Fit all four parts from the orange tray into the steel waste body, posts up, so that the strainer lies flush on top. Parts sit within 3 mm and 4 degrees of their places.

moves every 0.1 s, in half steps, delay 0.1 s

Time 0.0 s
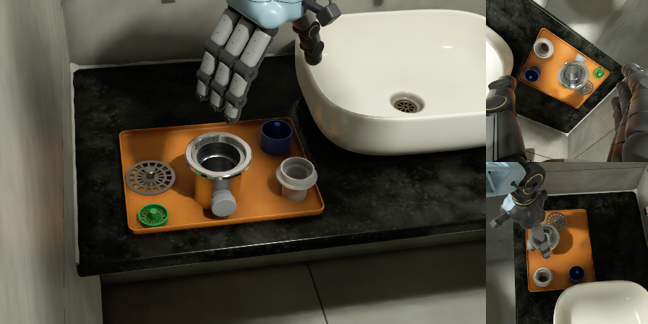C543 R517646450500600499424500435152t500408676i530590678m500590678r470590678e584506388

hold
Ri500503499r500503499
Ri500513494r500513494
Ri500520490r500520490
Ri500528482r500528482
Ri500522485r500522485
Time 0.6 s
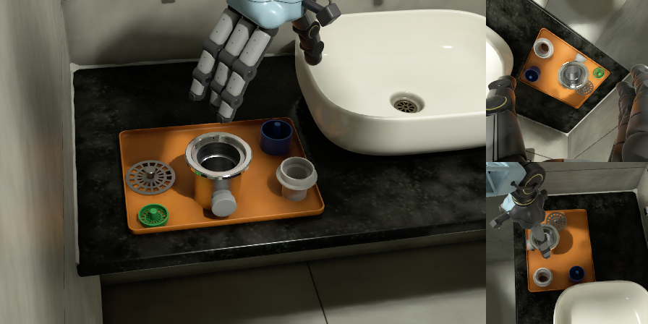C543 R517646450500600499424500435152t500408676i530605671m500590678r470605671e584506388

Ri500515489r500515489
Ri500507494r500507494
hold
Ri500501499r500501499
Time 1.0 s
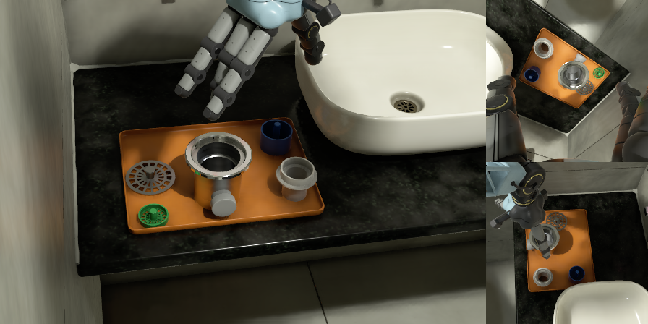C543 R517646450500600499424500435152t500407676i530622660m500590678r470622660e584506388

R501504504500510500500t500504500m500497500
R503514511502524501500t500507500m500493500
R506524521502532501500t500510500m500490500
R508532528501536502500t500511500m500489500
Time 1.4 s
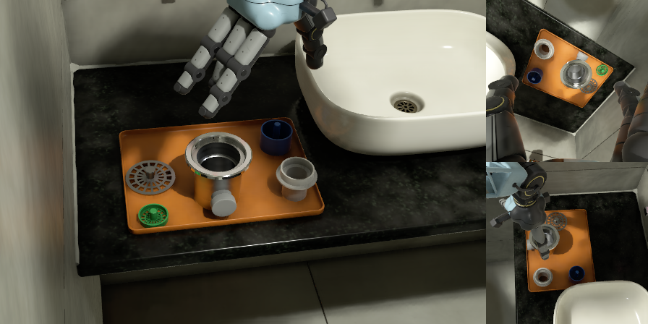C543 R517648451500600500417500444149t500413676i530622659m500585679r470622659e584506389

R509536534501538502500t500510499m500490499
R509538534501536502500t500508499m500490499
R509538534502536501500t500506499m500490499
R509538534502536501500t500506500m500489500
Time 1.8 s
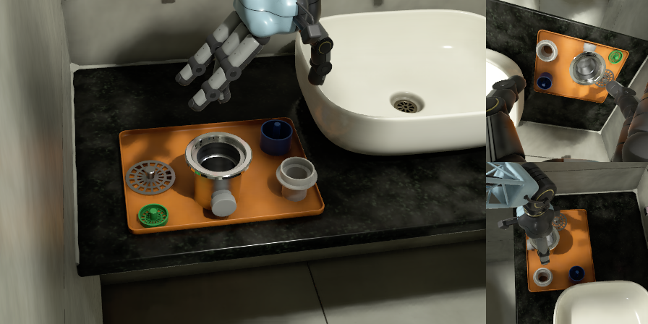C543 R519657459499600501404499470122t500425676i530623659m500570678r470623659e580511395

R509538532501536502500t500507500m500489500
R509538532501536502500t500508500m500488500
R509536532501536502500t500509500m500488500
R507536533503536503500t500509500m500488500
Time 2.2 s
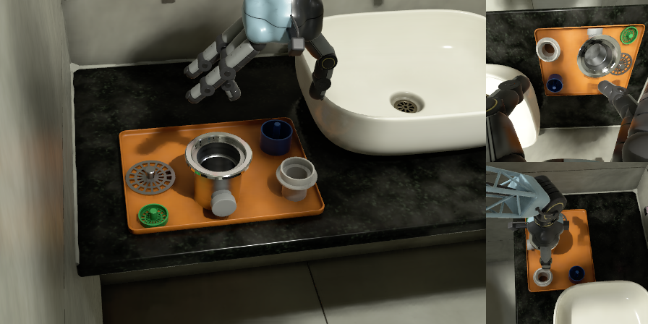C543 R521665465498600501400498496100t500432676i530623659m500556678r470623659e576515401

R509538534503536503500t500509500m500489500
R509538534501536502500t500509500m500489500
R509538534501536502500t500509500m500488500
R509538534501536502500t500509500m500488500
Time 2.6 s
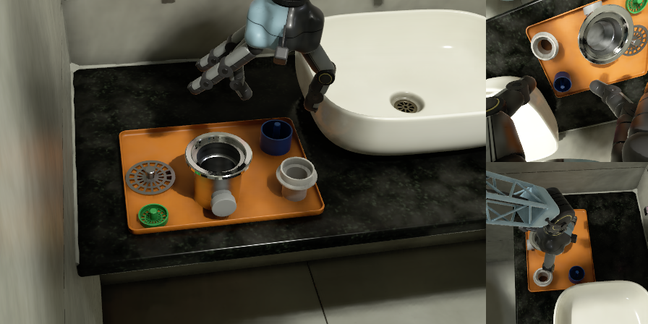C543 R522672471497600503402497520081t500441676i530623659m500545678r470623659e573518405

R507536531501536502500t500509500m500488500
R509536532501536502500t500510500m500489500
R509538534501536502500t500511500m500489500
R509538534501536502500t500512500m500489500
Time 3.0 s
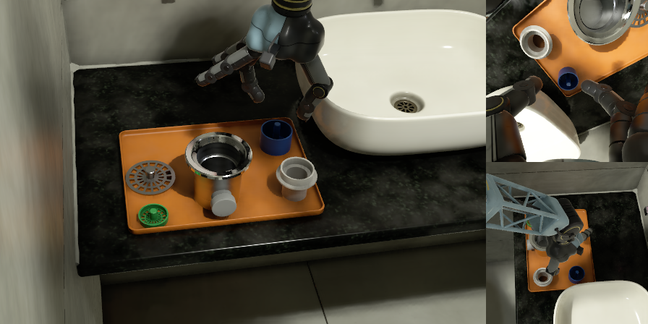C543 R524680479497600504412495547054t500452676i530623659m500529678r470623659e568525411

R509538534501536502500t500512500m500490500
R507536533501536504500t500512500m500495500
R509536532501536504500t500512500m500496500
R509534532501536502500t500513500
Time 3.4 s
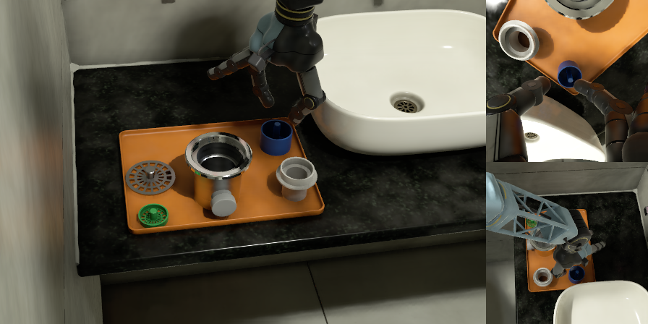C543 R526688486496600505428494569032t500465676i530623659m500521678r470623659e565531416

R507530527501532502500t500513499m500499500
R504522522501524502500t500504499i500501499m500493498r500501499
R506514514501514502500t500510496i500498501m500481493r500498501
R502504507502506501500t500502500i500502498m500501500r500502498
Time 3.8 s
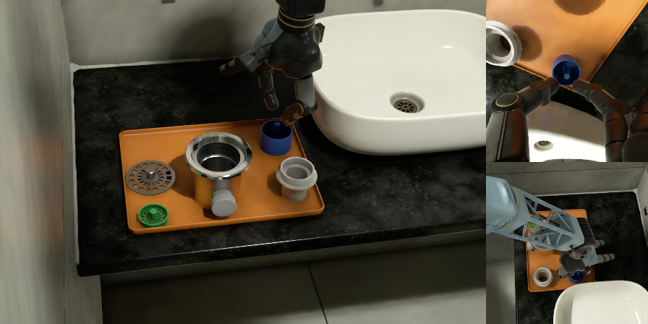C543 R527693491495600506442493581014t500476675i530621660m500513676r470621660e562535420

Rt500504500i500503497m500499500r500503497
Rt500500502i500505496m500511504r500505496
R501500498i500505496r500505496
R498508499i500505496r500505496
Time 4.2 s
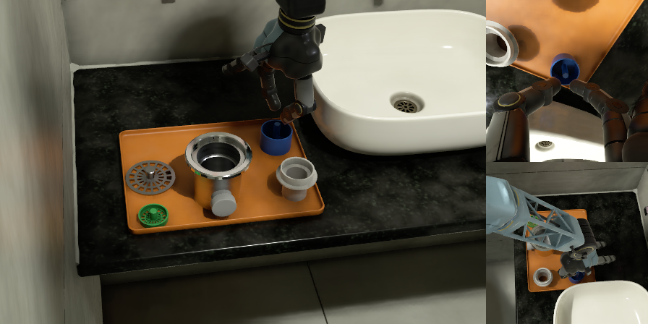C543 R527693491496600506442492581014t500479675i530621660m500516677r470621660e562535419

R496520501i500502498r500502498
R493530502
R496534501
R498530499
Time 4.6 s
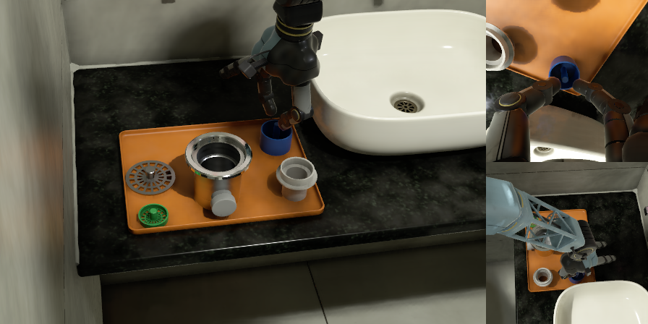C543 R526698491496600506442492581017t500478676i530624657m500519678r470624657e561537421

R500524500
R500516500
R500506500
hold
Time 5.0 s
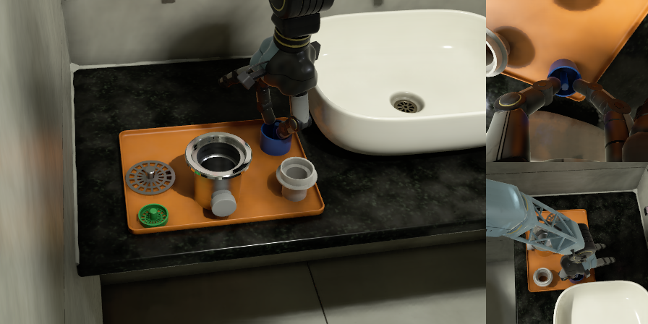C543 R526702491496600506442492581017t500479676i530624657m500519678r470624657e560540423

hold
Rm500498500
Rm500495500
hold
Rm500495500
Rm500495500
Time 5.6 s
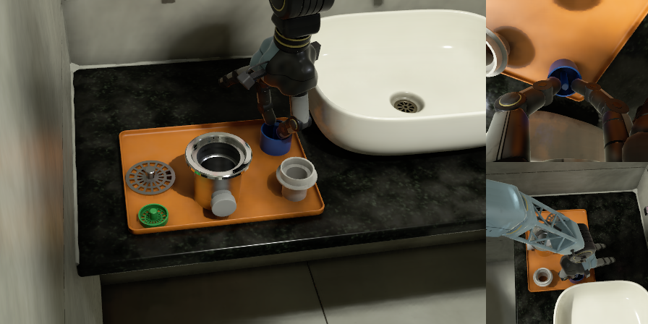C543 R526702491496600506442492581013t500479676i530624657m500516678r470624657e560540423

Rm500495500
Rm500495500
Rt500501500m500498499
Rt500504498i500498502m500495497r500498502
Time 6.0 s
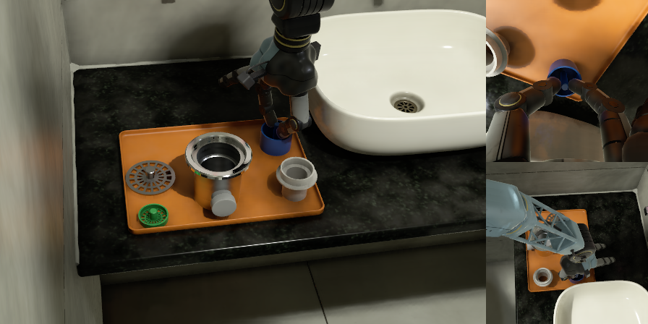C543 R526702491496600506442492581009t500478676i530624657m500511679r470624657e560540423

Rt500508497i500493506m500491495r500493506
R500496500t500508497m500489495
R501480498i500492506m500490496r500492506
R497458495i500492506r500492506
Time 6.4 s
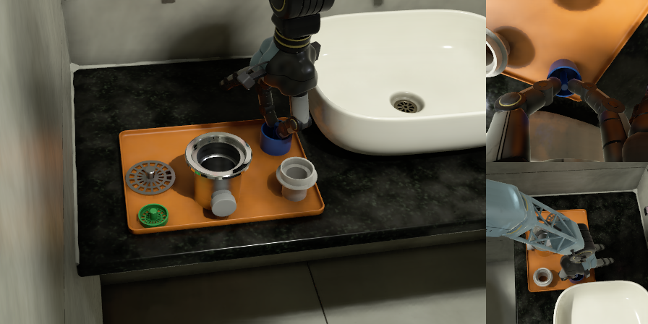C543 R526702491496600506442492581007t500480675i530619662m500510677r470619662e560540423

R491432487i500492506r500492506
R482418478i500492505r500492505
R471414464i500492505r500492505
R462424453i500492505r500492505
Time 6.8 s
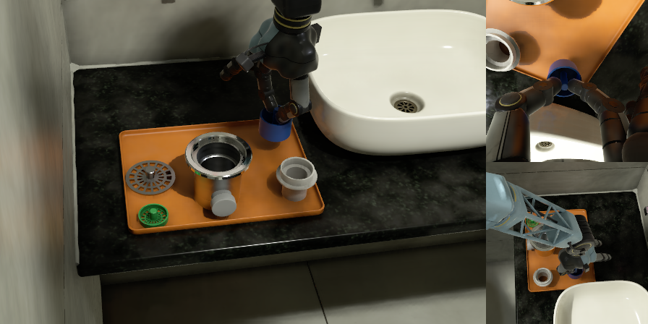C543 R524687488495600507442492581007t500480675i530609669m500510677r470609669e561530413

R455438443i500492505r500492505
R449450435
R444462429
R441474426
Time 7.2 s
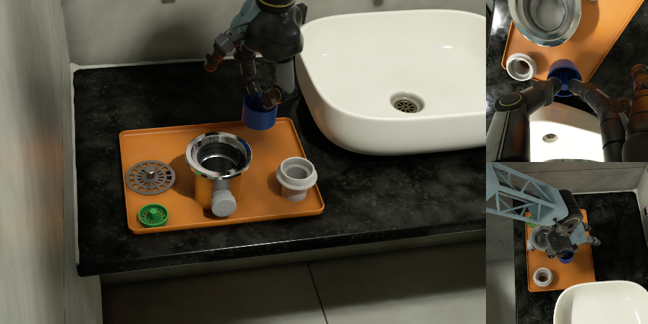C543 R516676478496600507442492581007t500480675i530601674m500510677r470601674e559523404

R443490426
R447502432498500501500
R458514446
R471520464
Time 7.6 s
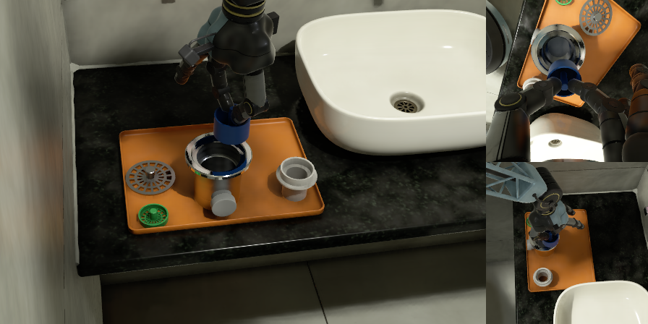C543 R503674462495600507442492581007t500480675i530600675m500510677r470600675e553520394

R486516483
hold
hold
hold
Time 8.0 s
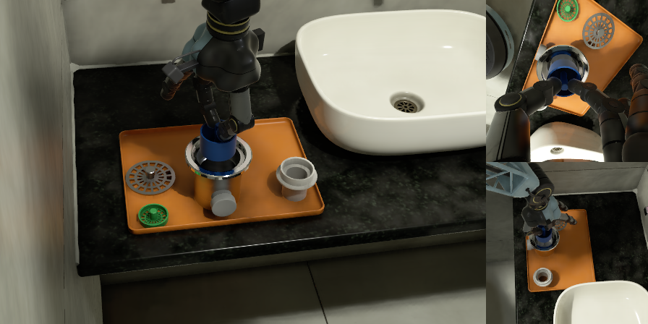C543 R500676458495600506442492581007t500480675i530600675m500510677r470600675e552520394

R501524502
R503548503
R501560502
R500552500
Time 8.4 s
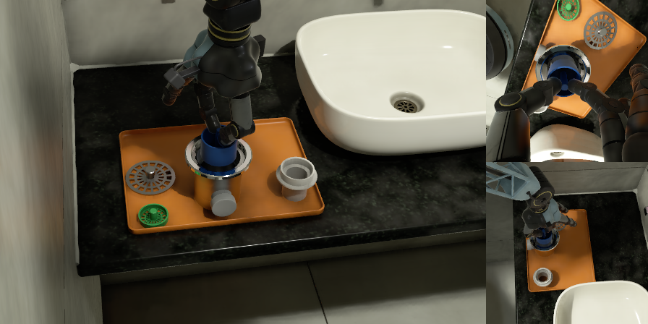C543 R500681459495600506442492581007t500480675i530600675m500510677r470600675e550523396

R500544500
R502540501
R500534500
R501526498
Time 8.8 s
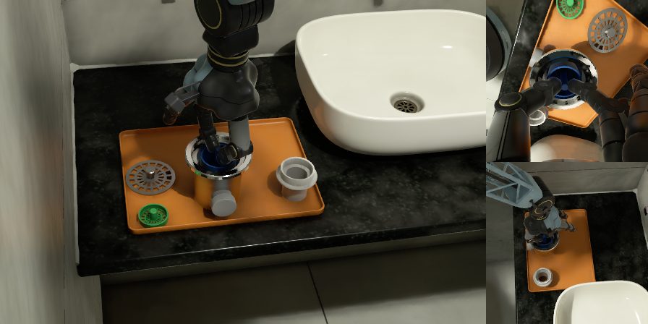C543 R500692459495600506442493581007t500480675i530600675m500510677r470600675e546529402

R500514500
hold
hold
hold
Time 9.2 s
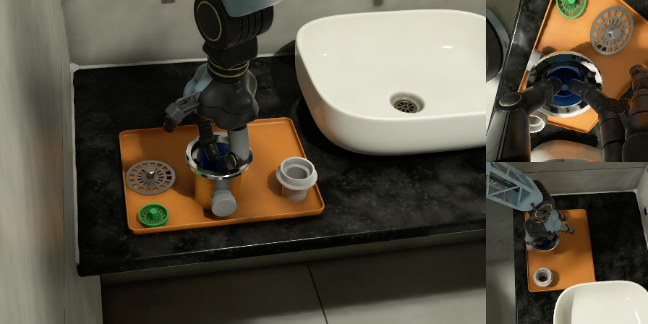C543 R500694459495600506442492581007t500480675i530600675m500510677r470600675e545530402

R500496500t500504499m500495498
R500492500t500500501m500499500
R500480500t500499500m500501500
R502466501499500498500
R508440500497500497500t500499499m500501499
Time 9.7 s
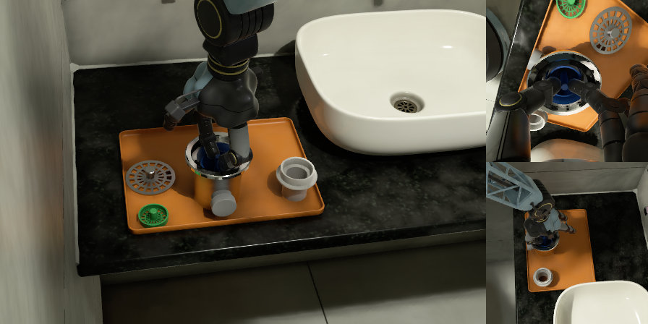C543 R500693459495600506442492581009t500479676i530600675m500511678r470600675e546529402

R521424500t500499499
R551438505497500497500t500495500i500502499m500505500r500502499
R579468507t500491500i500513492m500512500r500513492
R593502509497500497500t500488501i500518488m500515501r500518488
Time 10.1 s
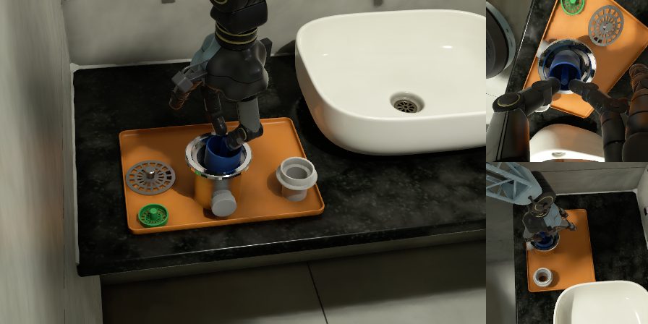C543 R505680459497600505442494581012t500477675i530600675m500513677r470600675e553522396

R594520507496500499500t500487501i500517488m500515501r500517488
R589534508497500497500t500492500i500512491r500512491
R581540508497500497500t500496500i500509493m500506500r500509493
R563538506497500497500t500500499
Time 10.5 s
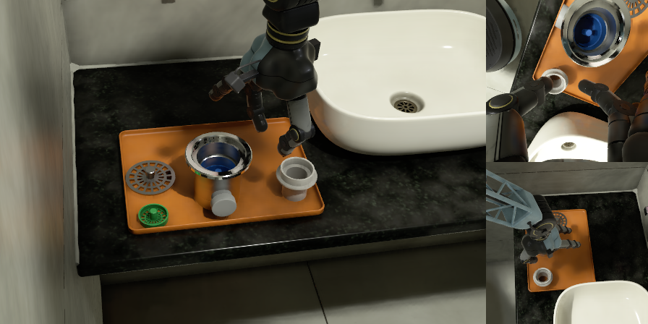C543 R524682460498600503442497581041t500465676i530619662m500529678r470619662e561520400

R545532503t500502500i500503497r500503497
R522520502
Ri500502498r500502498
Ri500504496r500504496
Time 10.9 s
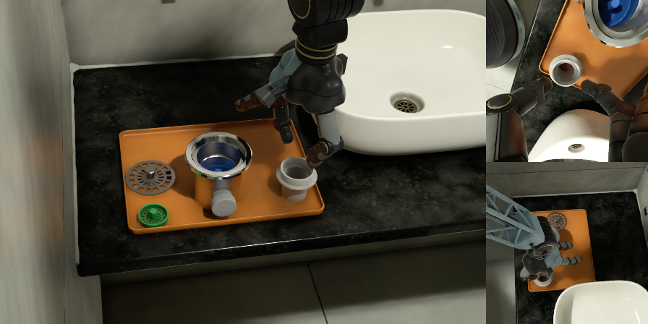C543 R534689461499600501442499581043t500465676i530622660m500532678r470622660e564522405

Ri500504496r500504496
R500502500
R500522500i500504496r500504496
R500542500r500503497
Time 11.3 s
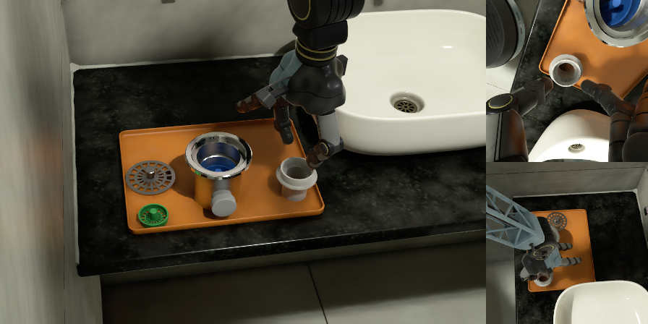C543 R534690461499600501442499581043t500466676i530622660m500532678r470622660e563523406

R499546502
R500532500
R500514500
Rr500503497
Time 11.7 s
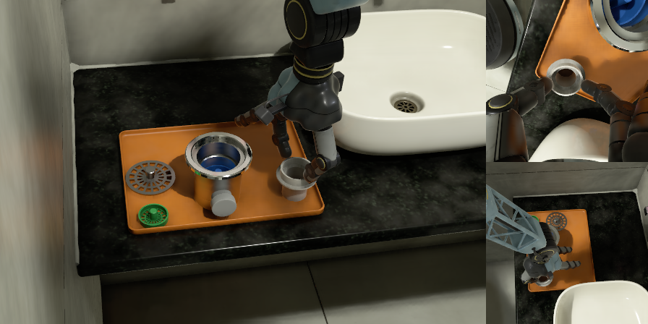C543 R534697461499600501442499581043t500466676i530622660m500532678r470621660e561527410

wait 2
Rt500503500i500503497m500497500r500504496
Rt500505500m500495500
hold
Rt500505500m500495500
Rt500505500m500495500
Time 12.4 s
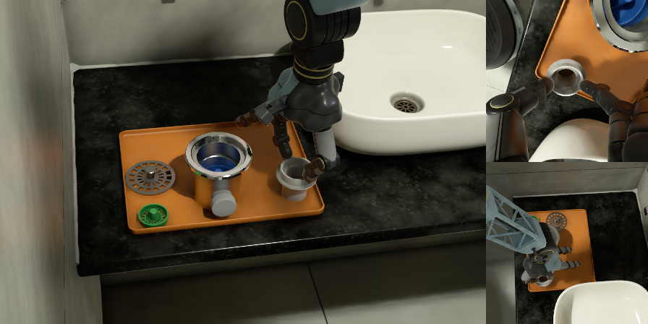C543 R534697461499600501442499581037t500469676i530621660m500529678r470620662e561527410

Rt500505500m500495500
Rt500505500m500499500
Rt500505500
Rt500501500m500498499
Rt500503499i500503497m500493498r500504496
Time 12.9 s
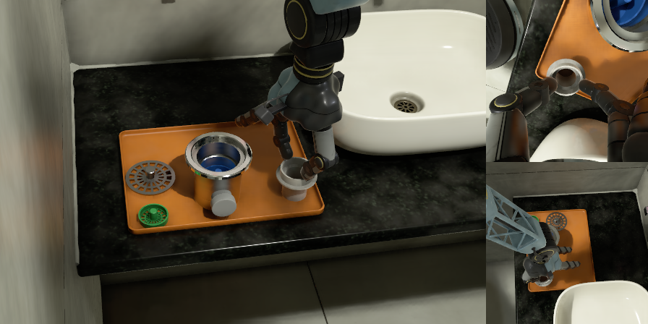C543 R534697461499600501442499581032t500473676i530621660m500528678r470619662e561527410

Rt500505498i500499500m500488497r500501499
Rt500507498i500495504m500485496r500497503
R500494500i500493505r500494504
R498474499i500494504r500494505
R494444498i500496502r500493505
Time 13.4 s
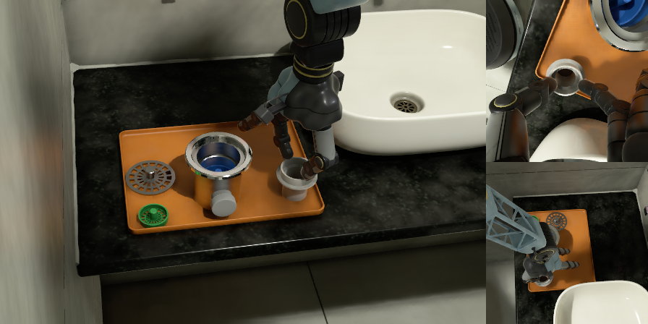C543 R534695461499600501442499581032t500472676i530609670m500527678r470613666e562526409

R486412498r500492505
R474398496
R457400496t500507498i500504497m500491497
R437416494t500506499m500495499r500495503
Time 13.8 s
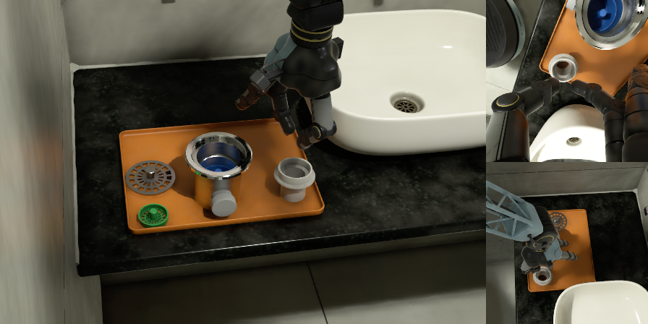C543 R530679461499600502442498581013t500478674i530603673m500515675r470605671e565518400

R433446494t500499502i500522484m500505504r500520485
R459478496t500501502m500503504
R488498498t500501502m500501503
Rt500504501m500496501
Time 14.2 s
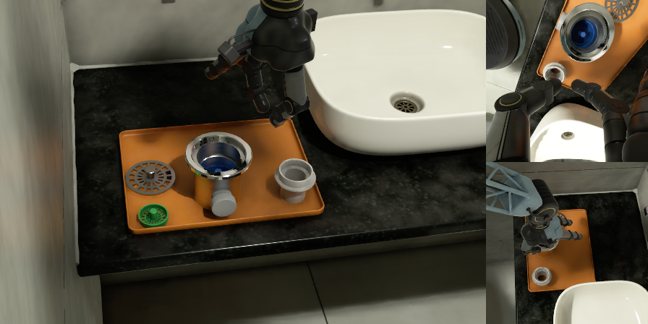C543 R520669460500600501442499581013t500480676i530619662m500517678r470621660e563515393

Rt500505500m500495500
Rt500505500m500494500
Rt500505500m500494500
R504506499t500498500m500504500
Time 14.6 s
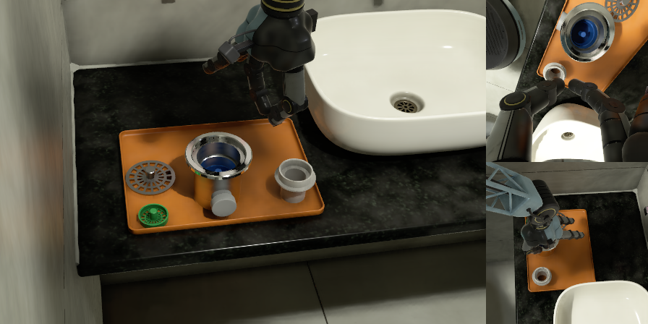C543 R520669460499600501442499581001t500486676i530623658m500510678r470625657e563515393

R516524501500504500500t500493500m500509500
R533546502500508500500t500489500m500513500
R549572502500510500500t500488500m500513500
R556580502500510500500t500487500m500512500
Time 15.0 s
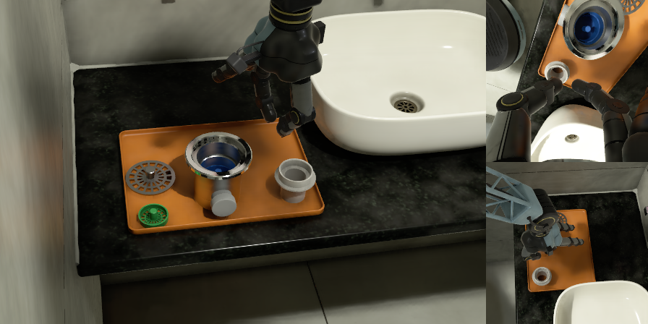C543 R526678460500600501445499584020t500478676i530624658m500521678r470625657e563517398

R548570500500508500500t500488500m500511500
R535548500
R517524499500502500500
hold
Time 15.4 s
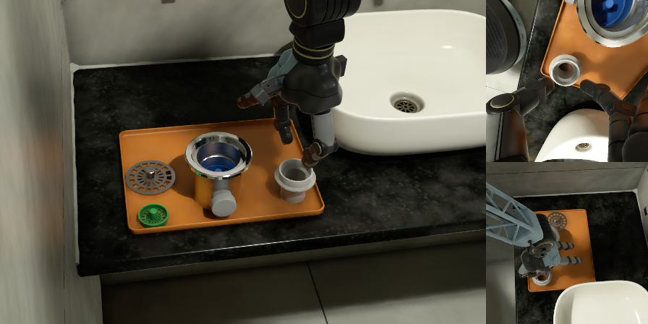C543 R533689460500600501448499586041t500467676i530624658m500531678r470625657e563521404

hold
hold
R498522499
R498544499
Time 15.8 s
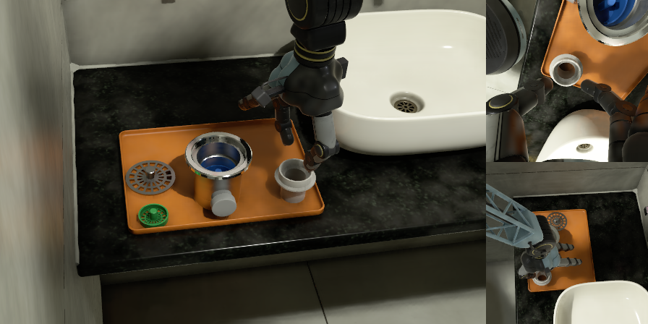C543 R533690460500600501449499586043t500466676i530624658m500532678r470625657e562523405

R498548499
R499532502
R500514500
hold
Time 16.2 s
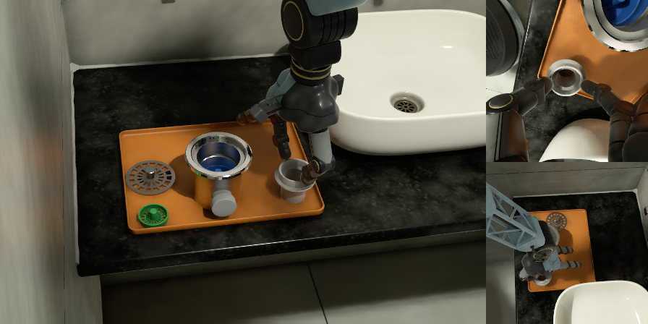C543 R533697460500600501449499586043t500466676i530624658m500532678r470625657e560527409

hold
Rt500502500m500498500
Rt500505500m500494500
hold
Rt500505500m500500499
Rt500506499m500501499
hold
Rt500506500
hold
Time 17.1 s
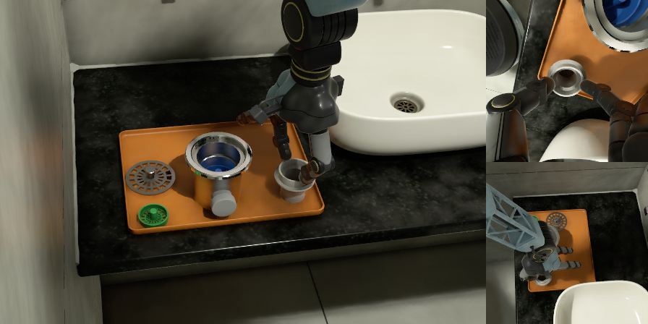C543 R533697460500600500449500586037t500471676i530624658m500531678r470625657e560527409

Rt500505500
Rt500506499
Rt500506499
Rt500505500
Rt500501500m500499500
Rt500503499i500499500m500495499r500498502
Rt500506498i500496503m500490498r500493506
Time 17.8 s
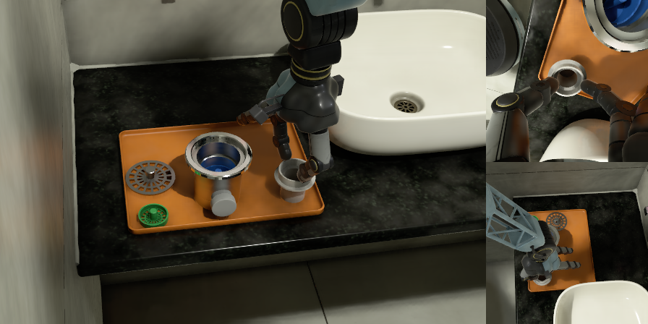C543 R533697460500600500449500586033t500475676i530623658m500531678r470625657e560527409

Rt500507497i500492506m500489497
R499500502i500493506r500492506
R499484502i500495504r500492506
R498460501i500497502r500492506
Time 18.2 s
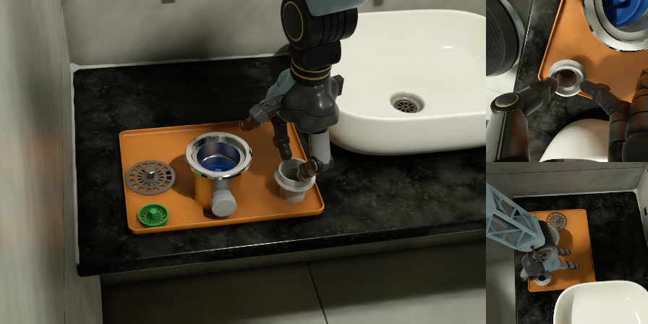C543 R533697460500600500449500586032t500475675i530612668m500530678r470617663e560526408

R490426499r500492505
R482404497i500498502r500492505
R466398496i500497502r500492505
R449406495500500500500i500498501r500492505
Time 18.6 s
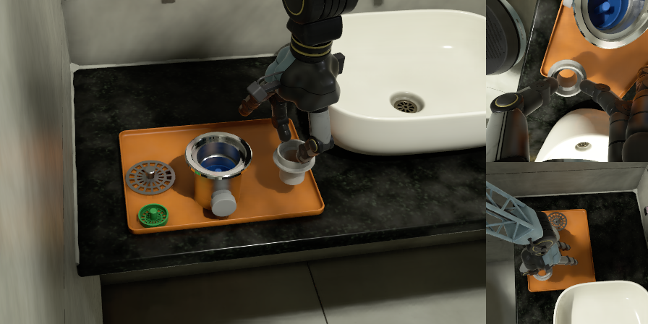C543 R531684460499600501449499586032t500475675i530609669m500530678r470608669e563519401

R426426495i500499501r500492505
R410450494
R403480496
R405504497
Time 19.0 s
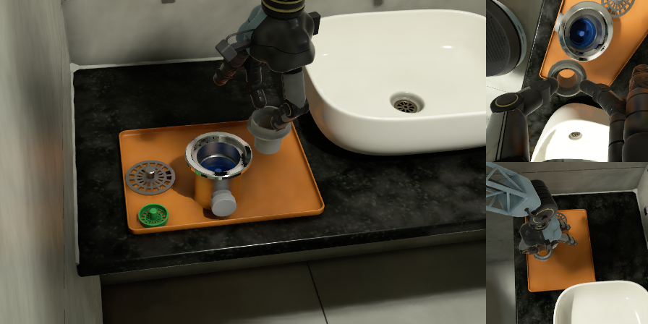C543 R518668459499600501449499586032t500475675i530605672m500530678r470599675e561515392

R424520496
R445524496
R473516498
R492506500
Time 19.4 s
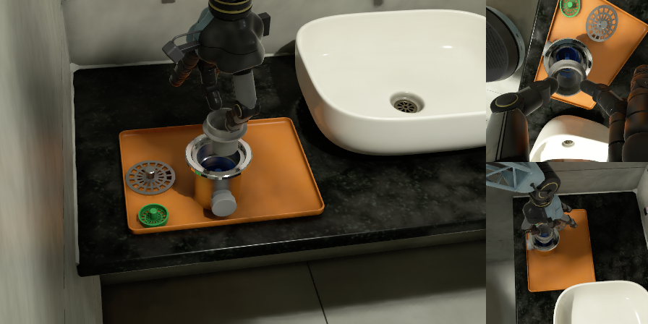C543 R501672458500600501449499586032t500475675i530606672m500530678r470598676e551520393

hold
hold
R501528498
R501554496
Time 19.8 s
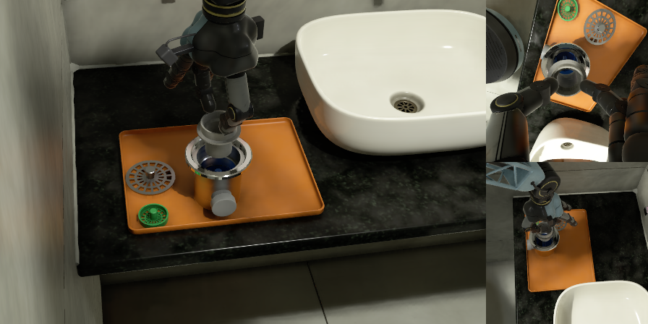C543 R500672458500600501449499586032t500475675i530606672m500530678r470598676e551521394

R501566496
R501556498
R502544501
R500538500
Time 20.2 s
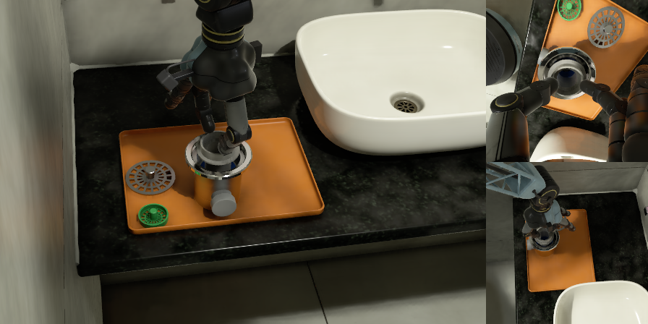C543 R501684458500600501449499586032t500475675i530606672m500530678r470598676e547527399

R500530500
R501524498
R500512500
hold
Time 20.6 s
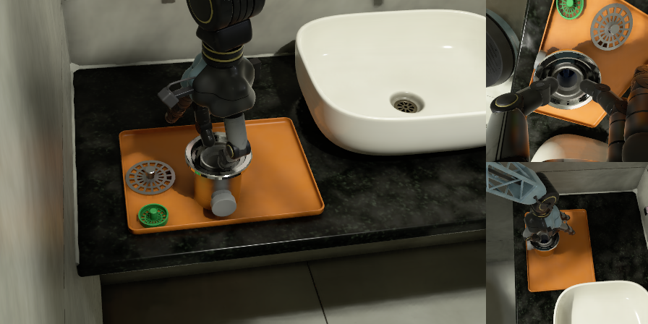C543 R501690458500600501449499586032t500475675i530606672m500530678r470598676e545529401

hold
hold
R500498500t500507498i500503498r500501499
R500494500t500504499i500505496m500492498r500507496
R500480500500496500500t500498500i500512491m500496500r500515491
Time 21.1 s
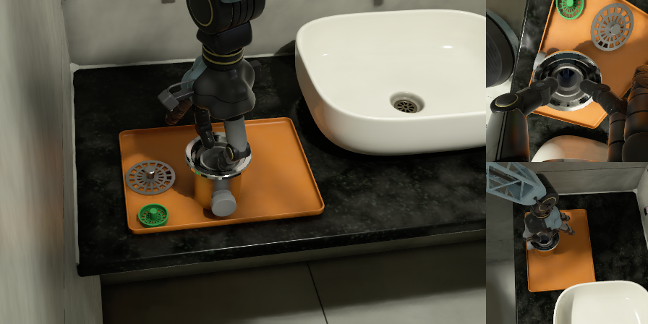C543 R500690458500600501449499586032t500475675i530606671m500530678r470598675e545529401

R495468496500492500500t500494500m500499500r500523485
R465466479500490500500t500493500i500519485r500519486
R429476460500488500500m500501500
R407502449500488500500t500497500i500511491r500506494
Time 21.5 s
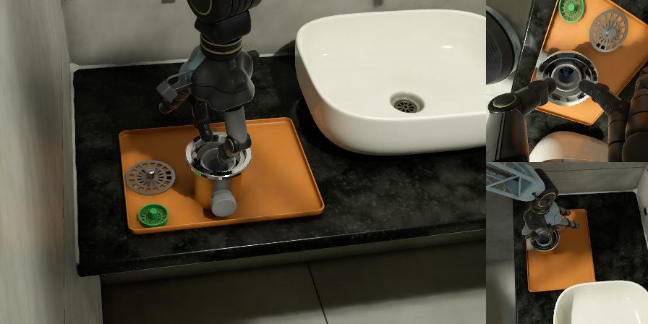C543 R498685456499600501445499584034t500471676i530615666m500528678r470618662e546527398

R407528447500488500500t500499500i500503497r500503497
R420554455500490500500
R434566463500490500500
R459566475500492500500
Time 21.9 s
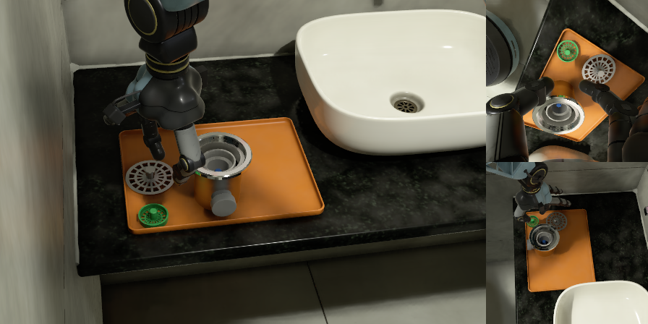C543 R480689446500600501439499579038t500468676i530624657m500529678r470624657e536532395

R481556488499494502500
R493534496
hold
hold
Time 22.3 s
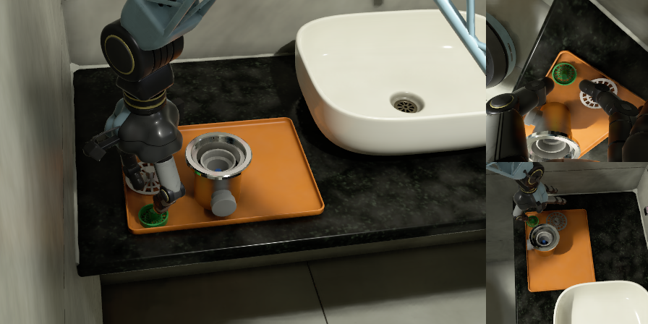C543 R474701443499600500435499576038t500468676i530624657m500529678r470624657e529540397

hold
R502500501
hold
R502500501
hold
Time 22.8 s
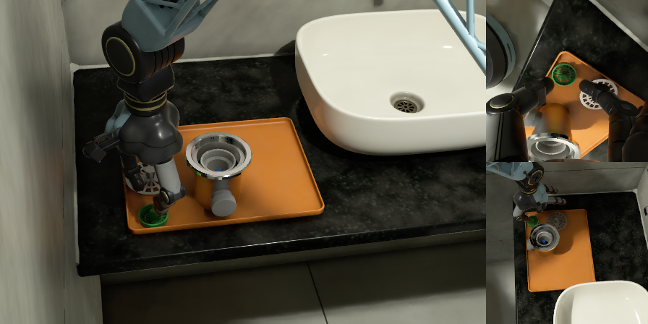C543 R474701443499600501435499576038t500468676i530624657m500529678r470624657e529539397

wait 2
R504512501t500501500m500499500
R506524500t500504499i500498502m500494499r500497503
R504534499t500501500i500501500m500499500r500501500
R502532501t500503499i500498501m500495499r500498502
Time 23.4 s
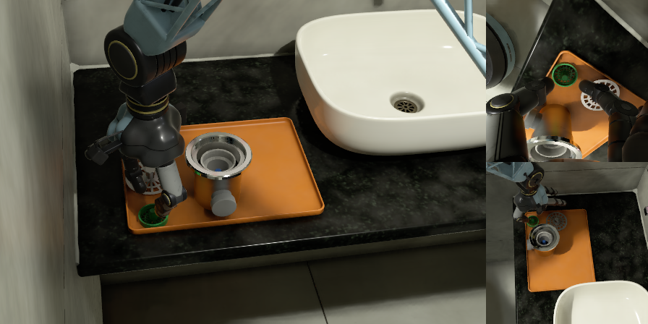C543 R475703443499600501435499576036t500469676i530624657m500528678r470624657e528541398

R502528501t500499501i500501499m500502501r500501499
R500522500i500501499
R500510500i500503497m500503501
R500508500i500504496
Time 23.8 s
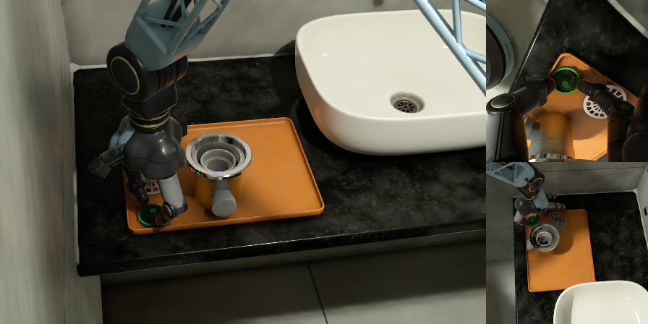C543 R475709443499600500435499576033t500470675i530621660m500527678r470624658e526544400

hold
R500508500502500501500i500505496
hold
R500504500
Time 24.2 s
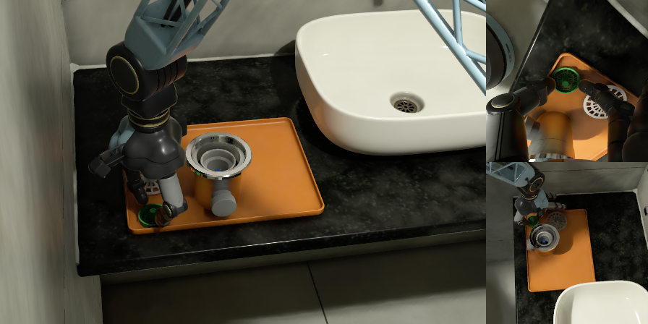C543 R475709443500600500435500576034t500470675i530622660m500528678r470624657e526544400

R500492500t500498501i500501499
R500476500
R500466500t500499500
R500468500
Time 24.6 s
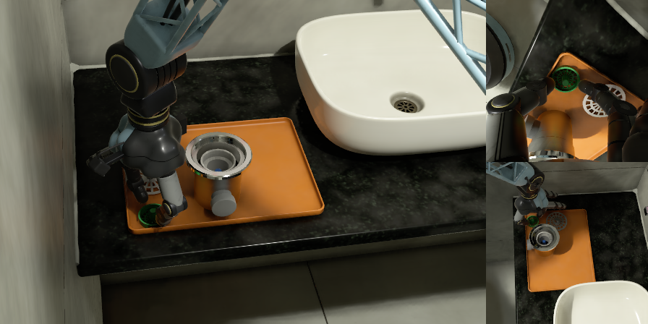C543 R475706443499600501435499576036t500469676i530625657m500528678r470624657e528542399

R501476498t500501500
R500482500
R500488500
hold
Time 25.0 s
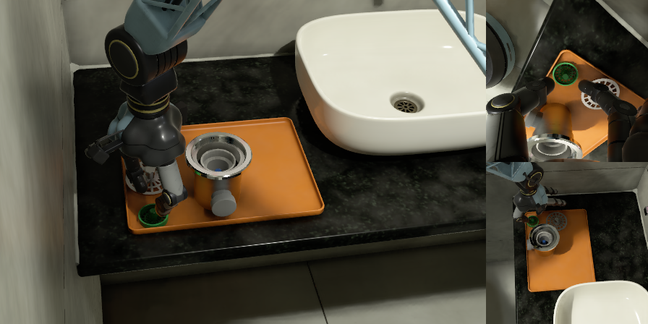C543 R475701443499600501435499576035t500469676i530625657m500528678r470624657e529539397

hold
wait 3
R498500499
hold
hold
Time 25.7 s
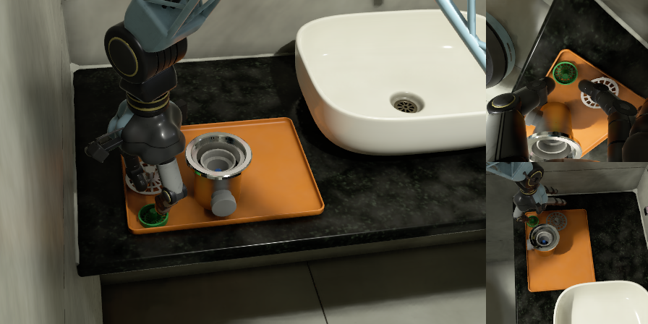C543 R475701443499600501435499576035t500470676i530625657m500528678r470624657e529539397

hold
R502522501
R502544501
R500548500
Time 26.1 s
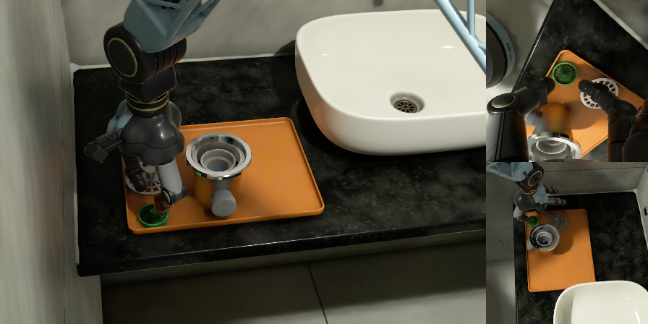C543 R475702443499600501435499576035t500470676i530625657m500528678r470624657e529540398

R500532500
R501514498
hold
R500508500t500499500
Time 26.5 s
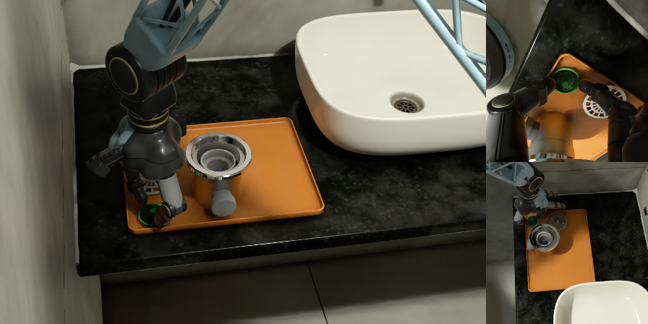C543 R475709443499600500435499576034t500470676i530625657m500528678r470624657e526544400

Rt500498500
R500504500
R500490500t500498501
R500476500
R500466500
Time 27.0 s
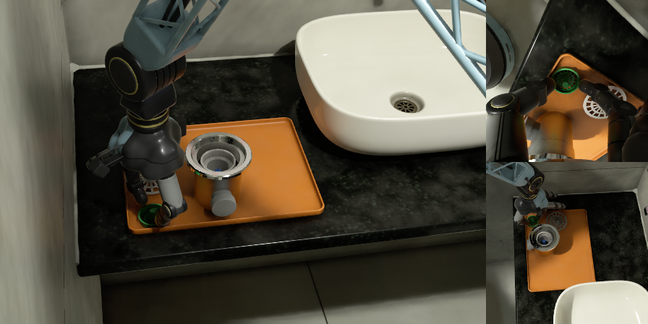C543 R475708443499600500435499576036t500469676i530625657m500528678r470624657e527543399

R500468500t500501500
R500476500t500501500
R500482500
R500488500
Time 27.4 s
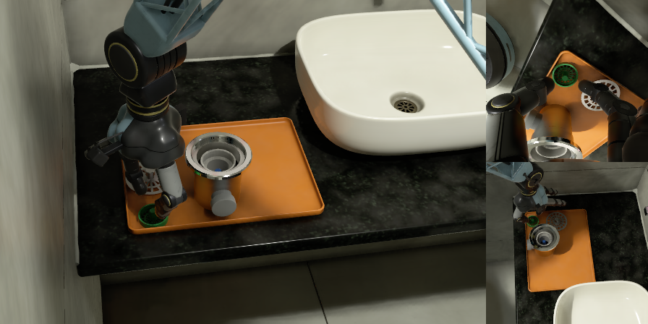C543 R475702443499600501435499576036t500469676i530625657m500528678r470624657e529539397

hold
hold
hold
R500524500
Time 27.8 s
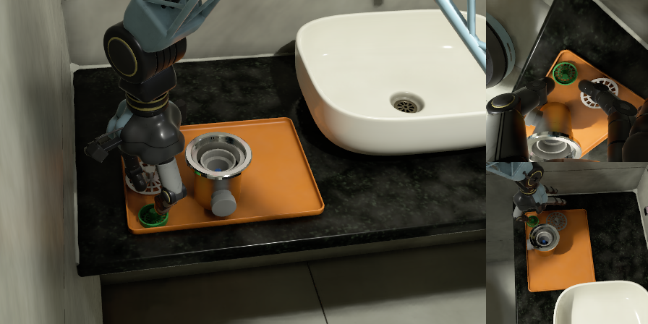C543 R475701443499600501435499576036t500469676i530625657m500528678r470624657e529539397

R500546500
R502550501
R502532501
R500514500
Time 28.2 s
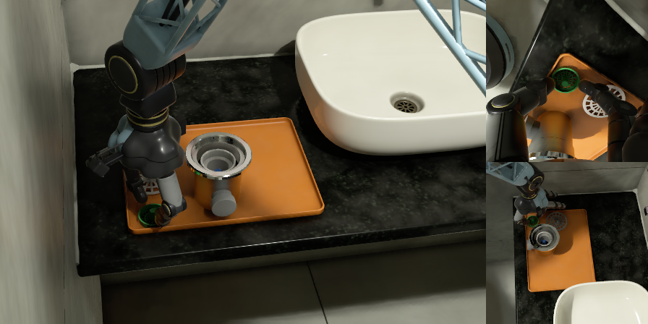C543 R475708443500600501435499576035t500469676i530625657m500528678r470624657e526544399

hold
hold
R500492500
R500476500
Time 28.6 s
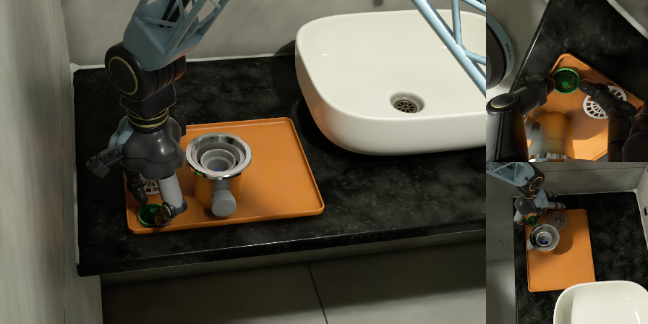C543 R475709443500600500435500576035t500470676i530625657m500528678r470624657e526545400

R500466500
R500466500
R500476500
R500482500
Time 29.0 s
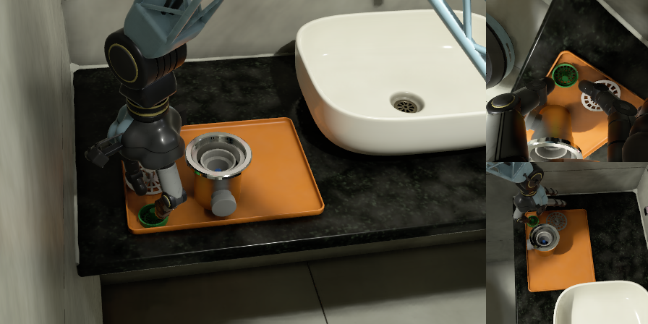C543 R475703443499600501435499576035t500469676i530625657m500528678r470624657e528541398

hold
R500496500
hold
hold
R500522500
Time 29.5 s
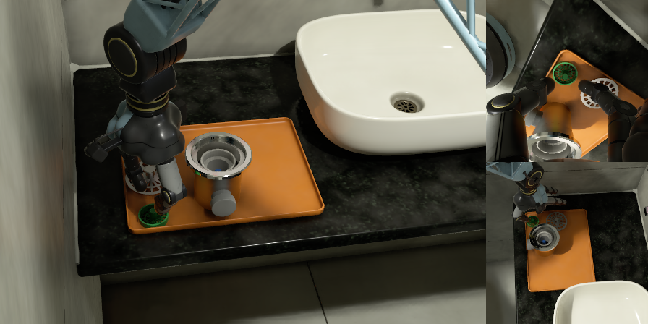C543 R475701443499600501435499576035t500469676i530625657m500528678r470624657e529539397

R499544502
R500548500
R500532500
R500514500
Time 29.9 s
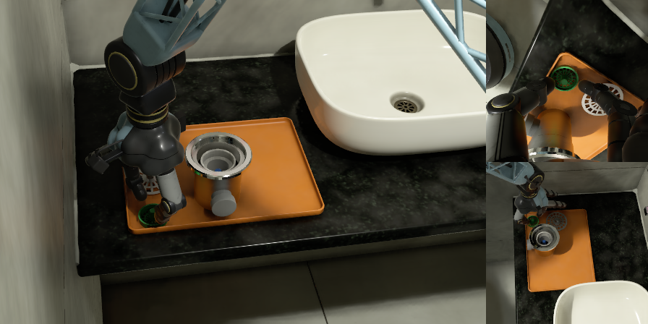C543 R475708443499600501435499576035t500469676i530625657m500528678r470624657e526544400

hold
R500508500
hold
R500506500
R500492500
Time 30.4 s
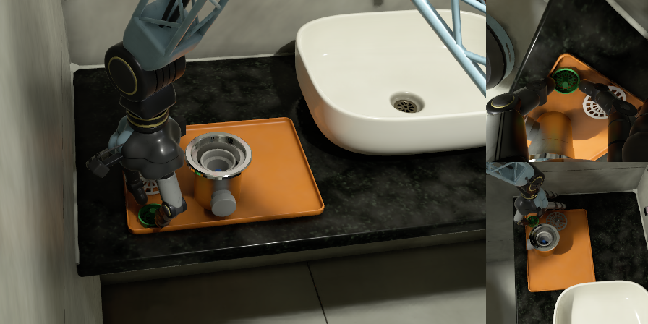C543 R475709443500600500435500576035t500470676i530625657m500528678r470624657e526545400

R500476500
R500466500
R502466501
R502476501
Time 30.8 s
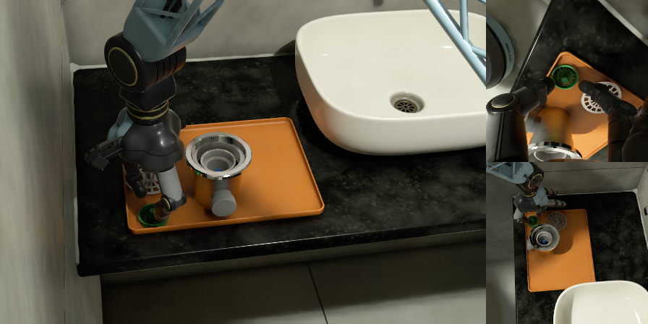C543 R475703443499600501435499576035t500469676i530625657m500528678r470624657e528541398

R500482500
hold
hold
R500500500
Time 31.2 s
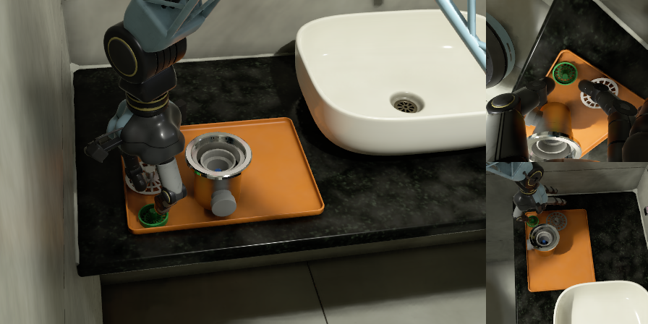C543 R475701443499600501435499576035t500469676i530625657m500528678r470624657e529539397

hold
R500502500
R500524500
R500544500
R500546500
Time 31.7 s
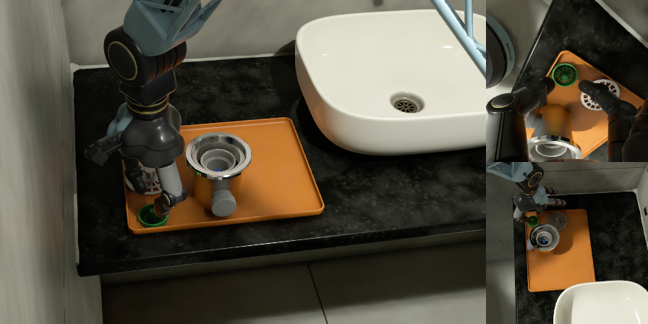C543 R475704443499600501435499576035t500469676i530625657m500528678r470624657e528540398

R502532501
R502514501
hold
hold
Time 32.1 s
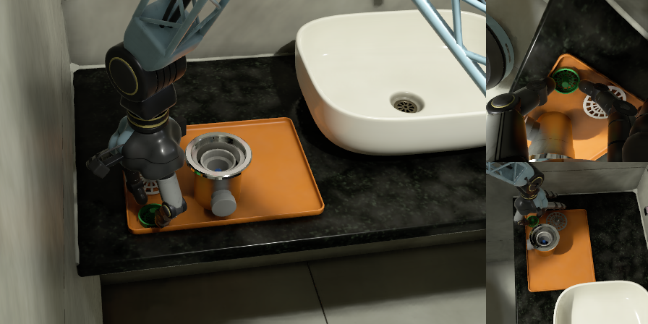C543 R475709443499600500435499576035t500470676i530625657m500528678r470624657e526544400

R500492500
R500476500
R500466500
R500468500
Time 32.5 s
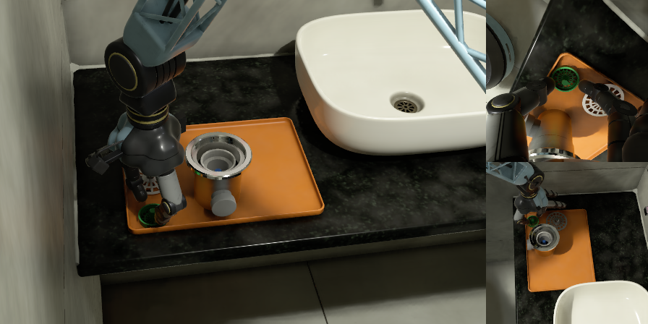C543 R475705443499600501435499576035t500469676i530625657m500528678r470624657e528542398

R500476500
R500482500
hold
R500496500
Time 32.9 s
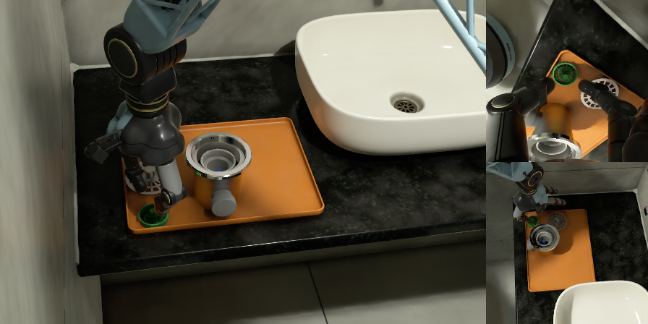C543 R475701443499600501435499576035t500469676i530625657m500528678r470624657e529539397

R500500500
hold
R500500500500498500500t500502500m500498500
R500506500500486500500i500499501m500497499
R501510502500476500500t500505499i500496503m500492498r500496503
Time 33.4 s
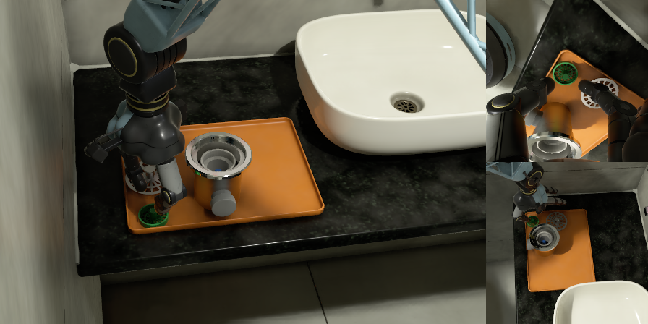C543 R475701443499600501435499576035t500469676i530625657m500528678r470624657e529539397

R503514503500470500500t500501500i500499500m500499500r500501500
R501512502500472500500t500503499i500499501m500496499r500499501
R500508500500482500500t500500501i500503498m500503501r500502498
hold
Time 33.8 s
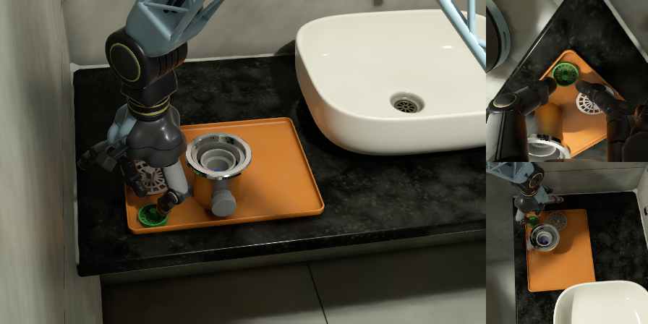C543 R475703443499600501422499562028t500472676i530623658m500524677r470624658e530541400

Rt500499500
hold
R502502501r500501500
R502514501
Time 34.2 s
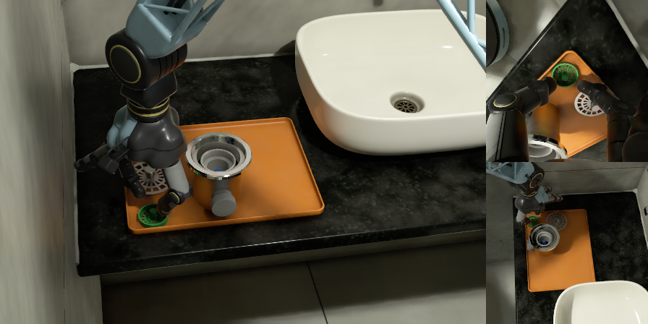C543 R475704443499600501420499560030t500472676i530624657m500526678r470624657e530541401

R502528501
R500530500
R500524500
hold
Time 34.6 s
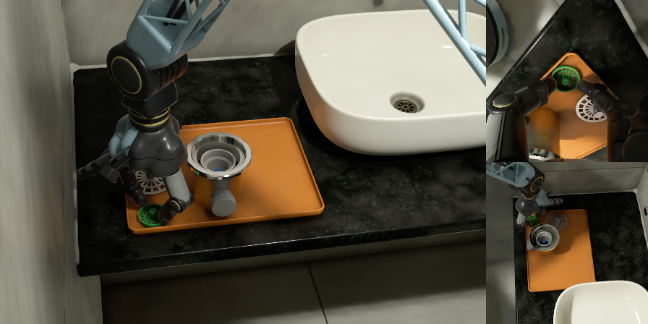C543 R475709444499600501420499560030t500472676i530624658m500526678r470625657e529544402

hold
R500504500t500500501
hold
Rm500498500
Rt500503500m500495500
Rt500504500
Rt500504500m500495500
Rt500504500m500495500
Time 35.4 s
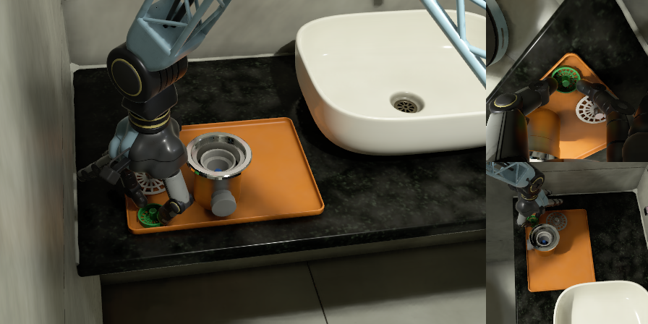C543 R475709444499600501420499560025t500475676i530624658m500523678r470625657e528545403

Rt500504501m500499500
Rt500499500m500498499
Rt500503499i500499501m500493497r500499501
Rt500505498i500495504m500488496r500495504
Rt500507498i500491507m500486496r500490508
R501502498i500492507
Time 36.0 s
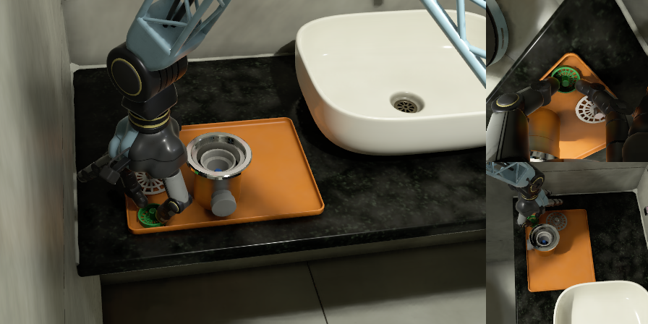C543 R475709444499600501420499560023t500476676i530619662m500523678r470620661e528545403

R502486499500508500500i500492506r500492506
R502462501500516500500i500492506r500492506
R507428504500522500500i500492505m500487495r500492505
R514404508500522500500i500492505r500492505
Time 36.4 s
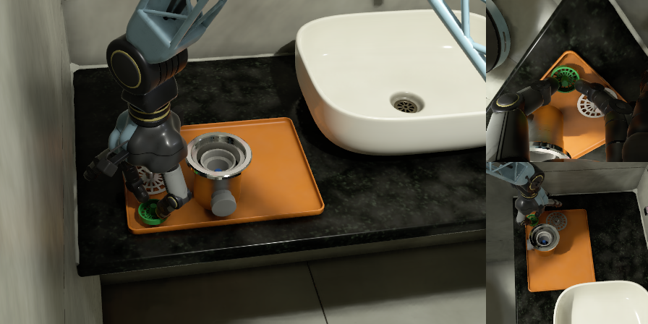C543 R476702444499600501426499567023t500476676i530610669m500522679r470610668e530540399

R525396514500522500500i500493504r500492505
R535402521500522500500i500493504r500492505
R555420533498522499500
R570442544498522499500i500495503
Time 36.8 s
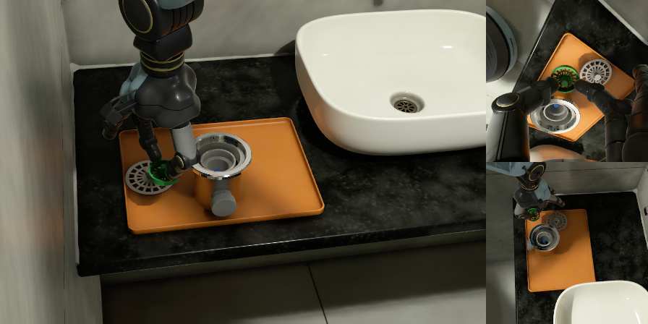C543 R481684447499600501436498577023t500475676i530603673m500522678r470602673e538530394

R579474549498522499500
R577502548500522500500
R562524537501518498500
R541532525501512498500
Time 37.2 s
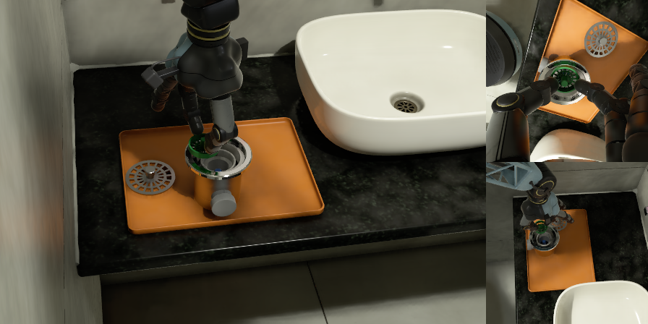C543 R497680457499600501449498586023t500475676i530599675m500522678r470600675e547524395

R518524510
R505510504500502500500
hold
hold
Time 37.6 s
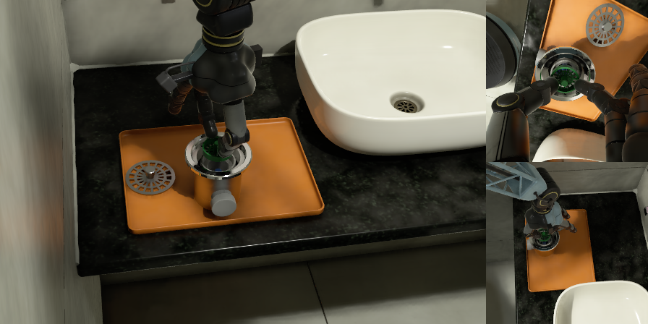C543 R500684458499600501452499588023t500475676i530599675m500522678r470600675e547526398

R501514502
R503528505
R503532503
R502524501
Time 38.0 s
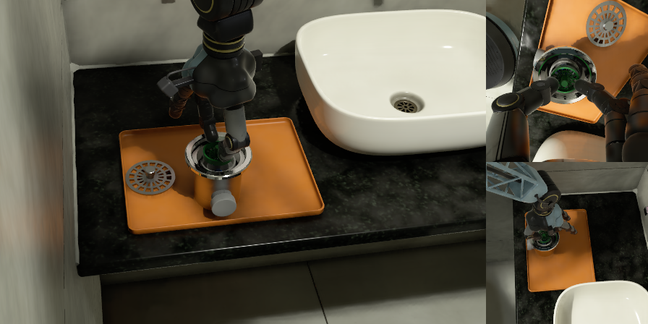C543 R501687459500600501452499588023t500475676i530599675m500522678r470600675e546528400

R500516500
R500514500
R500510500
hold
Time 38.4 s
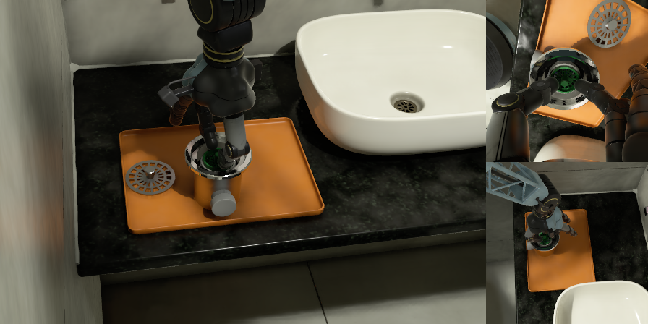C543 R501691459499600501452499588023t500475676i530599675m500522678r470600675e545530402

hold
R500498500i500500499
R500494500t500505498i500507496m500491497r500506496
R500482500500504500500t500501499i500515491m500498498r500517489
R496470501500508500500t500498500i500519488m500502500r500518488
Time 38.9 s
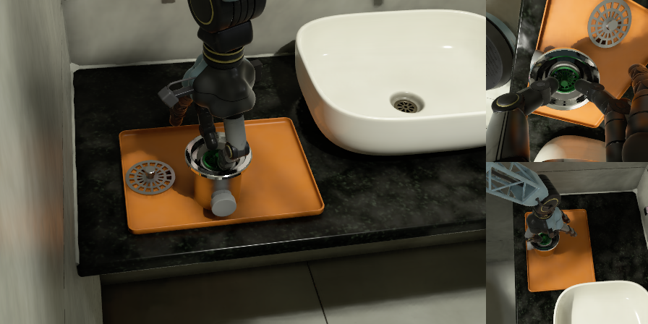C543 R501690459499600501452499588023t500475676i530602673m500522678r470602673e545529401

R471458506500508500500i500516489m500503500r500516489
R444454512502508501500t500498500i500512490m500504500r500512490
R420472518502508501500i500509493m500502500
R410498521500510500500
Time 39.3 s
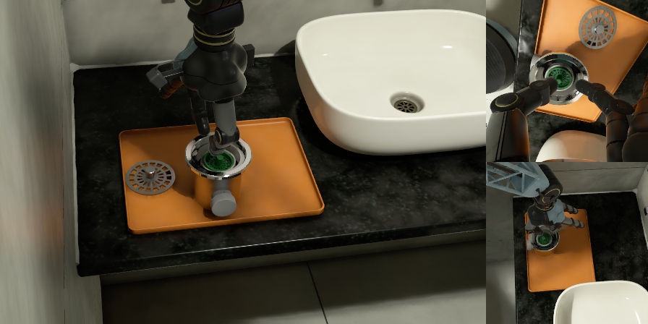C543 R495683461499600502457498590027t500474676i530620661m500524678r470621660e544528398

R410528521500510500500
R419548520500508500500r500503497
R435564514502508501500
R455572512501508502500r500503497
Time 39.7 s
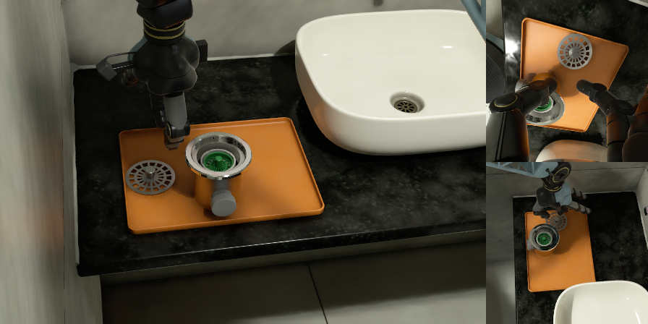C543 R478687465500600501463499593028t500473676i530623658m500525678r470620661e533538400

R475568505501506502500r500503497
R491554503501506502500r500503497
R498530501r500503497
Rr500507494
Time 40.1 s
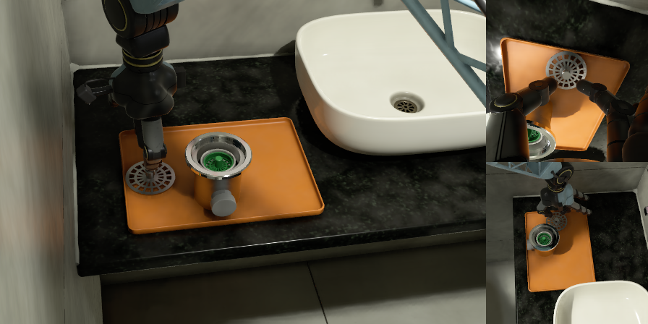C543 R471701466500600502469498595028t500473676i530623658m500525678r470618663e525549404

hold
hold
R504524501r500503497
R504544501
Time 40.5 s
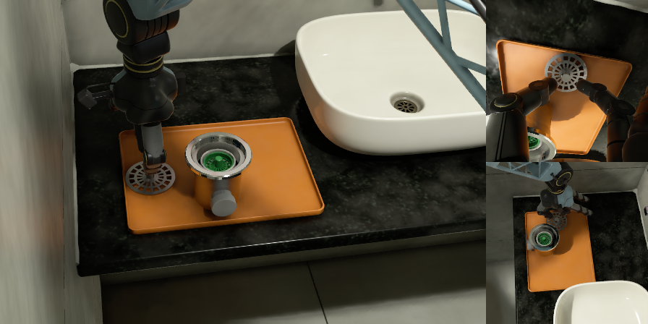C543 R471702466499600502469498595028t500473676i530623658m500525678r470624657e525550405

R504548501
R500532500
R500516500502500501500
hold
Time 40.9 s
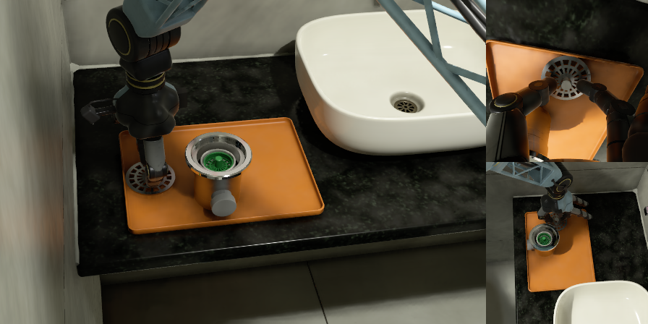C543 R471710467499600502469498595028t500473676i530623658m500525678r470624657e523554407

hold
Rt500502500m500499500
Rt500505500m500495500
hold
Rt500505500m500495500
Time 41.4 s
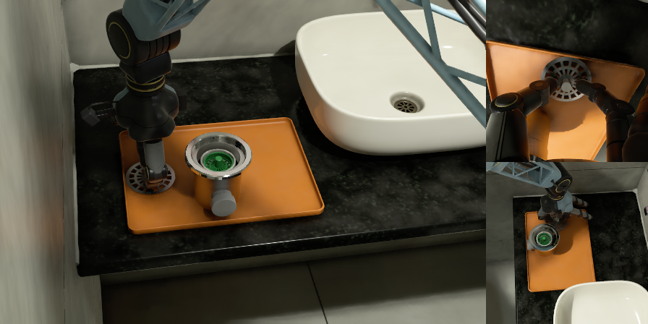C543 R471710467499600502469497595024t500475676i530623658m500522678r470625657e523554407

Rt500505500m500495500
Rt500505500m500495500
Rm500495500
R502502501t500501500m500499500
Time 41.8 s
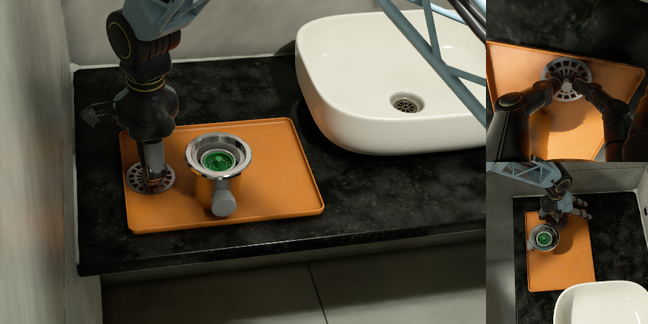C543 R471710467499600502469497595015t500479676i530623658m500517679r470625657e523554407

Rt500503499i500499500m500495498r500498502
Rt500506498i500496503m500490496r500493506
R500498500t500507497i500492506m500488495
R500484500i500493506r500492506
R500462500t500508497i500495504r500492506
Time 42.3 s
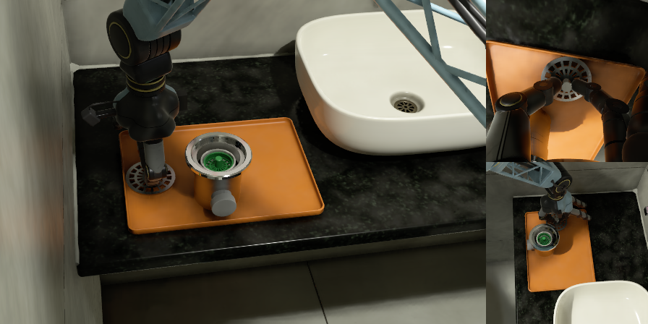C543 R471710467499600502469497595013t500480676i530613666m500516678r470619662e523554406

R502432501i500497502m500488496r500492506
R504410499r500492505
R511402497i500498501r500492505
R519404493i500498501r500492505
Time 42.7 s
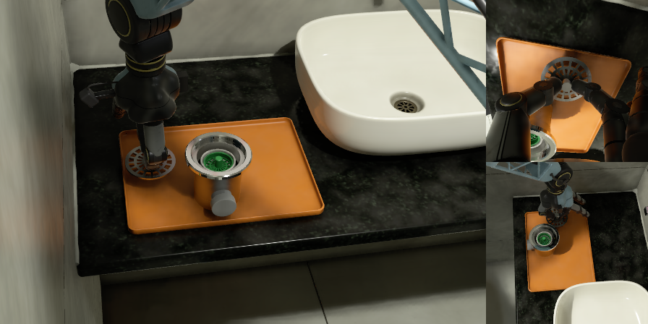C543 R472695467499600503469497595013t500480676i530609670m500516678r470609669e529543401

R534412489i500496502r500492505
R550424486i500495503r500492505
R572450482i500495503r500494503
R584478477i500495503r500497501
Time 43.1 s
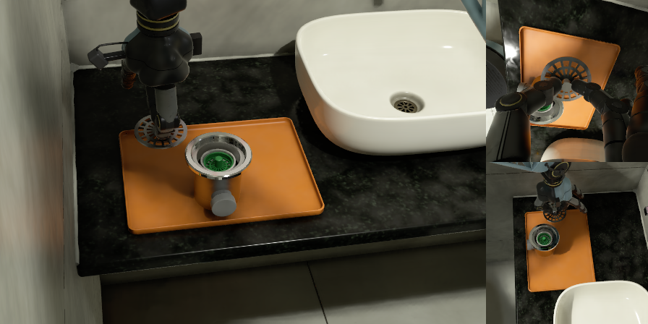C543 R480679464499600503469496595013t500480676i530605672m500516678r470600674e538530395

R585508475
R578526477i500498501r500498501
R559536484
R540532491
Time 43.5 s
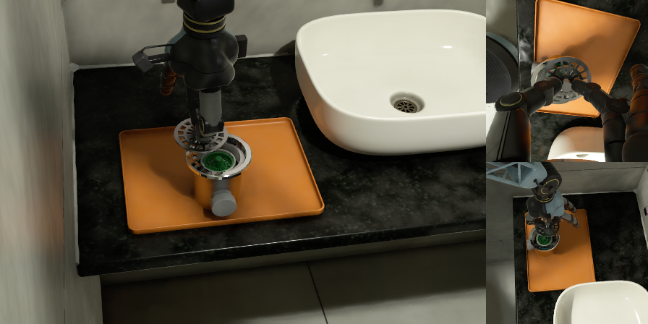C543 R495680460499600503469497595013t500480676i530601674m500516678r470598675e544526395

R521520494i500499500r500498500
hold
hold
Ri500497501
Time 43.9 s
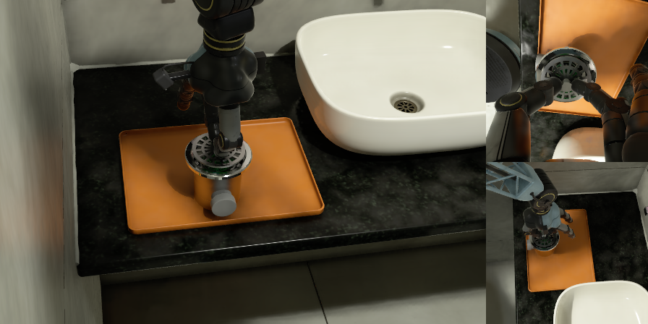C543 R500684458499600503468497595013t500480676i530599674m500516678r470594676e545526396

R499500502
R499504502i500496501
R500510500
R500514500
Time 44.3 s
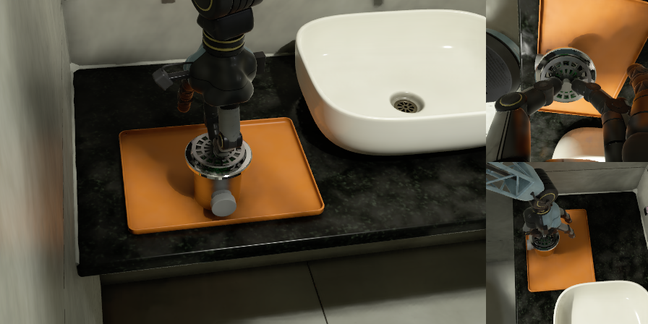C543 R500685458499600503469497595013t500480676i530595676m500516678r470595676e545526396

R500512500
R500510500
R500508500
hold
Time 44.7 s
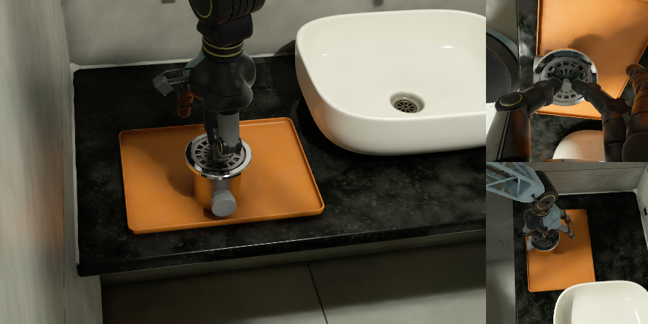C543 R500688458499600503469497595013t500480676i530595676m500516678r470595676e544528398

hold
hold
Rt500506498m500491496
R502494501t500502499m500497499
R502484499t500499500m500501500
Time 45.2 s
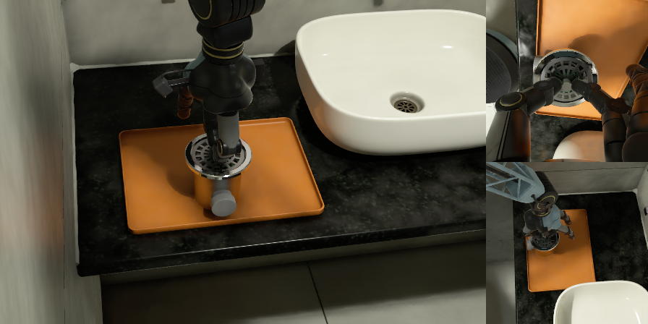C543 R500687458499600503468497595013t500480676i530595676m500517678r470595676e544528398

R502468499
R502446501t500499500m500501500
R508426502t500499500
R515418505t500496500i500511495m500504500r500511495
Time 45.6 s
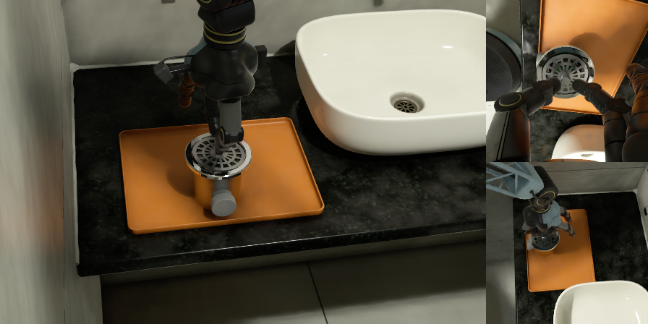C543 R501677458499600503468497595016t500479676i530595676m500518678r470595676e548522393

R523420507t500493500i500516491m500508500r500517491
R524434509t500490500i500521488m500511500r500521488
R523450507t500488500i500519487m500512500r500518488
R515474505t500487500i500514490m500512500r500513490
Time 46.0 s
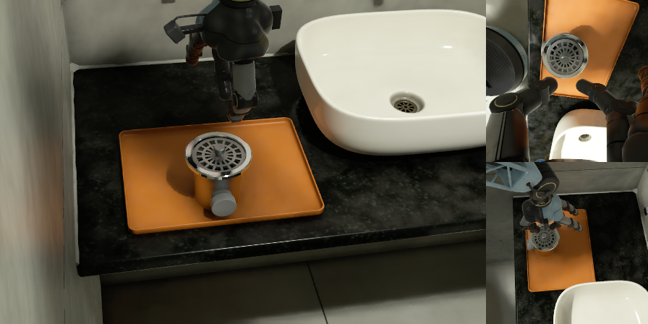C543 R506663460499600503468497595035t500470676i530616664m500528678r470616664e555515388

Rt500487500i500508493m500511500r500508493
Rt500492500i500504496r500505496
Ri500502498
Ri500502499
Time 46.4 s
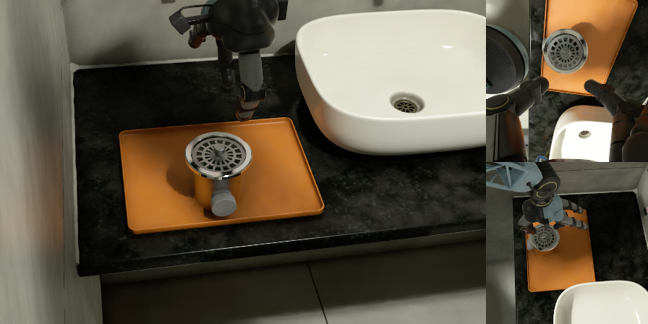C543 R506662460499600503468497595055t500459676i530623658m500538678r470624657e556515388

hold
hold
hold
hold
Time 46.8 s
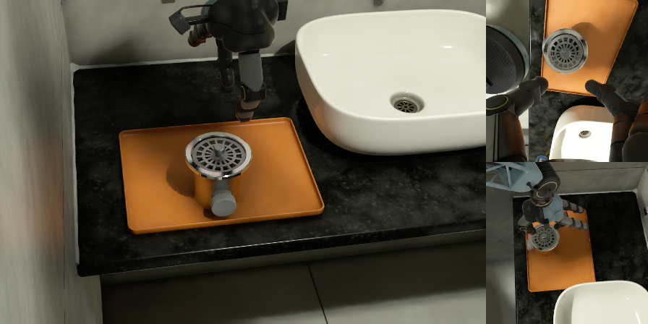C543 R506662460499600503468497595057t500459676i530625657m500539678r470624657e556515388

hold
hold
hold
hold
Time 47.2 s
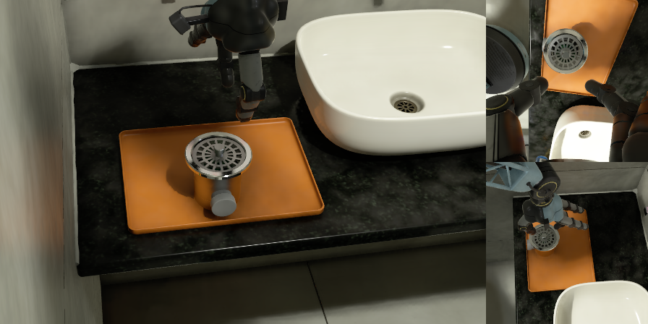C543 R506662460499600503468497595057t500459676i530625657m500539678r470624657e556515388

hold
hold
hold
hold
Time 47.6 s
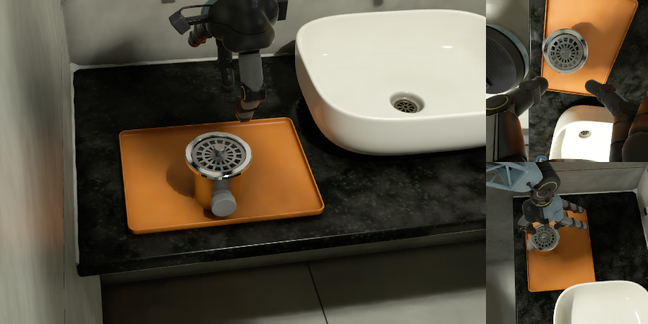C543 R506662460499600503468497595057t500459676i530625657m500539678r470624657e556515388

done
